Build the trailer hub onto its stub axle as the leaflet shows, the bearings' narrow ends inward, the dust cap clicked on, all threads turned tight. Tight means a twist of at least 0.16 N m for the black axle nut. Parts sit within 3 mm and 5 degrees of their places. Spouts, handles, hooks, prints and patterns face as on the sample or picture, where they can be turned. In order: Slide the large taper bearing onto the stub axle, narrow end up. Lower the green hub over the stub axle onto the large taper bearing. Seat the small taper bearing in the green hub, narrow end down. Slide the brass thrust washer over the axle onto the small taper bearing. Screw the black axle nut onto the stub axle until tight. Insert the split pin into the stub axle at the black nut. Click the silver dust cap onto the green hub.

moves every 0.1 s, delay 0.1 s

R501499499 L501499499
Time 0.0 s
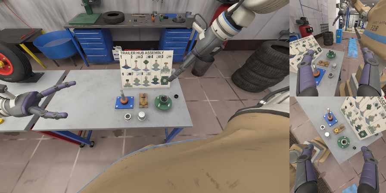C554 R532560329465590526557499582126t500426646i500574647e611499299 L431570301596507526527492404126t500575646i500426647e369570225

Re499495497
R500499498e498488490
Re497483484 L500498498
Re496482482
Re494481481
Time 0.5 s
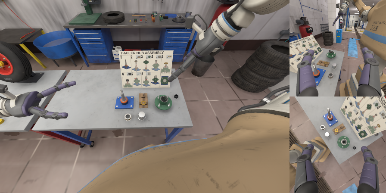C554 R532561329465590526557499582126t500426646i500574647e610493293 L431570301596507526527492404126t500575646i500426647e369570225

Re492480480
Re489479479 L501499499
Rt500504500i500496500e488480479
R502499501500501503500t500512500i500488500 L500500499503500502500
R503501504499503507500e510508500 L499500500508501504500
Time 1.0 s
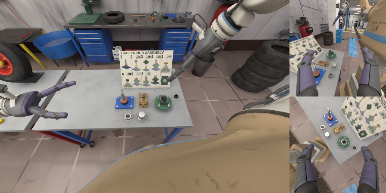C554 R532560330463589526558501582116t500433647i500566647e606484284 L431570301596508526527496404126t500575646i500426647e369570226

R505504510497507514500t500510500i500489500 L498501503515502508500
R506508514495510520500t500507500i500490500 L497503505521502512500
R505511516495511522500t500506500i500489500 L496505505524503514500
R503514516495511522500t500505500i500489500 L495505505525503514500
R501516515495511522500t500506500i500489500e526563506 L495504504526503514500
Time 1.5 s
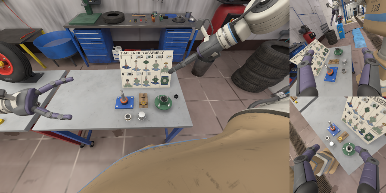C554 R533566338437573527566531569090t500444646i500550647e623509288 L428573304595518527518539410126t500575646i500426647e367564228

R492525514494511523500t500507500i500491500 L493505505530505517500
R481536514492511525500t500508500i500496500 L492507506536507521500
R475543511491510522500t500508500i500497500 L491508508539508522500
R470544505492508517500t500498500i500497500 L490508508540510523500
R466541498493506512500t500506500i500483498 L490508508539511524500
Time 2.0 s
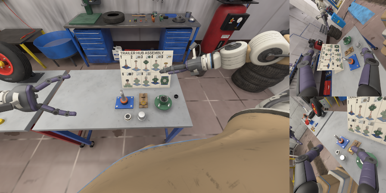C554 R520586344418549531557563552075t500452647i500543647e626534295 L424578308589533531482588456126t500575646i500426647e365556229

R464537493494503508500t500502500i500499500 L491507507538512524500
R462536489495501505500 L492508507538514525500
R461535485496500503500t500501499 L492508507538515526500
R461533482496499501500i500504500 L491508508536516526500
R461531480497498500500e469545512 L491508507535517526500
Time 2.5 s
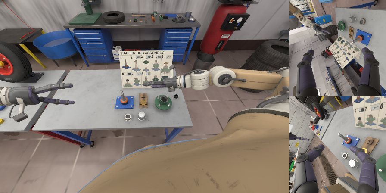C554 R501603339415545527553571546069t500456646i500542647e615563305 L419583313580547536444580521126t500575646i500426647e364550231

R462530478499496498500 L492508507535518526500
R464529477500496497500 L492508507533518527500
R465530474501495496500 L492507508533519528500
R466531473503494494500 L492508508532520528500
R468532472505492492500 L492508508531522529500e500490504
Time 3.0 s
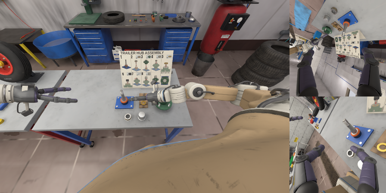C554 R480622325416551520553567552070t500456646i500543647e597583307 L414589319566561544439509579126t500575646i500426647e364545231

R470533472507491491500e463520505 L492508507529522530500e500489503
R476531477508491491500e465499521 L494506506524519527500
R484528483510492491500e465480535 L495505505519516522500
R490526488511492491500e463473536 L496505505517515519500
R493529492514490489500e456471534 L496505505517516521500
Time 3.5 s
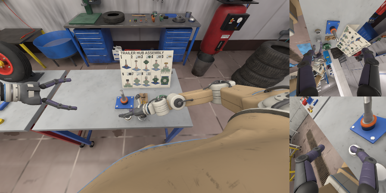C554 R469637316422561517553549569070t500456646i500543647e579581319 L410593322555567550472459587126t500575646i500426647e364541232

R497533500520488485500e445465532 L495506505519518525500
R502533509524487484500e441464525 L494507507520521529500
R505526514522489487500e449470514 L493508507520523531500
R506519513517491490500e461480506 L493508507520524533500
R505512510512494492500e474487502 L494508508519525534500
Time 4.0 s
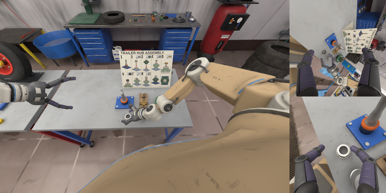C554 R469652321433570526543508590070t500456646i500543647e553566329 L406598326539573557535431564126t500575646i500426647e365539233

R504506505507497495500e485494500 L494507508518525535500
R503502501 L494507508516525536500
L493509508514526537500
L494508508513525536500
L494507508511523534500
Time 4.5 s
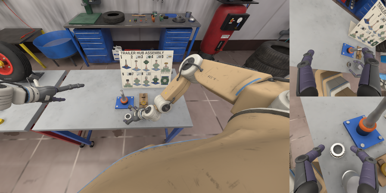C554 R470654323436571529541500591070t500456646i500543647e549565330 L401603332517573566594469510126t500575646i500426647e366537237

L495506506509519529500
L497505504507515523500
L498503502505510516500
L499501501503505509500
L500499500501502504500
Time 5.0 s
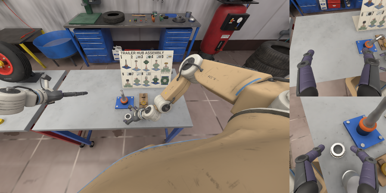C554 R470654323436571529541500591070t500456646i500543647e549565330 L399606334508571570599500489126t500575646i500426647e367538239

hold
hold
L502499499
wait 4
R501498499 L502498499
R502497499 L502497498
L502496498
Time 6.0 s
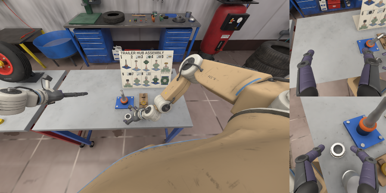C554 R470654323436571529541500591070t500456646i500543647e549564330 L399606334508571570599500489126t500575646i500426647e367538239

hold
hold
R501499499
R501503500
R500508501
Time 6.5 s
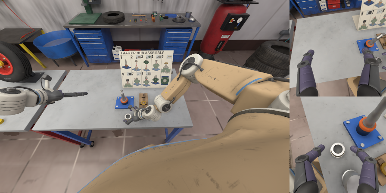C554 R470655323436571529541500591070t500456646i500543647e549565330 L399605334508571570599500489126t500575646i500426647e367538239

R500513501
R500516500e492510494
R500513500
R501509499
R501504500
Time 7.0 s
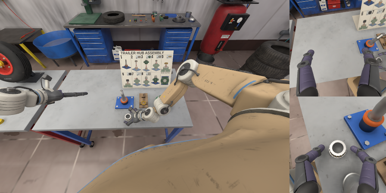C554 R470662323436571529541500591070t500456646i500543647e547569327 L399605334508571570599500489126t500575646i500426647e367538239

hold
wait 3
Rt500505501i500495500
hold
Rt500505501
Rt500505500i500495500
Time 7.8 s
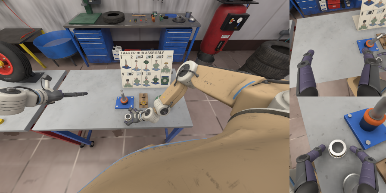C554 R470662323436571529541500591062t500460646i500539647e547569327 L399605334508571570599500489126t500575646i500426647e367538239

Rt500505500i500495500
Rt500505500i500495500
Rt500505500i500495500
Rt500506500i500495500
Rt500506500i500494500
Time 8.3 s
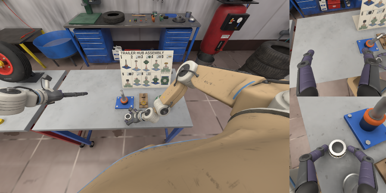C554 R470662323436571529541500591049t500467647i500533647e547569327 L399605334508571570599500489126t500575646i500426647e367538239

Rt500503500i500494500
Rt500504499i500495499
Rt500512496i500484495
Rt500519494i500473491
Rt500521493i500470489
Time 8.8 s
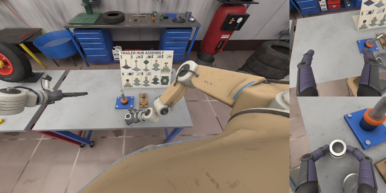C554 R470662323436571529541500591042t500471646i500530647e547569327 L399605334508571570599500489126t500575646i500426647e367538239

Rt500521493i500470489
hold
hold
R501494499 L501499500
R501486499 L500500500
R501475502
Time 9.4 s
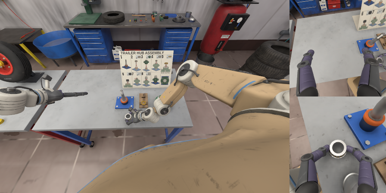C554 R470659323436571529541500591041t500472646i500529646e547568328 L399606334508571570599500489126t500575646i500426647e367538239

R500465504500501500500
R498456508500503500500
R496451513500504500500
R495450516500506500500
R494448520500507500500
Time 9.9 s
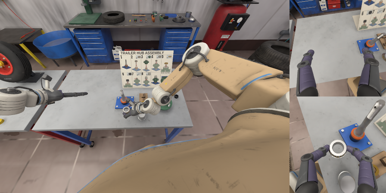C554 R468638329437571533547500589041t500472646i500529646e551552333 L399606334508571570599500489126t500575646i500426647e367538239

R493450523500508500500
R492454526500509500500
R490458533501511500500e488469500
R489468538500513500500e484475498
R489487535500513500500e483493497
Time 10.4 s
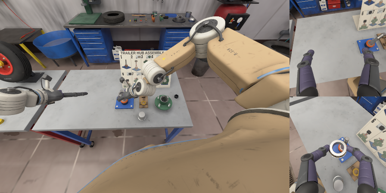C554 R464616345444571543562500579041t500472646i500529646e547535334 L399606334508571570599500489126t500575646i500426647e367538239

R491504529500511500500
R496513517
R500511506501502500500
R502506500501501500500
hold
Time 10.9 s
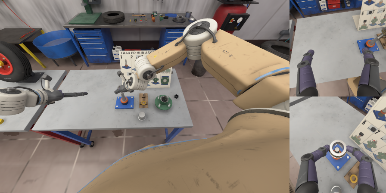C554 R461620354449571549570500572041t500472646i500529646e543539333 L399605334508571570599500489126t500575646i500426647e367538238

R501499499
hold
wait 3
R500500498
R499502498
R499504499
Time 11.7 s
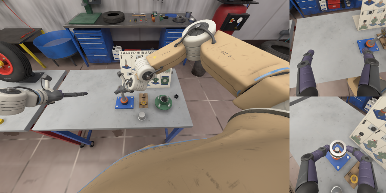C554 R460621354449571549570500572041t500472646i500529646e542540333 L399606334508571570599500489126t500575646i500426647e367538239

R501505500
R502508499
R502510499
R501514499
R501517499
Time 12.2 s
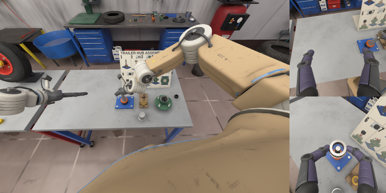C554 R460626354449571549570500572041t500472646i500529646e541544332 L399606334508571570599500489126t500575646i500426647e367538239

R501523499
R502526499
R502529499
R502528499
R502523499
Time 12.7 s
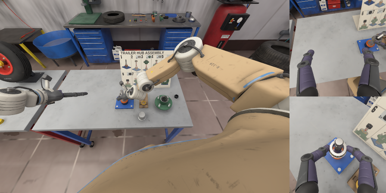C554 R460642354450571549570500572041t500472646i500529646e539554330 L399606334508571570599500489126t500575646i500426647e367538239

R502517499
R501512499
R501508499
R502505499
R502503499
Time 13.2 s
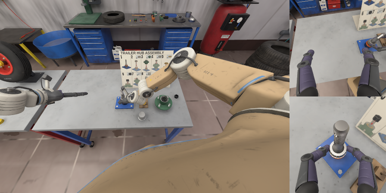C554 R460649354449571549570500572041t500472646i500529646e537559328 L399605334508571570599500489126t500575646i500426647e367538239

R501501499
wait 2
Rt500515496i500476493
Rt500505499i500492498
Rt500499500i500501500
Rt500497500i500503500
Rt500495500i500505500
Rt500489500i500509500
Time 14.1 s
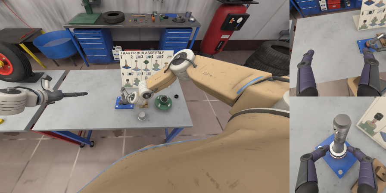C554 R460649354449571549570500572047t500469646i500533647e537559328 L399606334508571570599500489126t500575646i500426647e367538239

Rt500491500
Rt500494500i500505500
Rt500499500i500501500
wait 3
R504495497t500488500i500512500 L501498500
R507490494t500476500i500524500
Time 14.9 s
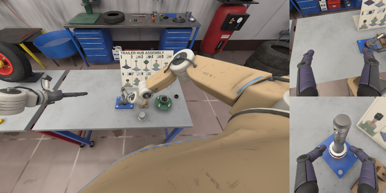C554 R460649353449571549570500572065t500459646i500541647e537559328 L399606334508571570599500489126t500575646i500426647e367538239

R512483490t500470500i500530500
R515475489500501501500t500479500
R514464494499503502500i500512499
R511455501498506503500t500496499
R509451506497507503500t500498500
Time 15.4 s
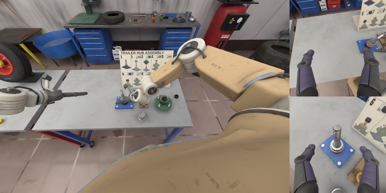C554 R466634350450570551573503569125t500429646i500570647e545549333 L399605334508571570599500489126t500575646i500426647e367538239

R510449508496508504500t500499500
R514449508496510504500
R520452508496511504500t500501500
R529459508495512505500
R538469506495513506500
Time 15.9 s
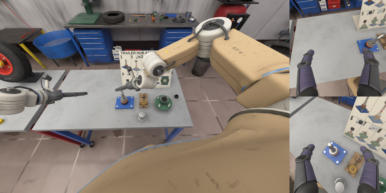C554 R478608355453570554584515552126t500428646i500571647e556536335 L399605334508571570599500489126t500575646i500426647e367538239

R546484504495514506500
R550499502495513505500
R551512501495511505500e545508496
R549520499496509504500e548516491 Le500498502
R545524497497508503500e548523488
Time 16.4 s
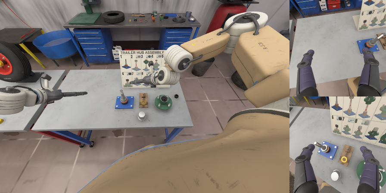C554 R502611356458570558590527533126t500429646i500571647e579537333 L399605334508571570599500489126t500575646i500426647e367538239

R542526496497507503500e549525483
R542531495497507503500e549527478
R542530495498506504500e546524472
R541530496498506504500e541520472
R539528497499506503500
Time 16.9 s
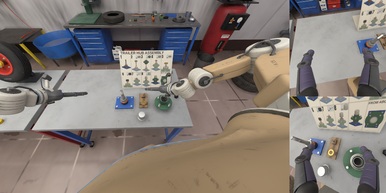C554 R524628354462571559592533520126t500428646i500571647e603549321 L398605335508571570599500489126t500575646i500426647e366537239

R534525497499505502500
R529522497499504502500
R519515497500502502500
R511508498500501502500
R505503498
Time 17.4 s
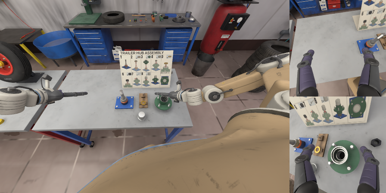C554 R536638353463571560592537514126t500429646i500571647e611554314 L398605335508571570599500489126t500575646i500426647e367537239

hold
hold
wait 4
R499499499 L499499498
R498499498
R499499498
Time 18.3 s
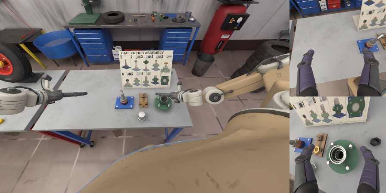C554 R536638353462571560592537515126t500428646i500571647e610554314 L398605334508571570599500489126t500575646i500426647e366537239

hold
hold
R500503498
R500509498
R500518498
R500526497500501500500
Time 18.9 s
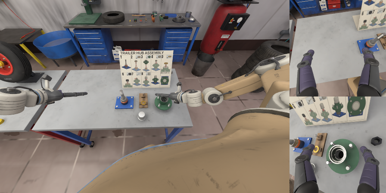C554 R536641352462571560592537514126t500428646i500571647e609557314 L398606334508571570599500489126t500575646i500426647e366537239

R500526498
R500523498
R500516498
R500510498
R500504498
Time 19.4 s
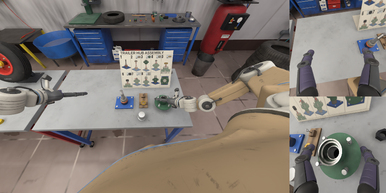C554 R536653352463571560592537514126t500428646i500571647e604564316 L398606334508571570599500489126t500575646i500426647e366537239

hold
hold
R500499499
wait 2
Rt500505500i500495500
hold
Ri500495500
Rt500503500i500496500
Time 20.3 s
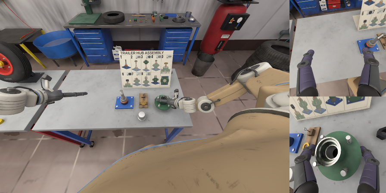C554 R536654352463571560592537514115t500434646i500565647e603564316 L398606334508571570599500489126t500575646i500426647e367537239

Rt500503500i500496500
Ri500496500
Rt500503500i500496500
Rt500503500i500496500
Rt500503500i500496500
Rt500503500i500496500
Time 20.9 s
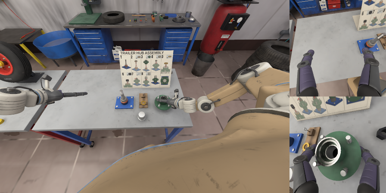C554 R536654352463571560592537514103t500439646i500559647e603564316 L398606334508571570599500489126t500575646i500426647e366537239

Rt500503500i500496500
Rt500503500i500501500
Rt500501500i500501500
Rt500505501i500488501
Rt500517501i500470500
Rt500529499i500454494
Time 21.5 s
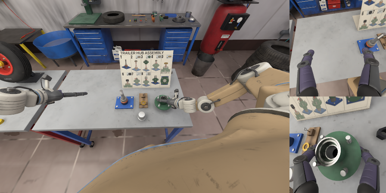C554 R536654352463571560592537514095t500444647i500556647e603564316 L398606334508571570599500489126t500575646i500426647e366537239

Rt500528497i500453492
Rt500528496i500452490
hold
Rt500524497i500454491
hold
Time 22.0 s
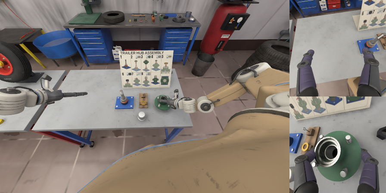C554 R536655352463571560592536514080t500453646i500549646e603565315 L398605334508571570599500489126t500575646i500426647e366537238

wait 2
R501492498
R500487498
R499479499
R496472498
R492464497
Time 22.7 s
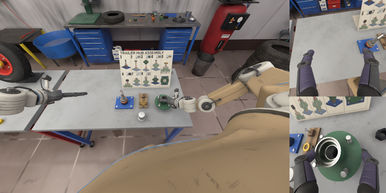C555 R535649352463571560592536514080t500453646i500550645e605562315 L398605334508571570599501489126t500575646i500426647e366537238

R486463497e501484505
R478465499
R471468499
R466467500
R463467499500499500500
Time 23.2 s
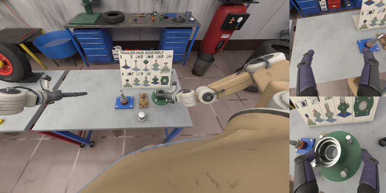C554 R525635352463571560592536514080t500454646i500550645e601555320 L398605334508571570599500489126t500575646i500426647e366537238

R463469499
R464471500
R464471501
R464471502
R462473502
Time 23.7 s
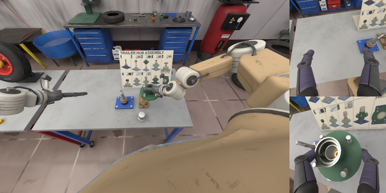C555 R503620354462570560592536515080t500453646i500550645e579549332 L398605334508571570599500489126t500575646i500426647e367537238

R461475501
R460476501
R460477501 L500498498
R460479500
R459480500
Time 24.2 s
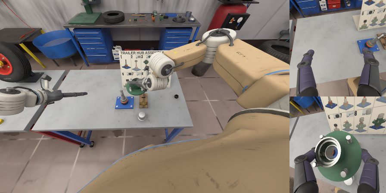C555 R484612356463571560592536515080t500454646i500550645e554543334 L398605334508571570599500489126t500575646i500426647e367537238

R459483500
R462486500500499501500
R469493499
R478499499
R489503499
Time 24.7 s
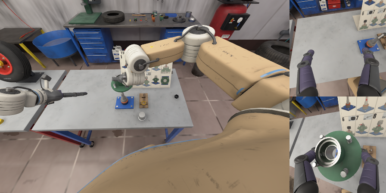C555 R464608357463571560592535515080t500453646i500550645e538542331 L399605334508571570599500489126t500575646i500426647e367537238

R498502499
R503499498
R503496498
hold
hold
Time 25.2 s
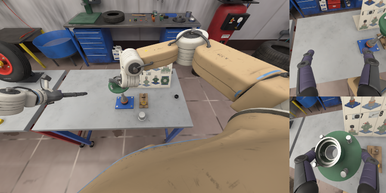C555 R461611357462570560592536516080t500454646i500550645e537543330 L399605334508571570599500489126t500575646i500426647e367537238

hold
hold
hold
hold
R503494498
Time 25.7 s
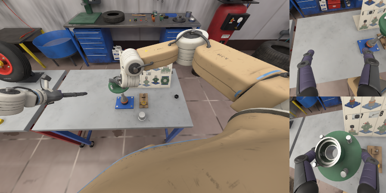C555 R461611357462570560592536516080t500454646i500550645e537543331 L398605334508571570599500489126t500575646i500426647e367537238

R504494498498500501500
R504494498
hold
R503494497500500500500
hold
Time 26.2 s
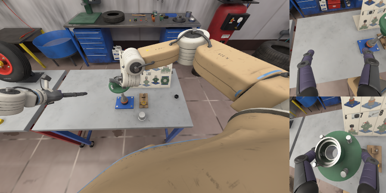C555 R462611357462571559592536515080t500454646i500550645e538543331 L398605334508571570599500489126t500575646i500426647e367537238

hold
R501498498499500501500
R501504498
R502505498
R502503498499500501500
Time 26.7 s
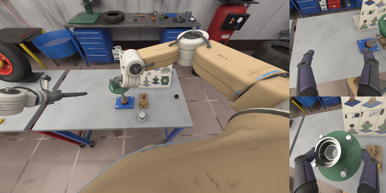C555 R461614357462571559592536515080t500454646i500550645e538545331 L398605334508571570599500489126t500575646i500426647e367537238

R502503498
R503506497
R502509497
R502511498
R502515498
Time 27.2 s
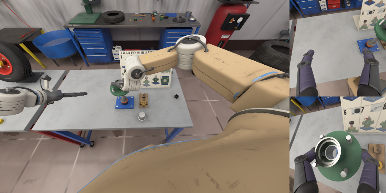C555 R461620357462571559592536515080t500454646i500550645e538549330 L399605334508571570599500489126t500575646i500426647e367537238

R502517498
R502518498
R502517497
R502517497
R502517497
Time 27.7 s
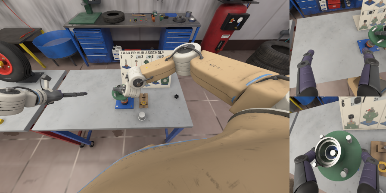C555 R461632357462571559592536515080t500454646i500550645e537556328 L399605334508571570599500489126t500575646i500426647e367537238

R502515498
R503512498
R503508498
R502504497
R502501498
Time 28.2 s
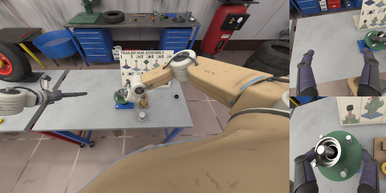C555 R462642357462571559592536515080t500454646i500550645e536560327 L398605334508571570599500489126t500575646i500426647e367537238

R501499498
R502497498
R502496498
R503496499
hold
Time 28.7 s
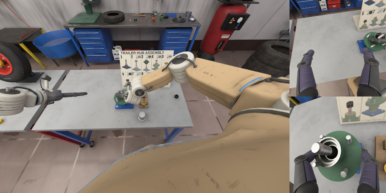C555 R461644357462571559592536515080t500454646i500550645e536561326 L398605334508571570599500489126t500575646i500426647e367537238

hold
hold
hold
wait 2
R502498499500500500500t500514500i500474499
Rt500501500i500497501
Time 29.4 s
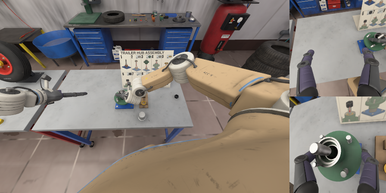C554 R461644357462571560592536515081t500453646i500551645e536561326 L398605334508571570599500489126t500575646i500426647e367537238

Rt500498500i500501501
Rt500497500i500502501
Rt500491501i500505501
Rt500477500i500517500
Rt500478499i500518499
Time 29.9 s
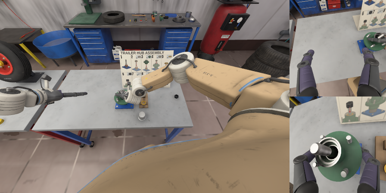C554 R461644358462571559592537515113t500436647i500565647e536561327 L398605334508571570599500489126t500575646i500426647e367537239

Rt500488499i500513499
Rt500497500i500502500
Ri500497501
Rt500501500
hold
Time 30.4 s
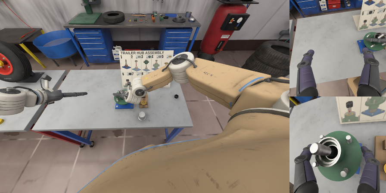C554 R461644358462571559592536515124t500429646i500570647e536561327 L398605334508571570599500489126t500575646i500426647e367537239

R501499499
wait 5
R502496499
R502491499
R502483499
R502474498
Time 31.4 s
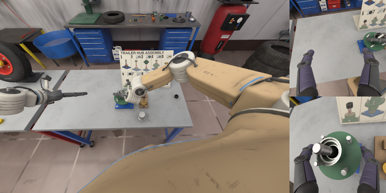C554 R462639357462571559592536515124t500429646i500570647e536559328 L398605334508571570599500489126t500575646i500426647e367537239

R505468494
R508466489
R509471488e504486505
R508479490
R505488493
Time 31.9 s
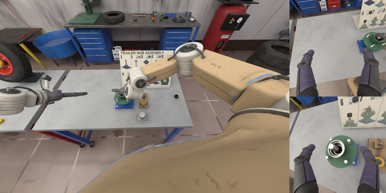C554 R465626353462571559592537516124t500429646i500570647e540553331 L398606334508571570599500489126t500575646i500426647e367537239

hold
R501497499
hold
hold
R502499499
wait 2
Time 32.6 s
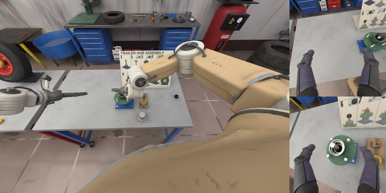C554 R465626352462571559592536515124t500429646i500570647e539552331 L398606334508571570599500489126t500575646i500426647e367537239

hold
B496497502
B489490506
B481482511
B474475515
B467468519
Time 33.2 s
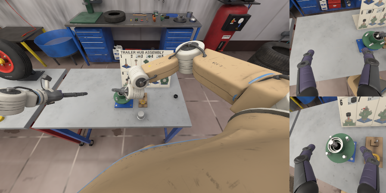C555 R466626352462571559592536515124t500429646i500570647e541552330 L399606334508571570599500488126t500575646i500426647e368537238

B461463522
B458460524
B455457526
B455455527
B455456527
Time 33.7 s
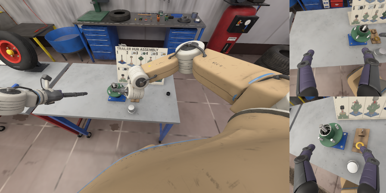C554 R465626352462571559592536515124t500429646i500570647e540552331 L399606334508571570599500489126t500575646i500426647e368537239

B457459525
B461462522
B466467520
B472474516
B479481511
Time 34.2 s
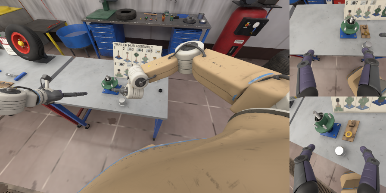C554 R464625353462571559592537515124t500429646i500570647e539552331 L398605335508571570599501489126t500575646i500426647e368537238

B487488507
B495494504
B498494504
B498488509
B495480516
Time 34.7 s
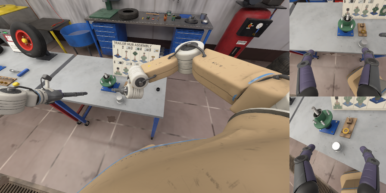C554 R465626353462571559592536515124t500429646i500570647e540552331 L398606335508571570599500489126t500575646i500426647e369537238

B493472522
B491465527
B490459532
B489452538
B488447542
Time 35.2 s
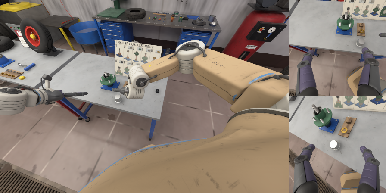C554 R465626352462571559592536515124t500429646i500570647e541552332 L399605334508571570599500489126t500575646i500426647e370537238

B487442545
B486438548
B485437549
B485436550
B485434551
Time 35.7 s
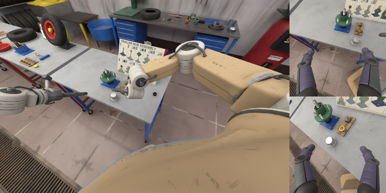C554 R465626353462571559592536515124t500429646i500570647e539552331 L398605334508571570599500489126t500575646i500426647e367537239

B485433552
B486436550
B486438548
B487442545
B487445543
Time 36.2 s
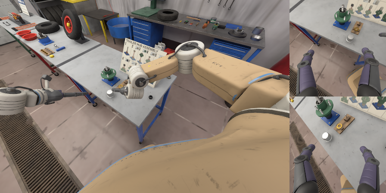C554 R465626353462571559592536515124t500429646i500570647e539552331 L398606334508571570599500489126t500575646i500426647e367537239

B489452538
B489456534
B491462529
B492469524
B494477518
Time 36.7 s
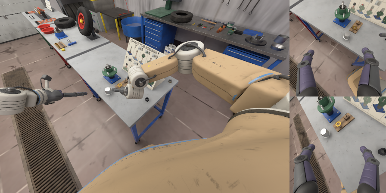C554 R464626352462571559592537515124t500429646i500570647e539552331 L398605334508571570599500489126t500575646i500426647e368537238

B496486511
B499494505
hold
hold
hold
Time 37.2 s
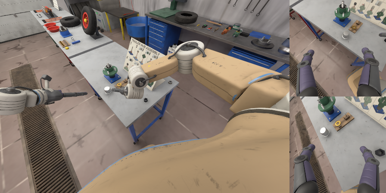C554 R465626352462571559592536515124t500429646i500570647e539552331 L398606334508571570599500489126t500575646i500426647e367537239

hold
hold
hold
hold
hold
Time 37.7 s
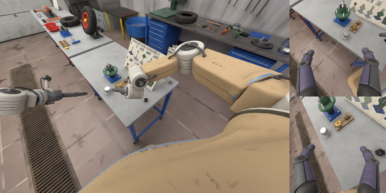C554 R465626352462571559592536515124t500429646i500570647e539552331 L398606334508571570599500489126t500575646i500426647e367537239

hold
R507498499t500510500i500490500
R513497499t500512500i500488500
R523496501501500499500t500511500i500489500
R533496501501500498500t500507500i500489500
R544495502501500497500t500505500i500489500
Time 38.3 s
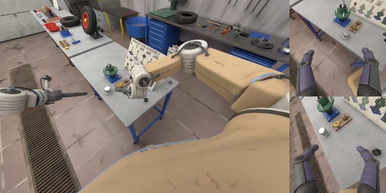C554 R474625353463571560592535516098t500442646i500557647e546551333 L398606334508571570599500489126t500575646i500426647e367537239

R550495502501500497500t500504500i500489500
R552495503501500496500t500505500i500489500
R552495504502500496500t500507500i500489500
R551497505502500496500t500508500i500490500
R552498506502500496500t500509500i500495500
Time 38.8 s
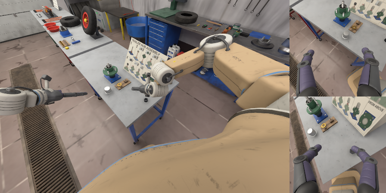C554 R498623354467572561594529517076t500450646i500542647e570548334 L398606334508571570599500489126t500575646i500426647e367537239

R551498508502499497500t500508500i500496500
R550500510501499497500t500508500
R549503513501500496500t500499500i500494499
R548505517502500495500t500508499i500482497e547498477
R545508521503499496500t500504499i500494499e539497477
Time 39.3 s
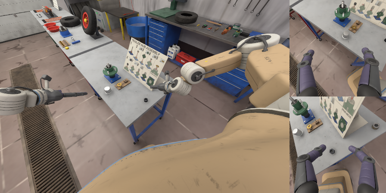C554 R525624360472572563596522518060t500459646i500536646e599546324 L398605334508571570599500489126t500575646i500426647e366537239

R543511524503499496500t500513498i500489498e530500479
R539513527503499495500t500499501i500510502
R536517531502499495500
R530520534502499496500
R525522536503499496500t500498500i500505500
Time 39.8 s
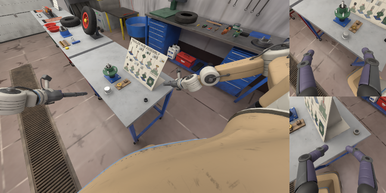C554 R546632375477572565597513520054t500464646i500534647e608547317 L398606334508571570599500489126t500575646i500426647e366537239

R520523537503499495500
R517525538502500495500
R513526539502500496500
R511526539502500496500
R508522535502500497500
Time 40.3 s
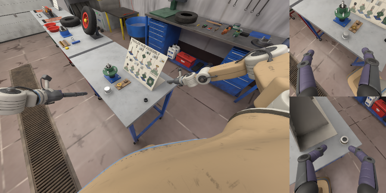C554 R557646396482571568597504522058t500463646i500537647e597555323 L398606334508571570599500489126t500575646i500426647e366537239

R506519529502500497500
R503513519
R500507510
R499502504
hold
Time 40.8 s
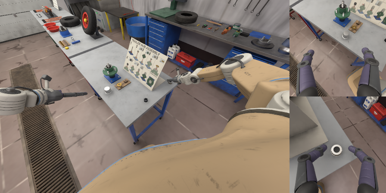C554 R560655408484571569597500522058t500463646i500537647e588562326 L398606334508571570599500489126t500575646i500426647e366537238

hold
hold
R500498498500500499500
hold
hold
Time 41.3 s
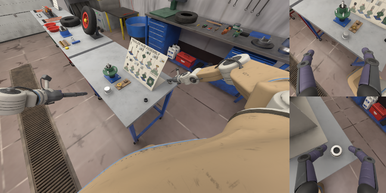C554 R560655409485571569598500522058t500463646i500537647e588562326 L398606334508571570599500489126t500575646i500426647e366537238

hold
hold
R498498499
hold
hold
R500498498
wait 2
R500502498
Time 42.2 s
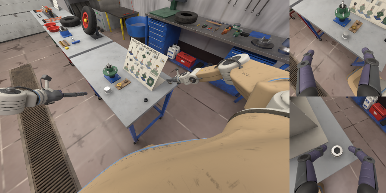C554 R559655409485571569598500522058t500463646i500537647e587562326 L398606334508571570599500489126t500575646i500426647e366537238

R500506498
R499511498
R499514498
R500513498
R499508498
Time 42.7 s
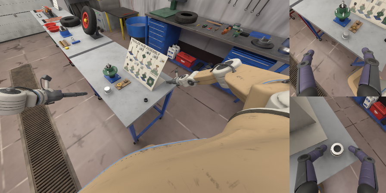C554 R559662408485571569598500522058t500463646i500537647e583568325 L398606334508571570599500489126t500575646i500426647e366537238

hold
R500499498
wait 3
R500498498t500505500i500495500
hold
Rt500505500i500495500
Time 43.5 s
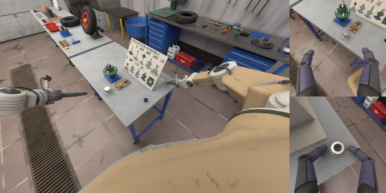C554 R559663408485571569598500522050t500467646i500534647e582569325 L398606334508571570599500489126t500575646i500426647e366537238

Rt500505500i500495500
Rt500505500i500495500
Rt500505500i500495500
Rt500505500i500495500
Rt500505500i500495500
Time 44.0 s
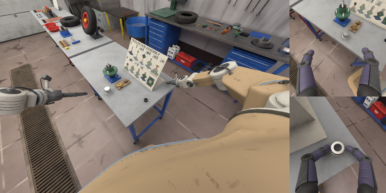C554 R559663408485571569598500522039t500473646i500528647e582569325 L398606334508571570599500489126t500575646i500426647e366537239

Rt500505500i500495500
Rt500505500i500495500
Rt500504499i500494499
Rt500510496i500485495
Rt500516494i500476491
Rt500511496i500482494
Rt500506498i500490497
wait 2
R500493499t500507498 L503499498502500497500t500488500i500512500
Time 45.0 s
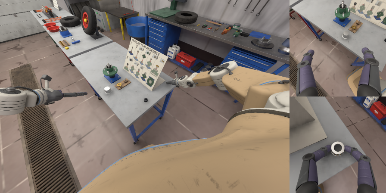C554 R559663408485571569598500522032t500476646i500524646e582569325 L398606334508571570599500489126t500575646i500426647e366537239

R499486498500500501500 L507498498504501493500
R497475495500501502500 L514498497509502486500t500489500i500511500
R492467489498501504500 L520498497513503480500t500493499i500510499
R483467477495501507500t500509497i500487496 L525498496516504475500t500494500i500511500
R474472468493502511500t500511497i500485495 L529497497518505471500t500494500i500511500
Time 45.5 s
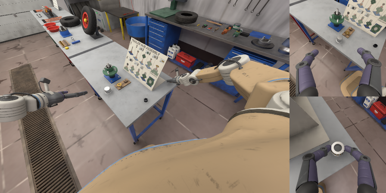C554 R555651403481572567598506521032t500476646i500524646e592558325 L407605334529553580595475483099t500559646i500444647e364547230

R469476464491502513500t500512496i500482494e516481497 L529498497520505469500t500494500i500512500
R467478463490502514500t500514496i500480493e513483497 L530498497520505469500t500493500i500512500
R466478463490503514500t500515495i500478492 L531499497520504469500t500493500i500512500
R465478463490503515500t500516494i500477491 L532499498520504469500t500492500i500505500
R464478464490503515500 L533498498521504469500t500492500i500505500
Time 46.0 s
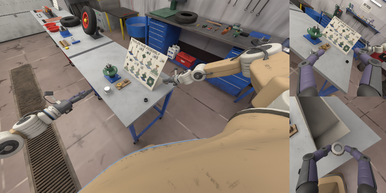C554 R540640386468575557594530513031t500477646i500524646e600550323 L422603334551507586571440463075t500550646i500459647e371571228

R463478465490502515500t500515495 L534499497520505469500t500492500i500504500
R461478467490502515500 L531499497518504472500t500492500
R461478469490503515500 L526499497515503476500t500499500i500507499
R460477469490503515500 L519499498511502482500t500490499i500519497
R460477470490503515500e492499505 L512500498507501489500t500497500i500504500
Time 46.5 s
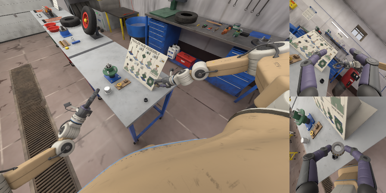C554 R516628367448573546581558499031t500477645i500524646e601549322 L438601333547454575531429437055t500540646i500468646e399597234

R458477472490502515500e489499507 Li500495501
R456477473490502516500e485501508 L501499498
R456477474490503516500
R456478476490503515500 Lt500501500
R456478477490503515500
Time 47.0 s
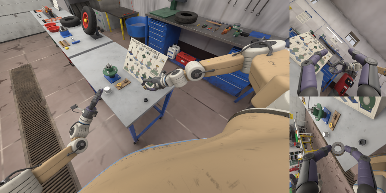C554 R496618355433564537564576484031t500477646i500524646e594550326 L439602333545450574529429435057t500537646i500464647e404599235

R455478479490502515500
R455478481490502515500
R455478482490503515500
R454478483490503515500e470511507
R454478486491503515500e469511506
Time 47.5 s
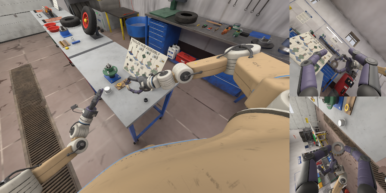C554 R468605345418548530537586465031t500477645i500524646e581555331 L439602333545450574529429435058t500537646i500463647e404599235

R459480488492503513500
R467484490494502511500
R478489493496501508500
R487493495497501505500
R494495497
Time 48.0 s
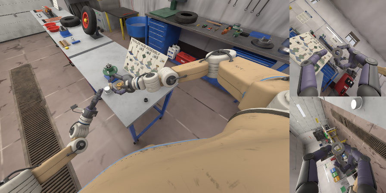C554 R452598341411536528521586454031t500477646i500524646e570560331 L439601332545450574529429435058t500537646i500463647e404599235

hold
hold
hold
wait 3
R501500499
hold
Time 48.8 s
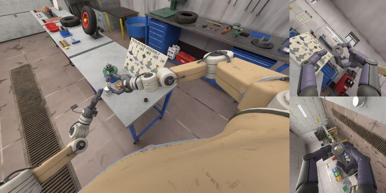C554 R452598341411536528520586454031t500477645i500524646e570561331 L439601333545450574529429435058t500537646i500463647e404599235

hold
hold
B500503500
B502511500
B504522500
B506535500
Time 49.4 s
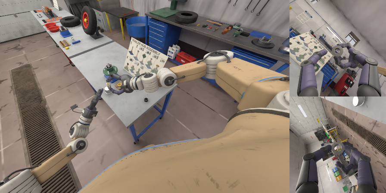C554 R451598341411536528520586454031t500477645i500524646e568561331 L439601332545451574529429435058t500537646i500463647e402599235

B508545500
B509554499
B510559499
B511564500
B511564500
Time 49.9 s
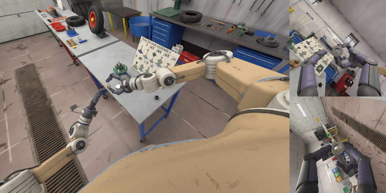C554 R452598341411536528520586454031t500477645i500524646e566561331 L439601332545450574529429435058t500537646i500463647e400599234

B510564500
B509558500
B509553500
B508546500
B506536500
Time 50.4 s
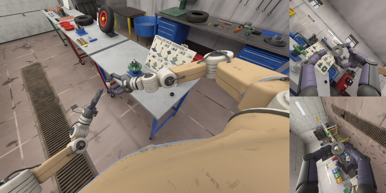C554 R452598341411536528520586454031t500477645i500524646e571561332 L440602333545450574528429435058t500537646i500463647e404599235

B504524500
B502512500
B502504498
B505503493
B510506486
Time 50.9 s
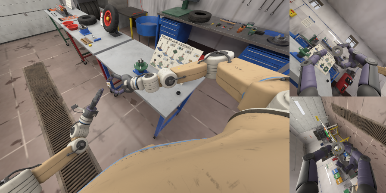C554 R452598341411536528520586454031t500477645i500524646e570561332 L440601333546450574529430435058t500537646i500463647e403599236

B515510479
B519514473
B524517467
B528519461
B533522455
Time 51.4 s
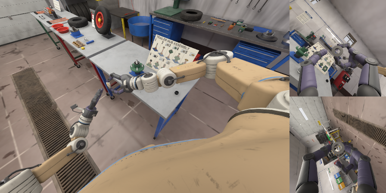C554 R452598341411536528520586454031t500477645i500524646e569561332 L439601333545450574529429435058t500538646i500463647e402599238

B536524451
B539525447
B542527443
B544529441
B546530437
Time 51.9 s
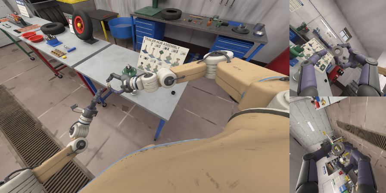C554 R452598341411536528520586454031t500477645i500524646e569561331 L439601333545450574529429435058t500537646i500463647e401599239

B548531435
B547531437
B548531436
B548531435
B546530438
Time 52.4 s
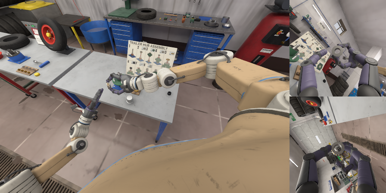C554 R452598341411536528520586454031t500477645i500524646e570561332 L440601333545450574528429435058t500537646i500463647e401599239

B545529440
B543528441
B540526445
B537525450
B533523455
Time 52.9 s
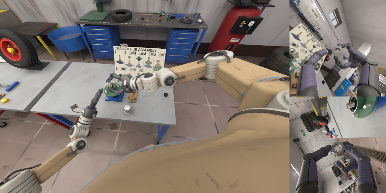C554 R452598341411536528520586454031t500477645i500524646e570561331 L440602332545450574528429435058t500538646i500463647e402599237

B531521458
B526517464
B522515469
B517512476
B512508483
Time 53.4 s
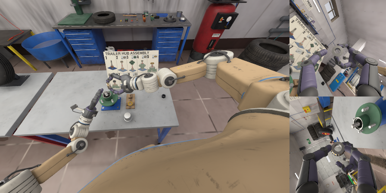C554 R452598340411536528520586454031t500477645i500524646e570561331 L440602332545450574528429435058t500537646i500463647e404599234

B508505490
hold
hold
hold
hold
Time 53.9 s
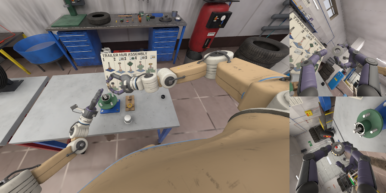C554 R452598341411536528520586454031t500477645i500524646e570561331 L440601332545450574529429435058t500537646i500463647e403599235

hold
hold
hold
hold
L503498501
L506497504
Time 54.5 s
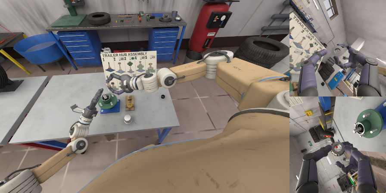C554 R452598341411536528520586454031t500477645i500524646e570561331 L440601333545450574529429435058t500537646i500463647e404599235

L511495508500501499500
L515495510
L514495509
L512495507
L509496505
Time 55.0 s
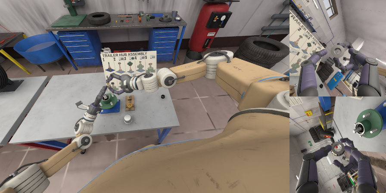C554 R452598341411536528520586454031t500477645i500524646e570561331 L446600337546450574527429435058t500538646i500463647e409599240

L507497503
L504498501
hold
hold
hold
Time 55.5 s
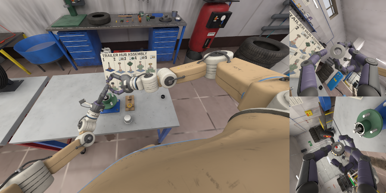C554 R452598341411536528520586454031t500477645i500524646e570561331 L448600339546450574527429435058t500538646i500463647e410599241

Lt500495500i500505500
hold
Lt500495500i500505500
Lt500495500i500506500
Lt500495500i500506500
Lt500495500i500506500
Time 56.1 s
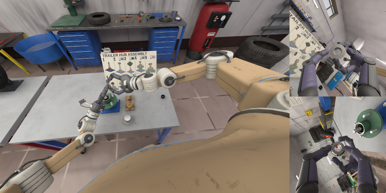C554 R452598341411536528520586454031t500477645i500524646e570561331 L448600339546450574527429435043t500530646i500470647e410599241

Lt500495500i500506500
Lt500495500i500506500
Lt500497499i500505498
Lt500491497i500514495
Lt500485495i500523492
Lt500483494i500524491
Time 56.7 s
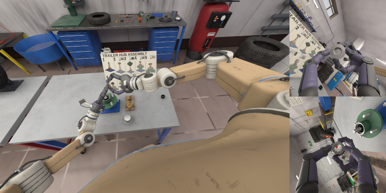C554 R452598341411536528520586454031t500477645i500524646e570561331 L448599339546450574527429435035t500526646i500475646e410599241

Lt500483494i500525491
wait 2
Rt500507498i500487496
Rt500501500i500499500
Rt500498500i500502500
Rt500496500i500504500
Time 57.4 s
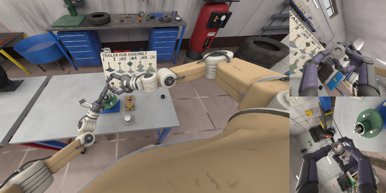C554 R452598341411536528520586454033t500476646i500525647e570561331 L448599339546450574527429435034t500526645i500475646e410599241

Rt500489500i500510500
Rt500489500i500512500
Ri500508500
Ri500503500
hold
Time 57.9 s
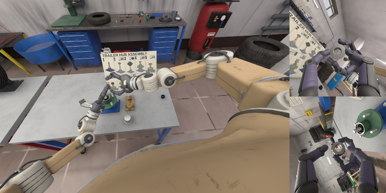C554 R452598341411536528520586454056t500464646i500537647e570561331 L448600339546450574527429435034t500526645i500475646e410599241

hold
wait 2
R505498500 L496498497500500501500
R512498501 L491499496498500503500
R522498503501499498500 L489500497494498510500
R530501504504498495500 L489502499489496517500
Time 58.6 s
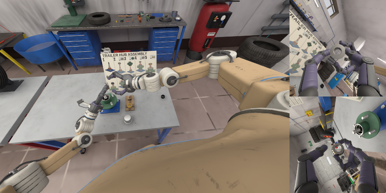C554 R457598342411537528521586454056t500464646i500536647e574559331 L445600339548456576533429438034t500526645i500475646e402596239

R534511504511496488500 L489505501484494523500
R533523503517493480500 L490508502481494526500
R531531503521491474500 L492508502481494527500
R533536503524490470500 L492507503481494527500
R533537502525490469500e489487506 L492507503481494527500
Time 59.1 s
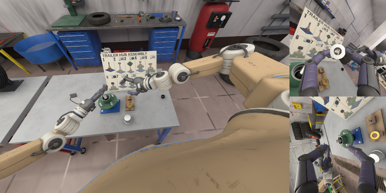C554 R475612344426559532558581487056t500464646i500536647e582553331 L440606341547506588571437467034t500526645i500475646e378575239

R532536502524491470500e483492506 L492507503481494527500
R533537502524491470500e479497505 L493506504481494527500
R533537502524490470500 L493506505481494527500
R531535502523491471500 L493507505481494527500
R528533501521492473500 L493508504481494527500
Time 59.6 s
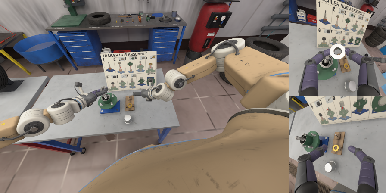C554 R493632346456573552590535527056t500464646i500536647e572553333 L436612343522553582596474491034t500526645i500475646e377557251

R523527500517493478500 L494511504483494523500
R518521500514495483500 L495513503486495519500
R513515499510497489500 L498513501492497511500
R508509499506498493500 L500511499496498504500
L500507498
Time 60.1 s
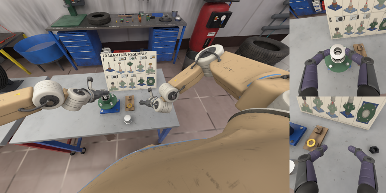C554 R502643347471570565592500540056t500464646i500536647e562558332 L433620345499571570600501501034t500526645i500475646e389551264

R500500498
L501500499500500500500
R500499499500500499500
hold
hold
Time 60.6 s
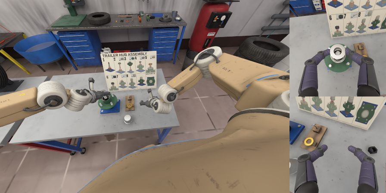C554 R502643347472571565592500540056t500464646i500536647e562559332 L433620345499571570600501501034t500526645i500475646e389551264

L500498498
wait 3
L500501499
L499504499
L500505499
L500506498
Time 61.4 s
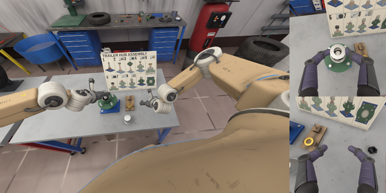C554 R502643347472571565592500540056t500464646i500536647e562559332 L433622345499571570600501501034t500526645i500475646e389552264

L500507498
L500509498
L500511499
L500512499
L500510498
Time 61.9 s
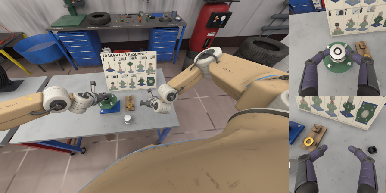C554 R502643347472571565592500540056t500464646i500536647e562559332 L432628345499571570600501501034t500526645i500475646e390556264

L500507498
L500505498
L500503499
hold
hold
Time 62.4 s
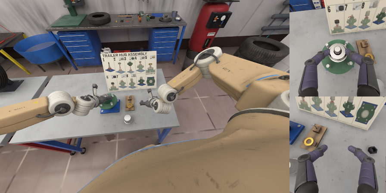C554 R502643347472571565592500540056t500464646i500536647e562559332 L432631345499571570600501501034t500525645i500475646e391557264

hold
Lt500492498i500513497
Lt500499500i500501500
Lt500502500i500498500
Lt500504500i500496500
Lt500507500i500493500
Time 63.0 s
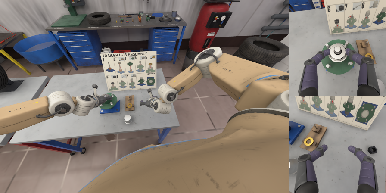C554 R502643347472571565592500540056t500464646i500536647e562559332 L432631345499571570600500501038t500528646i500473646e391557264

Lt500507500i500491500
Lt500505500i500492500
Lt500501500i500497500
hold
Li500501500
hold
Li500501500
hold
R499499498500499500500 L501497497
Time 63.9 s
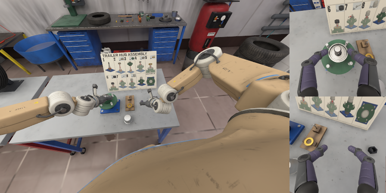C554 R502643347472571565592500540056t500464646i500536647e562559332 L432631345499571570600501501051t500534646i500466647e391557264

R496500498500497500500 L501494493
R489501498500494500500 L499488488
R482503498499490499500 L497482481500499500500
R474505497498484498500e482486502 L487482477500496500500
R466507497498479498500e488493501 L473488477500491500500
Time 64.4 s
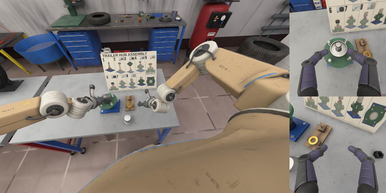C554 R495646346464572559585499553056t500464646i500536647e555553334 L430625338497571570600500503051t500534646i500466647e386554260

R462508497497476498500e493501499 L463494478500487500500
R460508497497475498500e493505498 L458497478500485500500
R464507497498478499500 L456498479500485500500
R471506497498481499500 L455499479500484500500
R478504498498486499500 L455498479500484500500
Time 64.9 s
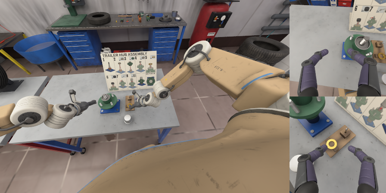C554 R474651345446576536554499584056t500464646i500536647e550554333 L405624326478571567595499532051t500534646i500466647e376554250

R486502498499491500500 L456498480500485501500
R493500498499495500500 L457498480500485501500
L457498480500484501500
L461498482500486500500
L467498485500488500500
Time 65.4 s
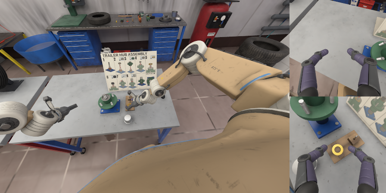C554 R471651345444577532549500587056t500464646i500536647e547554332 L384623317462571560584500554051t500534646i500466647e370553241

L476498489499491500500
L485498493499494501500
L493498496500497501500
hold
hold
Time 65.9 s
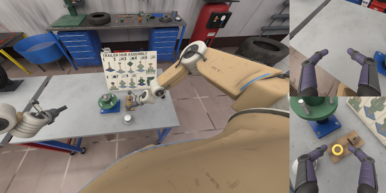C554 R471651345444577532549500587056t500464646i500536647e547554332 L375623314456571555578500562051t500534646i500466647e368552238

L502498499
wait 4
L503498500
hold
hold
hold
R501503500
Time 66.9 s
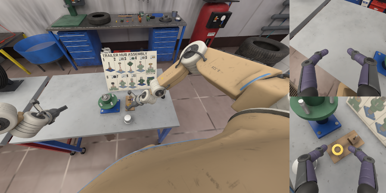C554 R471651345444577532549500587056t500464646i500536647e547554332 L376623314456571555579500562051t500534646i500466647e369552239

R501508500
R501513499
R501515500
R501513499
R501508499
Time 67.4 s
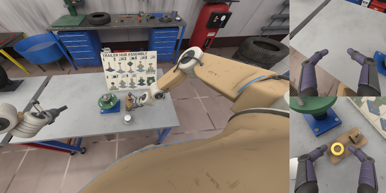C554 R471658345444577532549500587056t500464646i500536647e546559331 L376623314456571555579500562051t500534646i500466647e369552239

R501503499
hold
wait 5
R502499500
hold
hold
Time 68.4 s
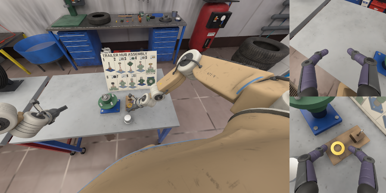C554 R471659345444577532549500587056t500464646i500536647e546560330 L376623314456571555579500562051t500534646i500466647e369552239

hold
Rt500505500i500495500
hold
Ri500495500
Rt500505500i500495500
Ri500495500
Rt500504500i500495500
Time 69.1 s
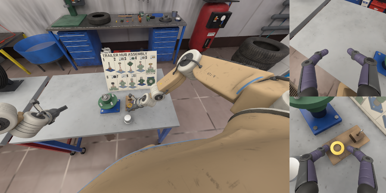C554 R471659345444577532549500587042t500471646i500530647e546560330 L376623314456571555579500562051t500534646i500466647e369552239

Rt500504500i500495500
Rt500504500i500495500
Rt500504500i500495500
Rt500501500i500497499
Rt500504499i500492498
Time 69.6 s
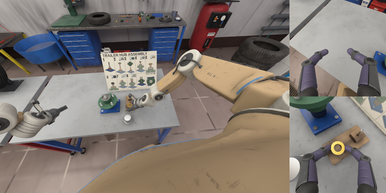C554 R471659345444577532549500587035t500474646i500526647e546560330 L376623314456571555579500562051t500534646i500466647e369552239

Rt500507498i500488496
Rt500509497i500487496
Rt500510497i500487496
hold
Rt500509498
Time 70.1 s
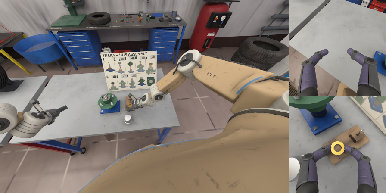C554 R471659345444577532549500587032t500475646i500524646e546560330 L376623314456571555579500562051t500534646i500466647e369552239

hold
R501495499
R501491499
R500483500
R498473500
R493465499
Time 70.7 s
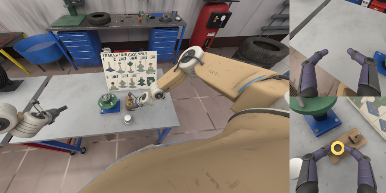C554 R471653345444576532549500587032t500475646i500524646e547555332 L376623314456571555579500562051t500534646i500466647e368552239

R485461499500499500500
R477458500500498500500
R471457500500498500500
R468459499500498500500
R465461499500498500500
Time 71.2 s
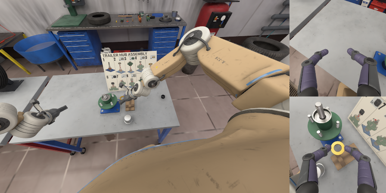C554 R456630345443576530546500589032t500475646i500524646e541541333 L376623314456571555578500562051t500534646i500466647e369552239

R462466499500497500500
R460471499500497500500
R460479500500497500500
R465491500500498500500
R476500499
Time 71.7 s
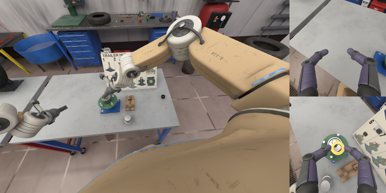C554 R435620346442577527542500591032t500475646i500524646e526536326 L376623314456571555578500562051t500534646i500466647e369552239

R490506499
R499507499
hold
R502500499
R501499499500499500500
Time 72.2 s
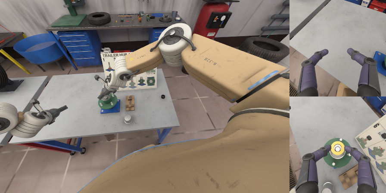C554 R434623346442577527542500591032t500475646i500524646e523539325 L376623314456571555579500562051t500534646i500466647e369552239

hold
hold
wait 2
R503500499
R503503499499500500500
R503505500
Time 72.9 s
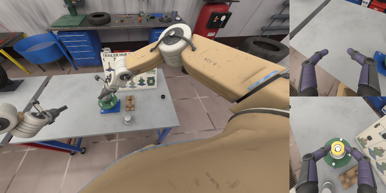C554 R434624346442577526541501591032t500475646i500524646e523540325 L376623314456571555579500562051t500534646i500466647e369552239

R502506500
R502508499
R502510499
R502509499
R501508499
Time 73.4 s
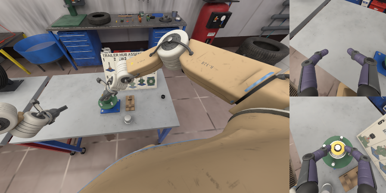C554 R434629346442577526541501591032t500475646i500524646e522544324 L376623314456571555579500562051t500534646i500466647e369552239

R501505499
R502504499
hold
hold
R502498500
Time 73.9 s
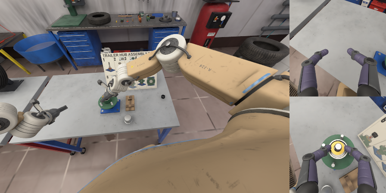C554 R434631346442577526541501591032t500475646i500524646e522545324 L376623314456571555579500562051t500534646i500466647e369552239

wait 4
R503498500
hold
hold
Rt500508498i500491498
Rt500503499i500497499
Rt500499500i500501500
Rt500497500i500503500
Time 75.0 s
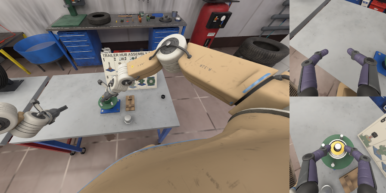C554 R434631346442577526541501591035t500473646i500525646e522545324 L376623314456571555579500562051t500534646i500466647e369552239

Rt500495500i500505500
Rt500493500i500508500
Rt500495499i500509500
Rt500498500i500509501
hold
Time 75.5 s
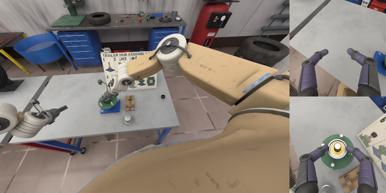C554 R434631346442577526541501591049t500467646i500533646e522545324 L376623314456571555579500562051t500534646i500466647e369552239

Rt500501500i500500501
Ri500498500
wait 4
R505494498
R509489496
R518483495499502500500
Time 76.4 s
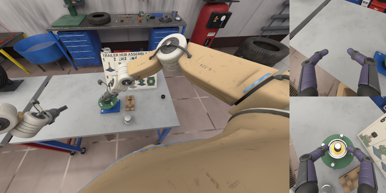C554 R436629345442577526541501591049t500468646i500533647e524543325 L376623314456571555579500562051t500534646i500466647e369552239

R527482496498504499500
R538492501495508497500
R546505508493513495500
R548512512491516494500
R550514512491516494500
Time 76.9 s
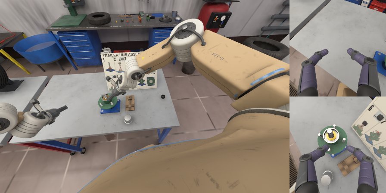C554 R453627347449582528555505584048t500468646i500533647e536538331 L376623314456571555579500562051t500534646i500466647e369552239

R551514512491516494500
R551514513491517494500
R550514513490517493500
R550514512490516493500
R551514513491517494500e518503503
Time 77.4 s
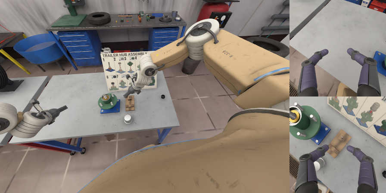C554 R480636354467591525578511561048t500468646i500533647e550540335 L376623314456571555579500562051t500534646i500466647e368552239

R549514513491516494500
R549514514491516494500
R550514513491516494500
R551514513491517493500
R549514513491516494500e514514500
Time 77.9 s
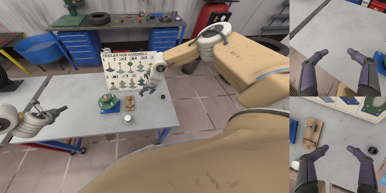C554 R510645361486598515595509530048t500468646i500533647e560542335 L376623314456571555579500562051t500534646i500466647e368553238

R549514513491516494500e513516499
R548513513492516494500
R543511511493514494500
R535510508494511495500
R525506506496508497500
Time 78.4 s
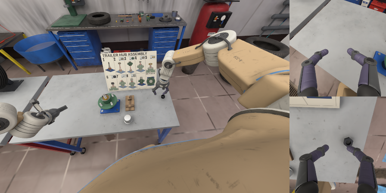C554 R532652367497600504600502504048t500468646i500533647e565548335 L376623314456571555579500562051t500534646i500466647e368552238

R515503503498505498500
R507500501499503499500
hold
hold
hold
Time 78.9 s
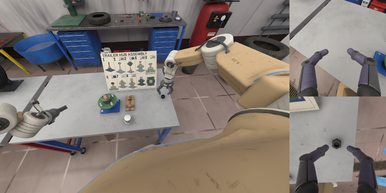C554 R537654369500600500600500497048t500468646i500533647e565549334 L376623314456571555579500562051t500534646i500466647e368552238

hold
hold
hold
R499499497
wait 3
R500502498
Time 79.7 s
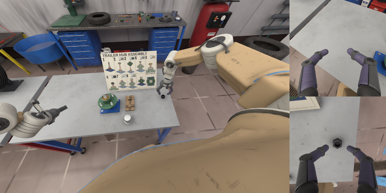C554 R537654368500600500600500497048t500468646i500533647e565549334 L376623314456571555579500562051t500534646i500466647e368552238

R500507498
R500512497
R499514497
R499511497500499500500
R500507498
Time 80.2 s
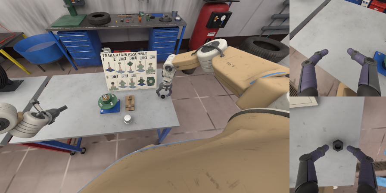C554 R536660368500600500600500498048t500468646i500533647e562554334 L376623314456571555579500562051t500534646i500466647e368552238

R501503498
hold
R501499499
hold
hold
hold
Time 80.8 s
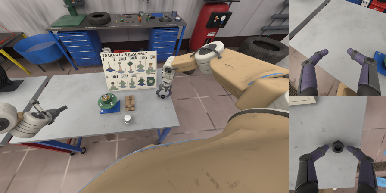C554 R536661368500600500600500498048t500468646i500533647e562555333 L376623314456571555579500562051t500534646i500466647e368552238

Rt500505500i500495500
hold
Rt500505500i500495500
Rt500505500i500495500
Rt500505500i500495500
Rt500505500i500495500
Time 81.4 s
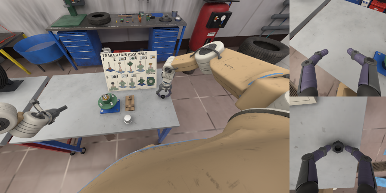C554 R536661368500600500600500498034t500475646i500526647e562555333 L376623314456571555579500562051t500534646i500466647e368552238

Rt500505500i500495500
Rt500505500i500494500
Rt500502500i500494500
Rt500503499i500495498
Rt500508497i500487495
Rt500513495i500481492
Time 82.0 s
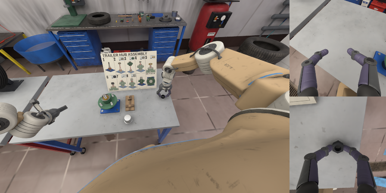C554 R536661368500600500600500498026t500479646i500521647e562555333 L376623314456571555579500562051t500534646i500466647e368552238

Rt500514495
Rt500514495i500481493
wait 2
R501492498
R500485498
R496475499500501500500
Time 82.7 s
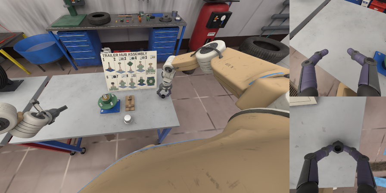C554 R536659367500600500600500498024t500480646i500521646e563553334 L376623314456571555579500562051t500534646i500466647e368552238

R491467500500503500500
R482466500500505500500
R477471500500506499500
R479479499500505499500
R487487499500504500500
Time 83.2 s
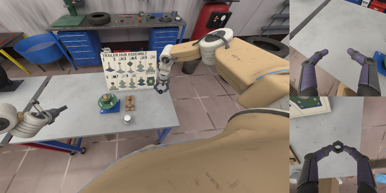C554 R528644368501600501600499490024t500480646i500521646e560545335 L376623314456571555578500562051t500534646i500466647e368552238

R494493499
hold
hold
hold
hold
R500498498 B500502499
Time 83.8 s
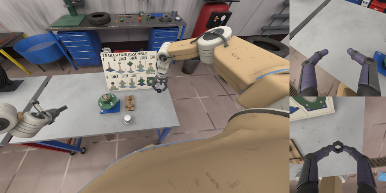C554 R526643368500600501599500488024t500480646i500521646e559544335 L376623314456571555579500562051t500534646i500466647e368552238

B501508496
B503516491
B504524486
B505533481
B507541476
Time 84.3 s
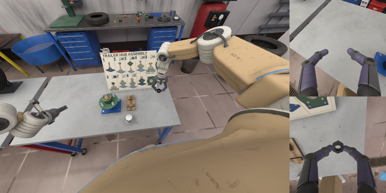C555 R525643368500600500599500488024t500480646i500521646e558544335 L375623313456571555578501562051t500534646i500466647e367552238

B509547473
B510553470
B510558467
B511563464
B512567461
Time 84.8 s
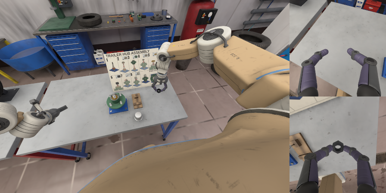C554 R525643368500600500599500488024t500480646i500521646e556544333 L375623314456571555578501562051t500534646i500466647e364552239

B513568461
B513569460
B513569460
B513569460
B513568461
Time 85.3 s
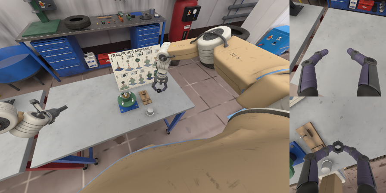C554 R526643369500600501599500488024t500480646i500521646e557544333 L376623314456571555578500562051t500534646i500466647e365552240

B512565463
B510559466
B509553469
B509548472
B507542476
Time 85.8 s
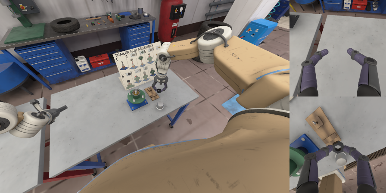C554 R526643369500600501599500488024t500480646i500521646e560544336 L376623314456571555579500562051t500534646i500466647e369552239

B506535481
B504526486
B503518490
B501509494
R503499499
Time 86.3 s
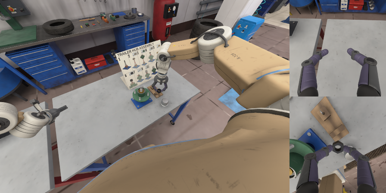C554 R526643369500600501599500488024t500480646i500521646e560544335 L376623314456571555579500562051t500534646i500466647e369552239

hold
hold
hold
hold
hold
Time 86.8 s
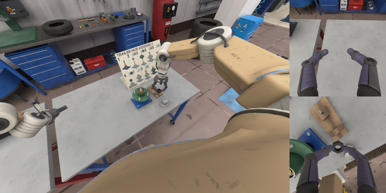C554 R526643368500600500599500488024t500480646i500521646e559544335 L376623314456571555579500562051t500534646i500466647e368552238

hold
R501498498
R499495498500499500500
R495490497500497500500
R489482496500493500500
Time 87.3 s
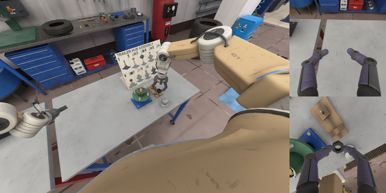C554 R525642368500600500599500490024t500480646i500521646e559543335 L376623314456571555578500562051t500534646i500466647e368552238

R484474494500490500500
R479467493500487500500
R474463492500484501500
R468461490500481501500
R465464489500479500500
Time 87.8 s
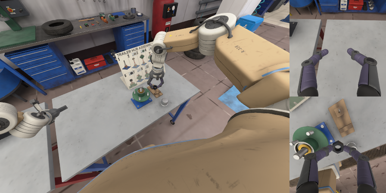C554 R514627366499600501599501513024t500480646i500521646e553532335 L376623314456571555578500562051t500534646i500466647e368552238

R463471488500477500500
R463479489500477500500
R467490490500480500500
R475500492500485501500
R487507495500491501500
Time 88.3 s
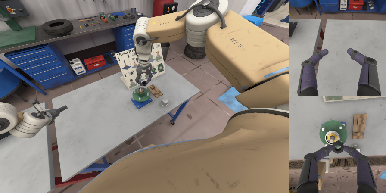C554 R494617361499600500586501552024t500480646i500521646e537527330 L376623314456571555578500562051t500534646i500466647e369552239

R497509497
R501506499
hold
hold
R502498498
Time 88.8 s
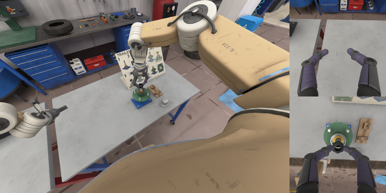C554 R492619360498600500584501554024t500480646i500521646e535529330 L376623314456571555579500562051t500534646i500466647e369552239

hold
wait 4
R503499498
hold
hold
hold
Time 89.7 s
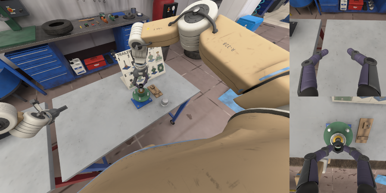C554 R492620360498600500584501554024t500480646i500521646e536529330 L376623314456571555579500562051t500534646i500466647e369552238

R503500499
R504503499
R503504499
R502504499
R502506498
R502508498
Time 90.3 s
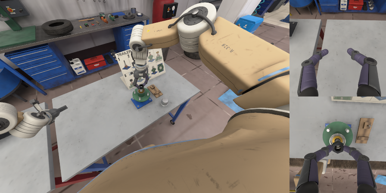C554 R493623360498600500584501554024t500480646i500521646e536531330 L376623314456571555579500562051t500534646i500466647e369552238

R502510498
R503512499
R503510499
R503507498
R503505498
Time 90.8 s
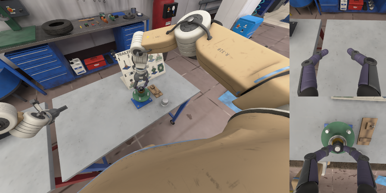C554 R493628360498600500584501554024t500480646i500521646e535534330 L376623314456571555579500562051t500534646i500466647e369552238

R503503498
hold
R503500498
hold
Ri500482494
R504500498500504500500
R503500498500522500500
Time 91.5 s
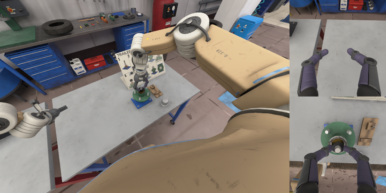C554 R493629360498600501584501554024t500480646i500521646e535535330 L376623314456571555579500562051t500534646i500466647e369552239

R503500498499542500500
R503500499499552500500
R504500499499554499500
R504499498499554499500
R504500498499555500500e497507499
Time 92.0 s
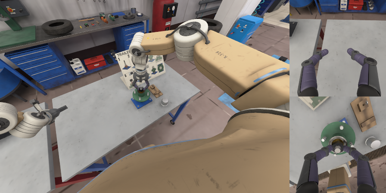C554 R493629360499600500595501468024t500479646i500520646e535540330 L376623314456571555579500562051t500534646i500466647e369552239

R504500499499555500500e496502498
R504499499499555500500e494501499
R504499498500554499500e494503498
R504500498500555499500e494503498
R504499498499554500500e496502499
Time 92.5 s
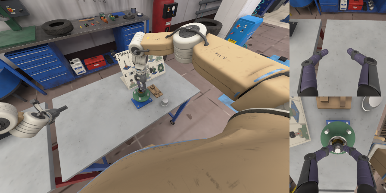C554 R493629361499600501534501406024t500479646i500520646e534540330 L376623314456571555579500562051t500534646i500466647e369552239

R504499498499554500500e496501498
R504499498499555500500e495503499
R504499498499555500500e496502499
R504499498499555500500e495502499
R504499498499554500500e495501499
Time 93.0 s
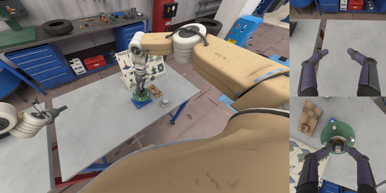C554 R493629361499600500432499427024t500480646i500521647e534540330 L376623314456571555579500562051t500534646i500466647e369552238

R503499498499554500500e496502498
R503499498499553500500e496502499
R503499498499555500500e496502499
R503499498499554500500e496501499
R503499498499553500500
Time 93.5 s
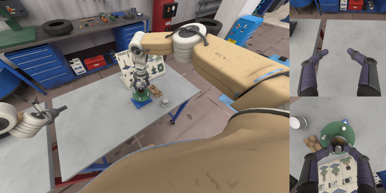C554 R493629361499600500402499517024t500480646i500521647e534541330 L376623314456571555579500562051t500534646i500466647e369552238

R502499498499554500500e497502498
R502499499499555500500e496499498
R502498499500554500500
R502499499500554500500e497503499
R502499499500551500500
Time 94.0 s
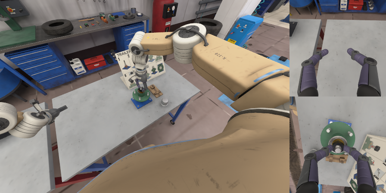C554 R493629361499600500461500592024t500480646i500521647e535541330 L376623314456571555579500562051t500534646i500466647e369552239

R502498500500532500500
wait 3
R502499499t500507497i500491497
Rt500499500i500499500
Rt500498500i500502500
Rt500496500i500504500
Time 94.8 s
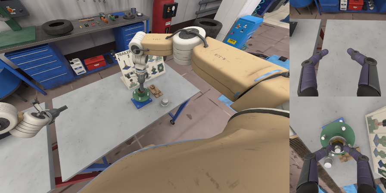C554 R493629361499600500488500599028t500477646i500522647e534542330 L376623314456571555579500562051t500534646i500466647e369552239

Rt500494500i500507500
Rt500494500
Rt500497500i500504500
hold
R502498498500488500500t500501500
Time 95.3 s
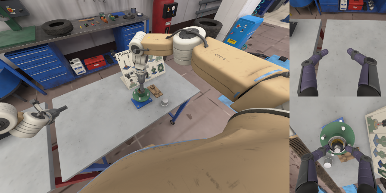C554 R493629361499600500486500599040t500471646i500528647e534542330 L376623314456571555579500562051t500534646i500466647e369552238

R502498498500467500500
R502499499500452500500
R502499499501447500500
R502498498501447501500e498490500
R503498498500447501500
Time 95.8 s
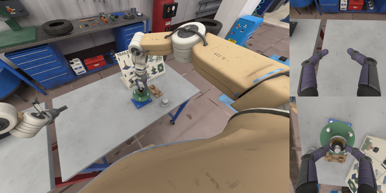C554 R493629361499600500420499559039t500472646i500528647e534538330 L376623314456571555579500562051t500534646i500466647e369553238

R503499499500445500500
R502499499501446500500
R501498498501445500500
R502498498501445500500e496498498
R502499498501446500500e497503499
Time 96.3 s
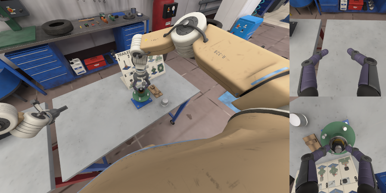C554 R493629361499600500411499454039t500472646i500528647e533534330 L376623314456571555579500562051t500534646i500466647e369553238

R502499499500446500500
R502499499500445500500e496503500
R502498499501445501500
R502499498501445500500e498505500
R502498498501445500500
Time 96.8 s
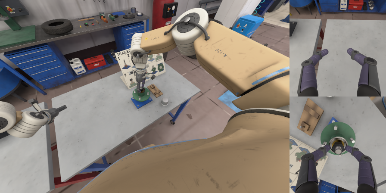C554 R493628361499600500491500400039t500472646i500528647e533533330 L376622314456571555578500562051t500534646i500466647e368552238

R502499498500446500500e496504500
R502499499501445500500
R502499499501445500500e497502499
R501498499501446500500e497504500
R502499499500445500500
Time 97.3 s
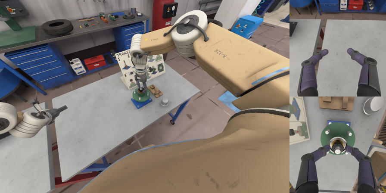C554 R493629361499600500573501432039t500472646i500528647e533534330 L376623314456571555579500562051t500534646i500466647e369553238

R502499498500446500500e497502500
R501498498501447501500
R502499499501446501500e500502500
R502498499501445500500e498505500
R502499499501445500500
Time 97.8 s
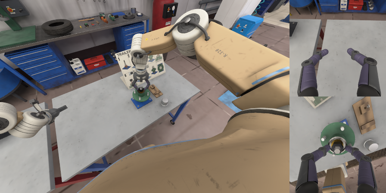C554 R493629361499600501594501535039t500472646i500528647e534534330 L376623314456571555579500562051t500534646i500466647e369553238

R502499498500458500500e496501498
R502498498500479500500
hold
R502499499
hold
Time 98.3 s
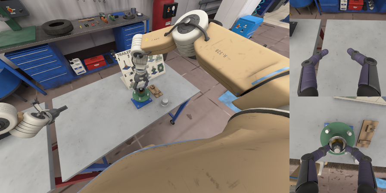C554 R493629361499600500580501560039t500472646i500528647e534533330 L376623314456571555579500562051t500534646i500466647e369553238

Rt500505500i500494500
hold
Rt500505500
Rt500502500i500494500
Rt500499500i500494500
Rt500499500i500494500
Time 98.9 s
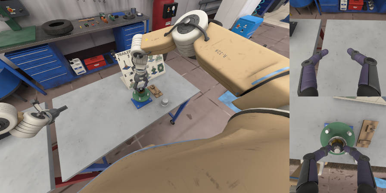C554 R493629361499600500580501560028t500476646i500521647e534533330 L376623314456571555579500562051t500534646i500466647e369553238

Rt500504499i500496498
Rt500510497i500490496
Rt500515495i500483493
Rt500515495i500481493
Ri500481492
hold
R502498499500512500500
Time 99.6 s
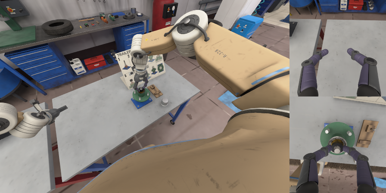C554 R493629361499600500580501560024t500478646i500519646e533534330 L376623314456571555579500562051t500534646i500466647e369553238

R502498499500533500500
R502498499500548500500
R502499499499553500500
R502499499499554500500
R502498499500554500500
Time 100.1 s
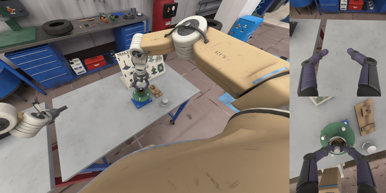C554 R493629361499600500599501483024t500478646i500519646e534538330 L376623314456571555579500562051t500534646i500466647e369553238

R502498499500554500500
R502499500500554500500e496506497
R502499500500554500500
R502498500500555500500e496501497
R503498500499554500500
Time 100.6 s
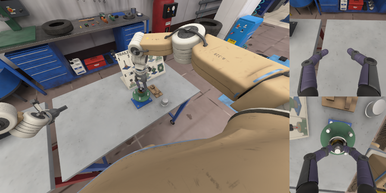C554 R493629361499600500547500412024t500479646i500520646e534541330 L376623314456571555579500562051t500534646i500466647e369553239

R503498500499553500500e495499498
R503499499500554500500
R503498499500555500500e497501500
R503498499500554500500e496500499
R503499499500554500500e497499499
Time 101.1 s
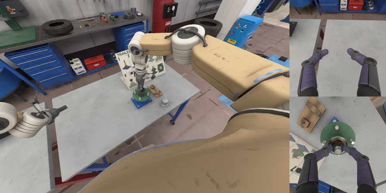C554 R493629361499600499452499412024t500480645i500521647e534541330 L376623314456571555579500562051t500534646i500466647e369553238

R503498499500554500500
R503498500499554500500e495500498
R503499500499553500500
R503498500500554500500e497500499
R503498500500555500500
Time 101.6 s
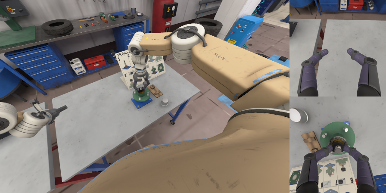C554 R493629361499600499400499492024t500480645i500521646e533541330 L376623314456571555579500562051t500534646i500466647e369553239

R503498500500555500500e498499499
R503498499500554500500
R503498500500553500500e497501499
R503498500499554500500e497500498
R503498500500553500500 Le500498502
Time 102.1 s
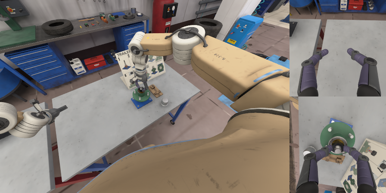C554 R493629361499600499440500580024t500479646i500520646e534541330 L376623314456571555579500562051t500534646i500466647e369553239

R503498499500542500500
R503498499500521501500
hold
hold
Rt500509497i500485495
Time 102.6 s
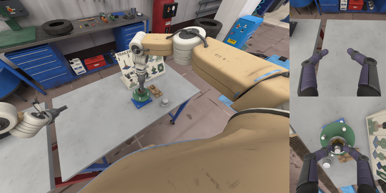C554 R493629361498600499484500599024t500479646i500520646e535542330 L376623314456571555579500562051t500534646i500466647e369552239

Rt500503499i500495498
Rt500499500i500501500
Rt500497500i500503500
Rt500495500i500505500
Rt500494500i500507500
Rt500497500i500505500
hold
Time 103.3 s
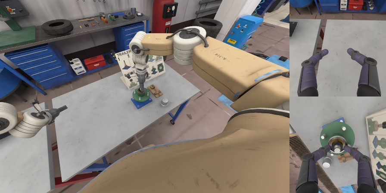C554 R493629361498600500484500599037t500472646i500526646e535542330 L376623314456571555579500562051t500534646i500466647e369552239

R502499498500496500500
R502499498501478500500
R502499498501458500500
R502499498500448500500
R502498499501446500500
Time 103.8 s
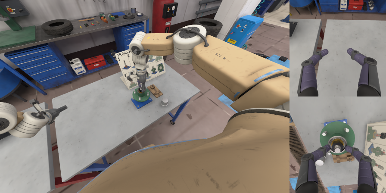C554 R493629361498600500446499584039t500472646i500527646e534540330 L376623314456571555578500562051t500534646i500466647e369552239

R502498498501445500500
R502498498501445500500
R502499498500445500500e493491496
R502499499500445500500
R502499499501445500500
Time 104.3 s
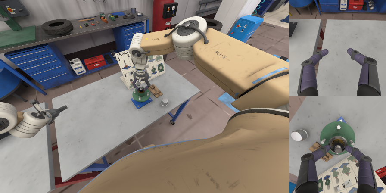C554 R493629361499600499400499498039t500472646i500527646e533535330 L376623314456571555578500562051t500534646i500466647e369552239

R502498498501445501500e498501500
R502498498500446500500 Le501500501
R502499499501446500500e496502499
R502500498501446500500e498505499
R502497499501445500500
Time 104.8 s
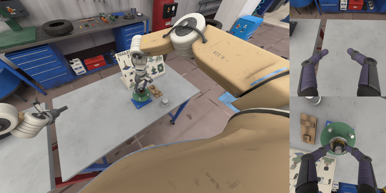C554 R493629361499600500457500410039t500472646i500527646e533535330 L376623314456571555579500562051t500534646i500466647e369552239

R502499498501445500500e498504499
R501498499501445500500
R503500499500446500500e496502499
R502498499500445500500e496503499
R502498499501446500500
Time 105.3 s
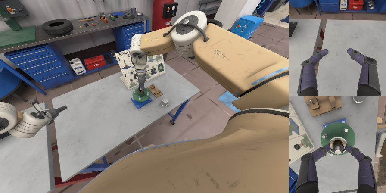C554 R493629361499600500545500411039t500472646i500527646e533534330 L376623314456571555579500562051t500534646i500466647e369552239

R502499498501446500500e498503500
R502499498501446501500
R502499498500445500500e497504500
R501498499501446500500
R502499499501445500500e498504499
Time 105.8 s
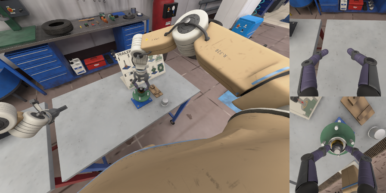C554 R493629361499600500599501490039t500472646i500527646e533534330 L376623314456571555579500562051t500534646i500466647e369552238

R502498499501446500500
R502499498500449500500e497504500
R501499498500467500500
R503500498500489500500
R502498499
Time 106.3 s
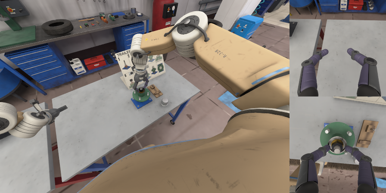C554 R493629361499600500577501563039t500472646i500527646e533534330 L376623314456571555579500562051t500534646i500466647e369552238

hold
Rt500505500i500495500
hold
Rt500505500
Rt500502500i500495500
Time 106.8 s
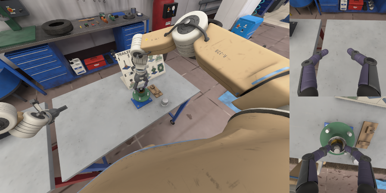C554 R493629361499600500578501563031t500476646i500523646e533534330 L376623314456571555579500562051t500534646i500466647e369552238

Rt500499500i500495500
Rt500499500i500495500
Rt500501500i500499500
Rt500507498i500493497
Rt500512497i500486495
Rt500514495i500481492
hold
Rt500514496i500481493
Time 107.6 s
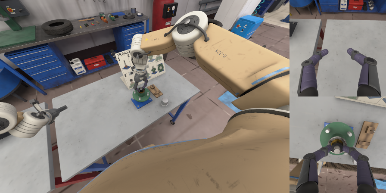C554 R493629361499600500578501563024t500478646i500519646e534534330 L376623314456571555579500562051t500534646i500466647e369552238

R502499499500503500500t500513496
R502499499500522500500
R502499499500543500500
R502499499499553500500
R502499499499555501500
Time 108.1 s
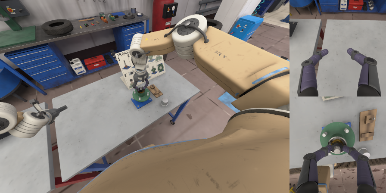C554 R493629361499600500600501506024t500478646i500519646e533537330 L376623314456571555579500562051t500534646i500466647e369552239

R502499499500555500500
R502499499500554500500
R502499499500554500500e496506499
R502499500499555500500
R502499500499555500500e494501497
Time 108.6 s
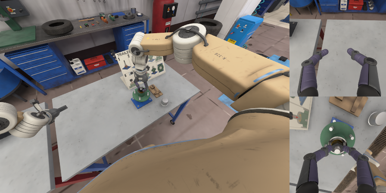C554 R493629361499600500567501426024t500478646i500519646e534541330 L376623314456571555579500562051t500534646i500466647e369552239

R502499500500555500500
R502499500500554500500e495501499
R503499500500554500500e496501499
R503499500500554500500e497499499
R503499500499556500500
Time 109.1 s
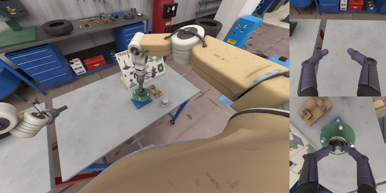C554 R493630361499600500464499407024t500479646i500520647e534541330 L376623314456571555579500562051t500534646i500466647e369553239

R503499500499555500500e496501498
R503499500500555500500
R503499500500554500500e497501500
R503499500500555500500e497499499
R503499500500555500500
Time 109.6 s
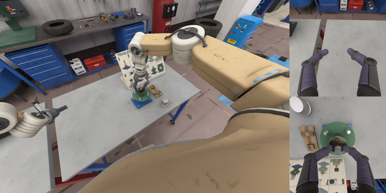C554 R492630361499600500402499482024t500479646i500520647e534541330 L376623314456571555579500562051t500534646i500466647e369553239

R503499500499554500500e497501498
R503499500499554500500
R503499499500554500500e498499500
R503499499500554500500
R503499499499554500500e497500499
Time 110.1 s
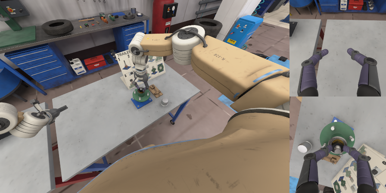C554 R492630361498600500432499574024t500479646i500520646e534542330 L376624314456571555578500562051t500534646i500466647e369553239

R503499499499555500500
R503499499500551500500e498503500
R503499499500533500500
R503499499500512500500
R503499499500502500500
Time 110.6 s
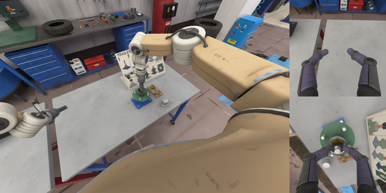C554 R493630361498600500485500599024t500478646i500519646e534542330 L376623314456571555579500562051t500534646i500466647e369553239

hold
Rt500510497i500485495
Rt500503499i500495498
Rt500499500i500501500
Rt500497500i500503500
R503499498t500495500i500505500
Rt500494500i500508500
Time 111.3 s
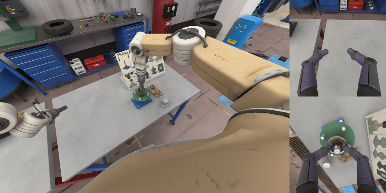C554 R493630361498600500485500599031t500474646i500522647e534542330 L376623314456571555579500562051t500534646i500466647e369553238

Rt500497500i500506500
hold
R502498498500496500500t500501500
R502499498500477500500
R501499498501457500500
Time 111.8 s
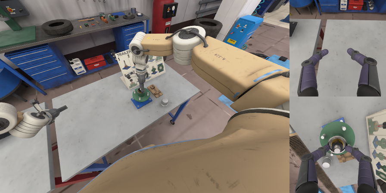C554 R493630361499600499472500596039t500472646i500527647e534541330 L376623314456571555579500562051t500534646i500466647e369553238

R501498499501448500500
R502498498500447500500
R503499498500446500500
R503499499501446501500e497490499
R502499499501445501500
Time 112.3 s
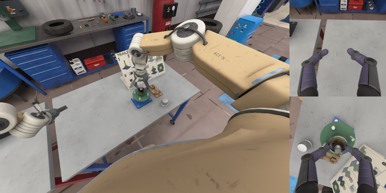C554 R493631361499600500402499520039t500472646i500528647e533538330 L376624314456571555578500562051t500534646i500466647e369554238

R502498498501445500500
R502499497501445500500e496500499
R502498499501445500500e497504499 Le500502503
R502499499500446500500e496505498
R502499498500446500500
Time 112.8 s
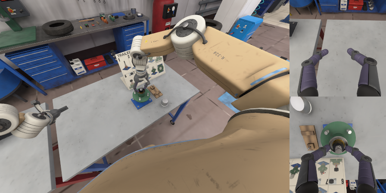C554 R493630361499600499424499435039t500472646i500528647e533535330 L376623314456571555579500562051t500534646i500466647e369552239

R502497499501445500500e496500500
R502498498501446500500
R502499498501446500500e497503500
R501499499501446500500
R502499499501445500500e498504499
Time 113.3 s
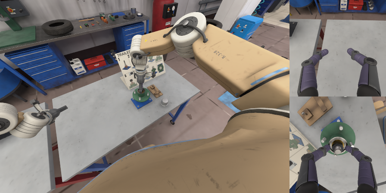C554 R493630361499600500524500403039t500472646i500528647e533534329 L376623314456571555578500562051t500534646i500466647e369552238

R502499498501445500500e499504499
R502499499500445500500e497504500
R502498499500446500500e496502499
R502498499501445500500e498503499
R502498499501446501500
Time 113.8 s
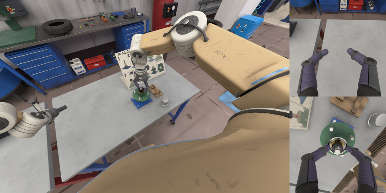C554 R493629361499600501591501459039t500472646i500528647e533534330 L376623314456571555578500562051t500534646i500466647e369552238

R502500498500445500500e497502500
R501498499501445500500e497504500
R502499498501446500500
R502499499500450500500e496499500
R502499498500468500500
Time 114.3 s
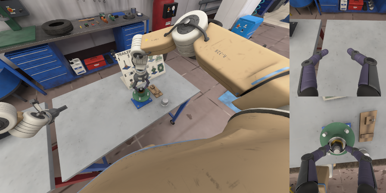C554 R493629361499600500581501559039t500472646i500528647e533533330 L376622314456571555579500562051t500534646i500466647e369552239

hold
hold
hold
Rt500505500i500495500
hold
Rt500505500i500495500
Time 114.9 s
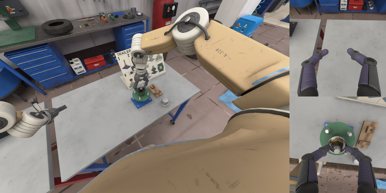C554 R493628361499600500578501562032t500475646i500524647e533532330 L376622314456571555579500562051t500534646i500466647e369552239

Rt500506500i500495500
Rt500501500i500495500
R502499499i500495500
Rt500503499i500499500
Rt500509497i500493497
Rt500514495i500486494
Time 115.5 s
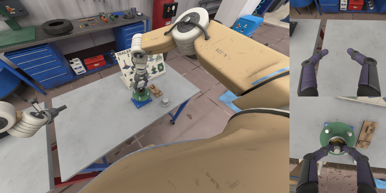C554 R493629361499600500578501562025t500478646i500520646e533532330 L376622314456571555579500562051t500534646i500466647e369552239

Rt500516494i500481492
Rt500515495i500482493
hold
R502498499500503500500
R502498499500522500500
R502498499500542500500
R502499499500552501500
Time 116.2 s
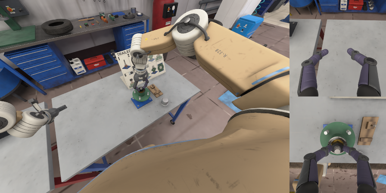C554 R493629361499600500593501536024t500478646i500519646e534534330 L376622314456571555579500562051t500534646i500466647e369552239

R502498499499555501500
R502498500499555500500
R502499500499555500500
R502498499500554500500
R503499500500554500500e496506499
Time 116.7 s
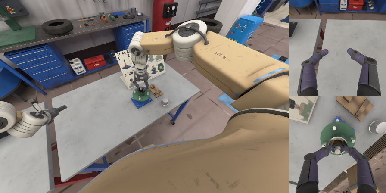C554 R493629361499600500580501441024t500479646i500520646e534540331 L376622314456571555579500562051t500534646i500466647e369552239

R503499500499554500500
R503498499499554500500e495501499
R503499499500554499500
R503499499500554499500e494500497
R503498499499555500500
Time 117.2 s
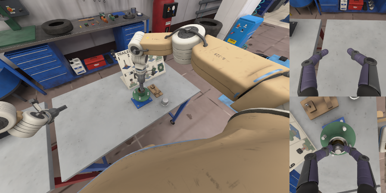C554 R493629361500600500493500400024t500480646i500521646e534541330 L376622314456571555579500562051t500534646i500466647e369552239

R503498499499554500500e496500498
R503499499500555500500
R503499499500553500500e498500499
R503499499500554500500e497498498
R502499499500554500500e496499498
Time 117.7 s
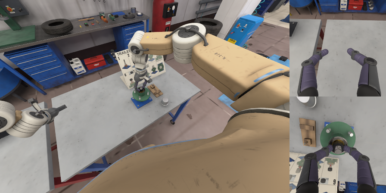C554 R493629361499600500412499452024t500480646i500521646e534540330 L376622314456571555579500562051t500534646i500466647e369552239

R502498499499554500500
R502499499499555500500t500511496i500479492e496502498
R502499499500554500500
R502498499500554500500e498499499
R503498500500554501500
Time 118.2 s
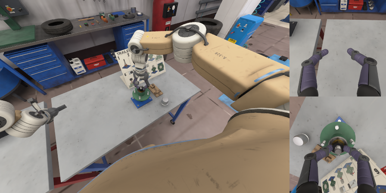C554 R493628361499600499412500547024t500480646i500521646e534540330 L376621314456571555579500562051t500534646i500466647e369552239

R503499500500555500500e497500498
R503499499499554500500
R502498499500550500500e498502498
R503498499500533500500
hold
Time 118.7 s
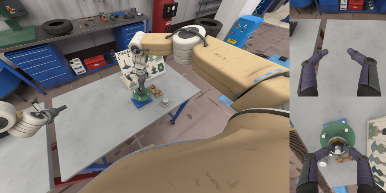C554 R493628361499600499481500598024t500479646i500520646e534541330 L376622314456571555579500562051t500534646i500466647e369552239

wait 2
Rt500507498i500490497
Rt500499500i500499500
Rt500498500i500502500
R503499499t500496500i500504500
Rt500495500i500506500
Rt500495499i500506500
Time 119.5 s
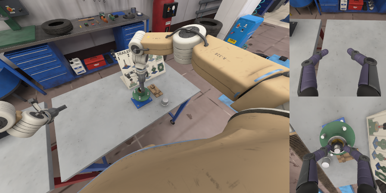C554 R493628361499600500481500598033t500474646i500523646e534541330 L376621314456571555579500562051t500534646i500466647e369552239

Rt500497500i500504500
Rt500499500
R501498498500488501500
R502498498500467501500t500501500
R502499498501451500500
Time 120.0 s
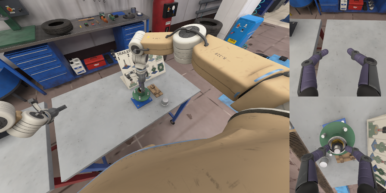C554 R493628361498600499451500587039t500472646i500527646e534540330 L376622314456571555579500562051t500534646i500466647e369552239

R502499498501447500500
R501498498501446500500
R502499498501446500500e495489498
R502499499500446500500
R502498499500446500500
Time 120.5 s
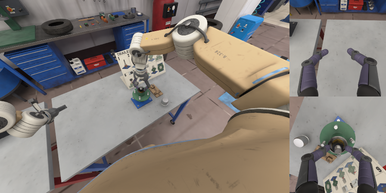C554 R493629361499600500401499516039t500472646i500527646e533535330 L376622314456571555578500562051t500534646i500466647e369552239

R502498498501445501500e497500499
R502498498501446501500 Le501500501
R503500499501445500500e497502498
R502500498500446499500e494504499
R501497499501447500500
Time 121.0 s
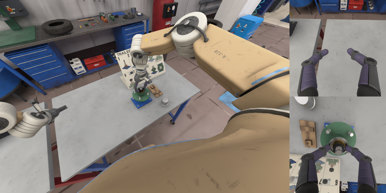C554 R493628361499600500442499418039t500472646i500527646e533533330 L376621313456571555579500562051t500534646i500466647e368551238

R502499498501445500500e497502498
R502497499501446500500e497504498
R502499498500446500500
R502500498500445500500e496503500
R501498499501445500500e497504500
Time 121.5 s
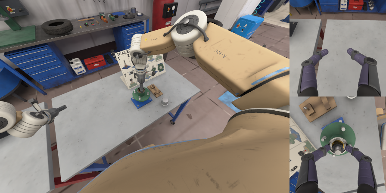C554 R493629361499600500537500407039t500472646i500527646e533534330 L376622314456571555579500562051t500534646i500466647e369552239

R502499499501445500500
R502499499501445500500e497501499
R502498499501446501500e500502500
R502499498500445500500e498504501
R502499498500446500500e497505499
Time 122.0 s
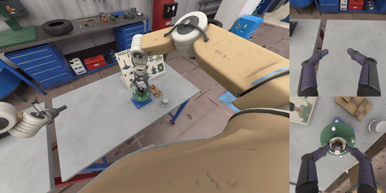C554 R493629361499600500598501482039t500472646i500527646e533533330 L376622314456571555579500562051t500534646i500466647e368552238

R502499498501445500500
R502497500501446501500e499500499
R502499498500445500500
R502499498500458500500
R501499499501480500500
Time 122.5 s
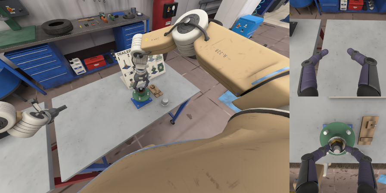C554 R493629361499600500576501565039t500472646i500527646e533532330 L376622314456571555578500562051t500534646i500466647e369552238

hold
R502498499
hold
hold
Rt500505500i500495500
hold
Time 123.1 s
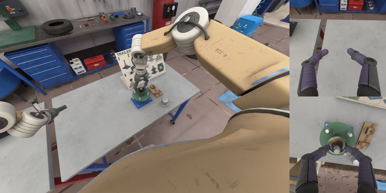C554 R493629361499600501576500565037t500473646i500527646e533532330 L376622314456571555579500562051t500534646i500466647e369552238

Rt500505500
Rt500501500i500495500
Ri500496500
Ri500496500
Ri500499500
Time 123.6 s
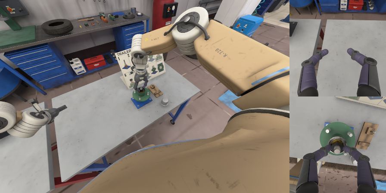C554 R493629361499600501576501565024t500478646i500518646e533532330 L376622314456571555579500562051t500534646i500466647e369552238

Rt500510497i500488496
Rt500519493i500476490
Rt500525489i500467483
hold
Rt500524490
R502498499500511500500
R502498499499531500500
R502499499499547501500
R502499499500552501500
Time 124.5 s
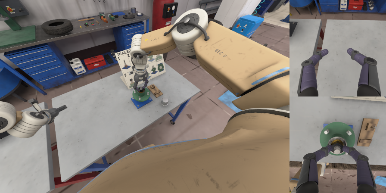C554 R493629361499600500591501540023t500478645i500519646e534534330 L376622314456571555579500562051t500534646i500466647e369552238

R502498499500552500500
R502498500499551500500
R502499500499552500500
R502498500500551500500
R502498500500552500500
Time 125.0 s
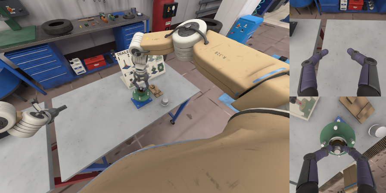C554 R493629361499600500586501449023t500479645i500519646e534540330 L376622314456571555578500562051t500534646i500466647e369552239

R502499500500553500500e495503498
R503499500500551500500
R503498500500551500500e496501499
R503498500499552500500e495500498
R503499500500552500500e497499498
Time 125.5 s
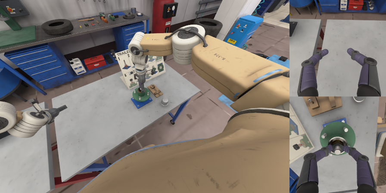C554 R493629361499600499498499400023t500479645i500519646e533541330 L376622314456571555578500562051t500534646i500466647e369552239

R503498500500552500500
R503498500500552500500e496500499
R503499500500551500500
R503498500500552500500e497502498
R503498499499553500500e496500498
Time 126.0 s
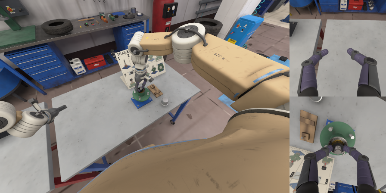C554 R493629361499600500417499444023t500480645i500520646e534541330 L376622314456571555579500562051t500534646i500466647e369552239

R503499500499552500500
R503499500500552500500e497502499
R503498499500552500500e499499500
R503498499500551500500e498499500
R503498500500552500500t500521491i500466483e498500499
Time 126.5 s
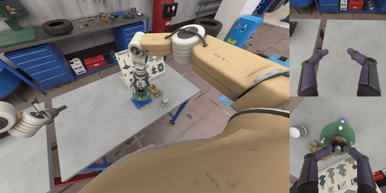C554 R493629361499600499407499536023t500480645i500520646e534541330 L376622314456571555579500562051t500534646i500466647e369552239

R503499500500540500500
R503498499500521500500
hold
hold
hold
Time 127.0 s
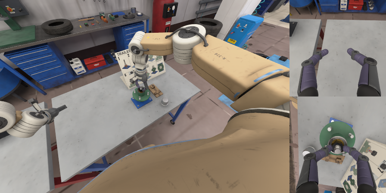C554 R493629361499600500425499566024t500479645i500520646e534541330 L376622314456571555579500562051t500534646i500466647e369552238

Rt500511496i500481493
Rt500499500i500499500
Rt500498500i500502500
Rt500496500i500504500
Rt500495500i500505500
Rt500495500i500505500
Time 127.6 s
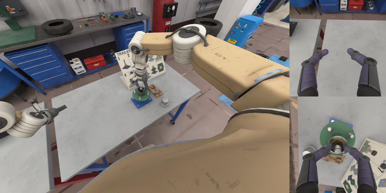C554 R493629361499600500426499567033t500475646i500524647e534541330 L376622314456571555578500562051t500534646i500466647e369552238

Rt500497500
Rt500499500i500502500
hold
hold
R502494498t500510500i500495500e497493499
R502488499e498488499
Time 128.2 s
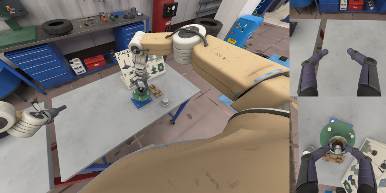C554 R493628361499600500426499567037t500473646i500527647e534540330 L376622314456571555579500562051t500534646i500466647e369552238

R505482502503496500500t500504500i500495500e504484503
R509483506506490500500t500503500i500495500e511485504
R515496513512482499500i500495500
R521512520518474498500t500504499i500495498
R524519524522468499500t500510497i500486495
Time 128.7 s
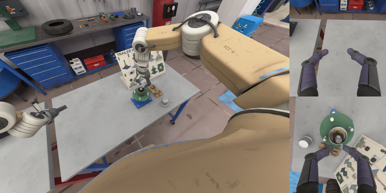C554 R499627369498598520409490539020t500482645i500519646e543534333 L376622314456571555579500562051t500534646i500466647e369552238

R525521525523466499500t500503499i500495498
R526522526524465499500t500506498i500490497
R525522525524466499500t500494502i500506503e548523503
R525521525523467499500i500506503e553529499
R524520525522469499500e550532494
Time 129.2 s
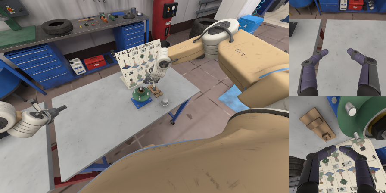C554 R510637382480585549403489479015t500484645i500515645e567542335 L376622314456571555579500562051t500534646i500466647e368552238

R521516522519474499500e542531490
R518513517516479499500e532528489
R512507512511485500500e519520492
R507504507507491501500e511513494
R504501503504496501500
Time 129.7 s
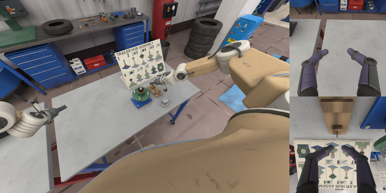C554 R517644391462571559416500446020t500481646i500518647e581554331 L375622314456571555579500562051t500534646i500466647e368552238

hold
hold
R500498499500500500500
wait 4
R498498499
hold
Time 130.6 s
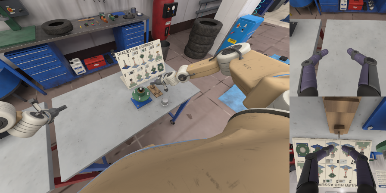C554 R517644391462571559416500446020t500481646i500518647e582555330 L376622314456571555579500562051t500534646i500466647e368552238

hold
hold
R500502498
R499506498
R498510498
R498513497
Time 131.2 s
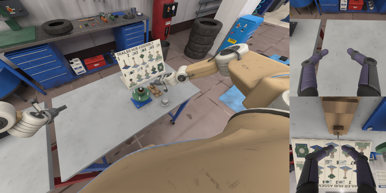C554 R517646391462571559416500446020t500481646i500518647e580557330 L376622314456571555579500562051t500534646i500466647e368552238

R499511497
R500507498
R501503499
hold
hold
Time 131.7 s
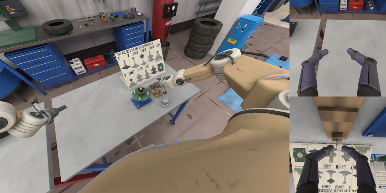C554 R516651390462571559416500446020t500481646i500518647e579560330 L376622314456571555579500562051t500534646i500466647e368552238

hold
hold
R501499499
R502499499501499500500
hold
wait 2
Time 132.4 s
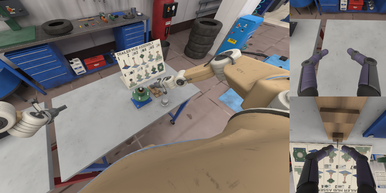C554 R517651390461571559417500445020t500481646i500518647e579560330 L376622314456571555579500562051t500534646i500466647e368552238

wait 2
Rt500505500i500495500
hold
Rt500505500i500495500
Rt500505500i500495500
Rt500505500i500495500
Rt500505500i500495500
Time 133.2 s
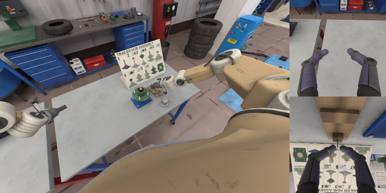C554 R517651390461571559417500445006t500489646i500511647e579560330 L376622314456571555579500562051t500534646i500466647e368552238

Rt500505500i500495500
Rt500505500i500495500
Rt500502499i500496498
Rt500505497i500490495
Rt500509495i500484492
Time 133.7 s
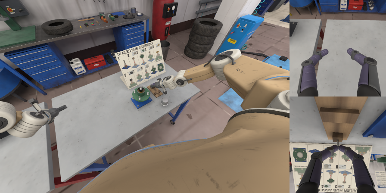C554 R517651390461571559417500445000t500492646i500508647e579560330 L376622314456571555579500562051t500534646i500466647e368552238

Rt500510495i500485492
Rt500510495i500484492
R501496499
R501491499i500485493
R500485499
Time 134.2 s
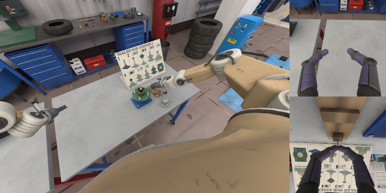C554 R517650390461571559417500445000t500493645i500507646e580559330 L376622314456571555579500562051t500534646i500466647e368552238

R500481499
R500480497501498498500
R499480493504492494500
R497482488509485487500
R495486482513477480500e505492500
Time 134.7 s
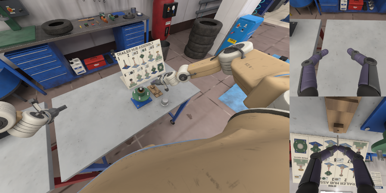C554 R516640388461571559424512436000t500493645i500507646e583552330 L375622314456571555578500562051t500534646i500466647e368552238

R495489477516471476500e503496500
R494489474518467473500e503495500
R493488473519465472500e502495500
R494488473519465471500e502496500
R494488473520465471500e501497500
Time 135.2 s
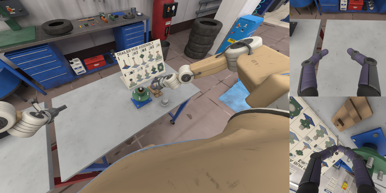C554 R513635375461571559489560421000t500493645i500507646e586549330 L375622314456571555578500562051t500534646i500466647e368552238

R493489473520465471500e497495502
R493489474519466471500e496497502
R493489474519466471500e494496503
R494489474519466472500e493495503
R494489474519466472500e490494504
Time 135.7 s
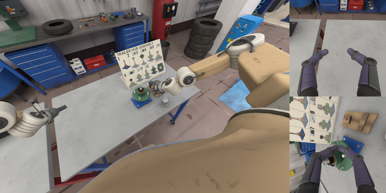C554 R509629361462571559566566464000t500493645i500507646e585547331 L376622314456571555578500562051t500534646i500466647e368552238

R494489473519466471500e484492506
R494488473519465471500e484493506
R494489474518466472500e479493506
R494490476518468473500e468490507 Le500497501
R493493481516473476500
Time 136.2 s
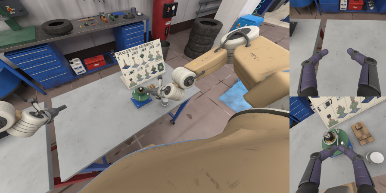C554 R505623346461570559591517539000t500493645i500507646e575542334 L375622314456571555579500562051t500534646i500466647e368552239

R492500490512479481500
R492506497507486488500
R494507503503494494500
R497505503501499498500
R499502501
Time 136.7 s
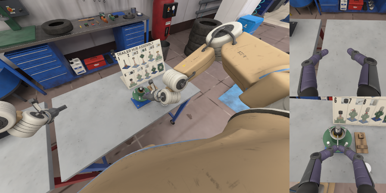C554 R502626346462571559584499554000t500493645i500507646e565542335 L376622314456571555579500562051t500534646i500466647e368552239

R500500499500500501500
hold
R501498499
hold
hold
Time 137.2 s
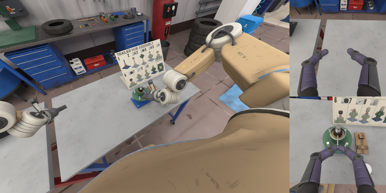C554 R502626346462571559584500554000t500493645i500507646e566542335 L376622314456571555578500562051t500534646i500466647e368552239

hold
R499498500500501500500
R498498502500502500500
R498498503500502500500
R498498502500502500500
hold
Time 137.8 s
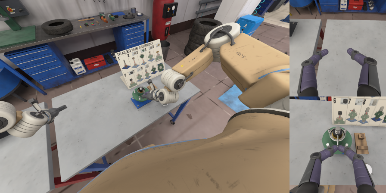C554 R501626348463571560585500552000t500493645i500507646e564542335 L376622314456571555579500562051t500534646i500466647e368552239

hold
hold
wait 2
R500499499
R500499499500501500500
R500499499
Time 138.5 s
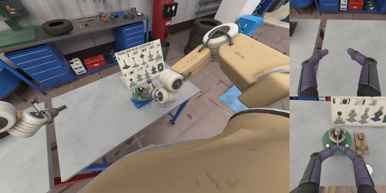C554 R500626348464571561586500551000t500493645i500507646e563542335 L376622314456571555578500562051t500534646i500466647e368552239

R499499500
R498498502
R497498504
R496498506
R496498506
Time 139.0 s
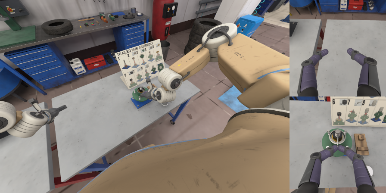C554 R499626351464571561586500551000t500493645i500507646e563542335 L376622314456571555579500562051t500534646i500466647e368552239

R496498507501500500500
R494498508
R494499508
R494498508
R495498507
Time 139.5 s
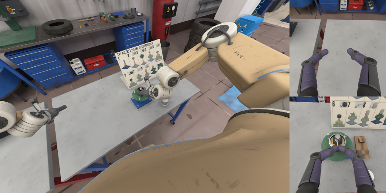C554 R496626355464571561586499551000t500493645i500507646e562542336 L376622314456571555578500562051t500534646i500466647e368552239

R497498505
R498498503
R498498503
hold
hold
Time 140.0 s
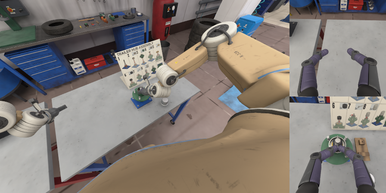C554 R495626356464571561586499551000t500493645i500507646e561541336 L376622314456571555579500562051t500534646i500466647e368552239

hold
Rt500505498i500492497
Rt500501500i500499500
Rt500498500i500502500
Rt500496500i500504500
Rt500493500i500506500
R501499498t500493500i500506500
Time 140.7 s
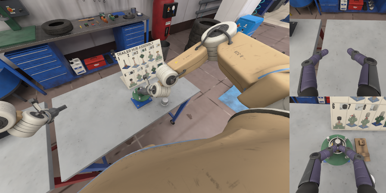C554 R495626356464571561586499551005t500489646i500511646e562541335 L376622314456571555579500562051t500534646i500466647e368552239

Rt500496500
Ri500502500
hold
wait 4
R502499499
hold
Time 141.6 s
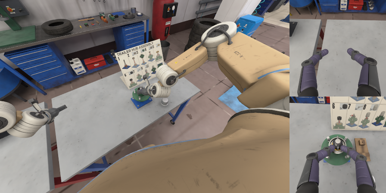C554 R495626356464571561586499551014t500485646i500515647e562541335 L376622314456571555579500562051t500534646i500466647e368552239

hold
hold
R502495496t500488500i500512500
R505490492t500476500i500524500
R510482489t500474500i500527500
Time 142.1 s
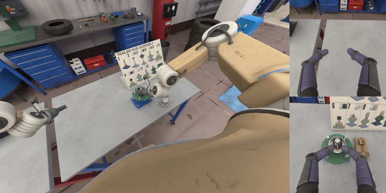C554 R496625355464571561586499551032t500474646i500523647e562541335 L376622314456571555579500562051t500534646i500466647e368552239

R516476489500501500500t500482500
R525473502499504499500
R531473517499506499500
R536475526499507499500
R538478527498507499500
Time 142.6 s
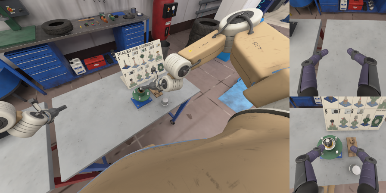C554 R510612359469572563589499545070t500457646i500543647e575531334 L376622314456571555579500562051t500534646i500466647e368552239

R542486524498509500500
R543498519498510500500e536499488
R539516508498511499500
R533531497498511499500
R524541486498509499500
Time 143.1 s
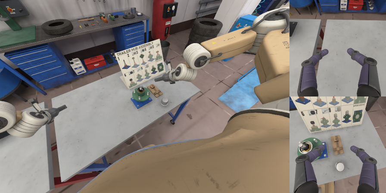C554 R530616366481575564596500528070t500457646i500543647e591533329 L375622314456571555579500562051t500534646i500466647e368552239

R516544481499507499500e500534500
R511545478499507499500
R509545477499506500500
R506539479499505500500
R505532482499504500500e498526497
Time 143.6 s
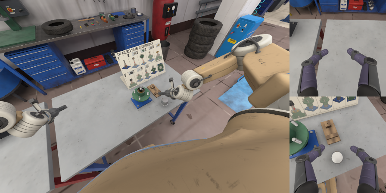C554 R537642355490576564599500515070t500457646i500543647e589550329 L375622314456571555579500562051t500534646i500466647e368552239

R503522487e500518496
R502513492500501500500
R500505495
hold
hold
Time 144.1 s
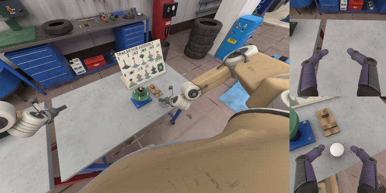C554 R538647352491577564599500514070t500457646i500543647e589556328 L375622314456571555578500562051t500534646i500466647e368552239

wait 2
R501502499
R500507499e500506499
R500514498e498510498
R500519498e494513498
R500519499e494513498
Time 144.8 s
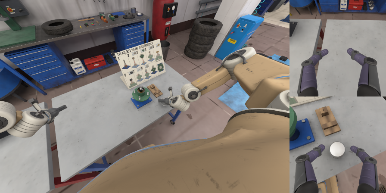C554 R538652352492577564599499514070t500457646i500543647e588559327 L376622314456571555579500562051t500534646i500466647e368552239

R500518498e493511499
R500512498e495508499
R500507499e498507498
R501503499
hold
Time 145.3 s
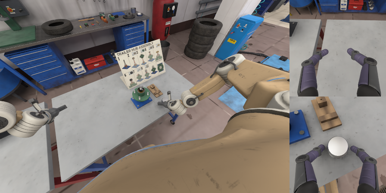C554 R537660352491577564599500514070t500457646i500543647e586564326 L375622314456571555579500562051t500534646i500466647e368552239

hold
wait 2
Rt500505500i500495500
hold
Rt500505500i500495500
Rt500505500i500495500
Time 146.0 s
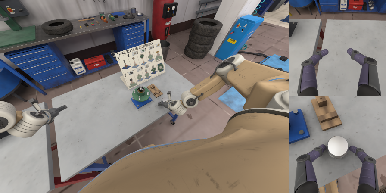C554 R537660352491577564599500514060t500461646i500538647e586563326 L375622314456571555579500562051t500534646i500466647e368552239

Rt500505500i500495500
Rt500505500i500495500
Rt500505500i500495500
Rt500505500i500495500
Rt500501500i500495500
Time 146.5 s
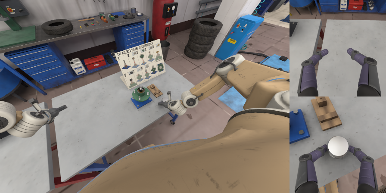C554 R537660352491577564599500514050t500467646i500533647e586563326 L375622314456571555579500562051t500534646i500466647e368552239

Rt500510498i500484497
Rt500521493i500469489
Rt500531488i500458481
hold
Rt500531489i500458482
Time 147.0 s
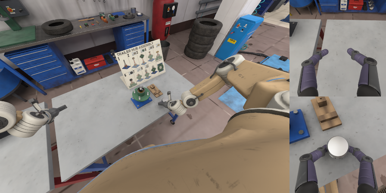C554 R538660352491577564599500514045t500469645i500531646e586563326 L375622314456571555579500562051t500534646i500466647e368552239

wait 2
R500493499
R500487499
R499477499
R495468499500499501500
R489461500500497501500
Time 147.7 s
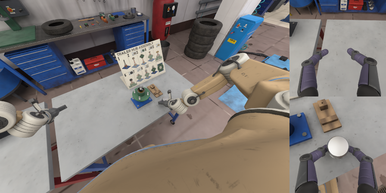C554 R536651352490577563599500515045t500469645i500531646e591560325 L375622314456571555579500562051t500534646i500466647e368552239

R483457502500496500500
R479455503500495499500
R477455505500495499500e469496514
R473455506501495499500e457477523
R470457506501494499500e456461523
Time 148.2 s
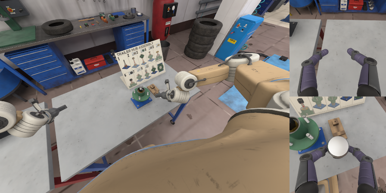C554 R525628354484577562597501525045t500469645i500531646e583556330 L375622314456571555578500562051t500534646i500466647e368552239

R465460506500493499500e461454518
R462464505500492499500e465455511
R458473506500491499500e468461506
R455483507500490499500e472475503
R458495506500490500500e480494502
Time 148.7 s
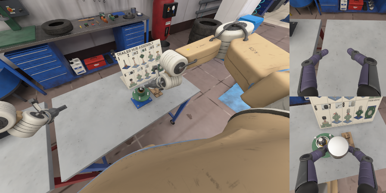C554 R506613358476577560593499538045t500469645i500531646e565535335 L376622314456571555578500562051t500534646i500466647e368552239

R466507504499492501500
R479513502500495501500
R493512500
R500508498500499501500
hold
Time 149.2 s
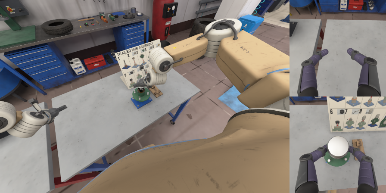C554 R493617360470577557588500547045t500469645i500531646e561540335 L376622314456571555579500562051t500534646i500466647e368552239

hold
R501499499
hold
hold
hold
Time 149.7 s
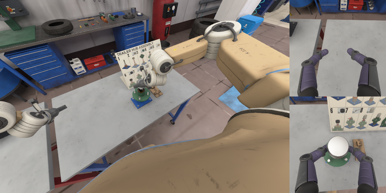C554 R493618360470577557588500547045t500469645i500531646e561540335 L376622314456571555578500562051t500534646i500466647e368552239

R500500498
R500503499
R500505499
R500506499
R501507499
R501509499
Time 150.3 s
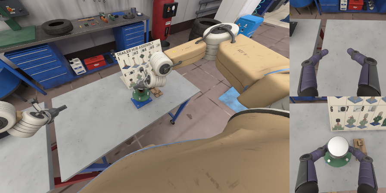C554 R492621360470577557588500547045t500469645i500531646e561542335 L376622314456571555579500562051t500534646i500466647e368552239

R501512499
R501514498
R501512498
R501509499
R501505499
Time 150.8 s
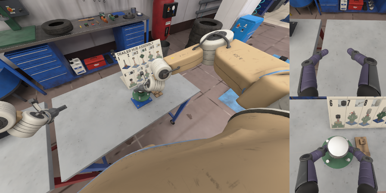C554 R492628360470577557588500547045t500469645i500531646e561547335 L376622314456571555579500562051t500534646i500466647e368552239

R501503499
hold
hold
hold
R501501499
R501504499
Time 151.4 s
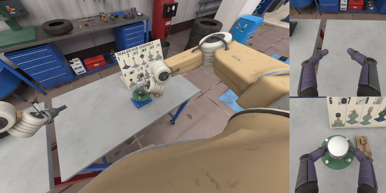C554 R492629360470577557588500547045t500469645i500531646e561548335 L376622314456571555578500562051t500534646i500466647e368552239

R501506498
R501508499
R501510499
R501511499
R501512499
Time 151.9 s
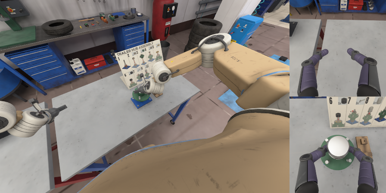C554 R492630361469576558588500547044t500470645i500531646e561549336 L375622314456571555578500562051t500534646i500466647e368552240

R502512498
hold
hold
R502513499
R502515499
hold
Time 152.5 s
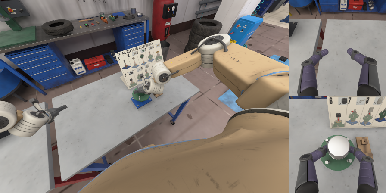C554 R492631361469575558588500547044t500471645i500531646e561549336 L375622315456571555579500562051t500534646i500466647e368552240

R503514498
R503509498
R503503498
R502500499
R502498498
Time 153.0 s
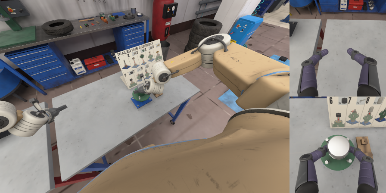C554 R492630360470576557588500547044t500470645i500531646e561548335 L375622314456571555578500562051t500534646i500466647e368552239

R502496498
R502495498
hold
hold
hold
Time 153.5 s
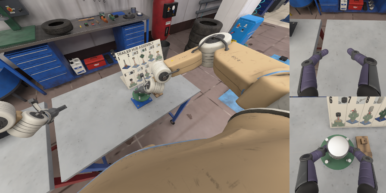C554 R493630359470577557588500547044t500470645i500531646e561548334 L376622313456571555579500562051t500534646i500466647e368552238

Rt500516496i500477494
Rt500501500i500499500
Rt500498500i500502500
Rt500496500i500504500
Rt500491500i500509500
Rt500490500i500509500
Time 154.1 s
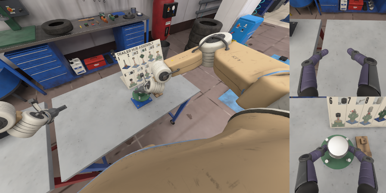C554 R493629360470577557588500547054t500465646i500535647e561548335 L376622314456571555578500562051t500534646i500466647e368552239

Rt500494500i500506500
R500499499
hold
hold
hold
R501494499t500488500i500512500
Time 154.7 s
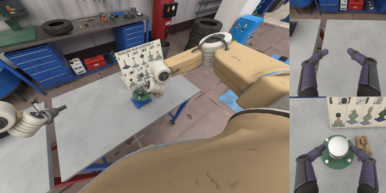C554 R493629360470577557588500547066t500458646i500541647e561548335 L376622314456571555579500562051t500534646i500466647e368552239

R501488499t500483500i500517500
R502479499
R504472499
R512468500
R521466500
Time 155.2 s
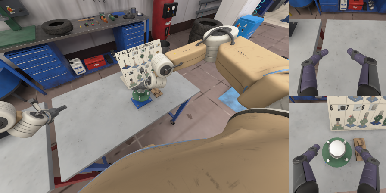C554 R495618360470577557588500547099t500442646i500557647e564541335 L376622314456571555579500562051t500534646i500466647e369552239

R531465500
R537468500
R543474501
R546482501e550490486
R543492501
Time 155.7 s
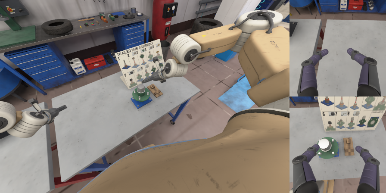C554 R517603360469576557588500547099t500441646i500557647e585531331 L376622314456571555579500562051t500534646i500466647e368552239

R534499500
R524501500
R515501500
R506500499
hold
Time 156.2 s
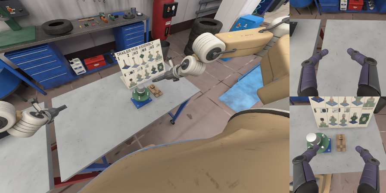C554 R526604361470577557588500547099t500441646i500558647e599534325 L375622314456571555579500562051t500534646i500466647e368552239

hold
hold
hold
hold
hold
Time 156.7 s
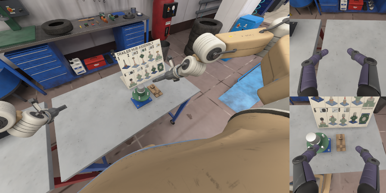C554 R526604361470577557588500547099t500441646i500558647e599534325 L375622314456571555579500562051t500534646i500466647e368552239

hold
hold
hold
hold
hold
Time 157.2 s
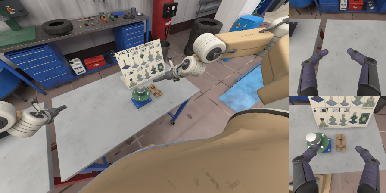C554 R526604361470577557588500547099t500441646i500558647e599534325 L375622314456571555579500562051t500534646i500466647e368552239

done
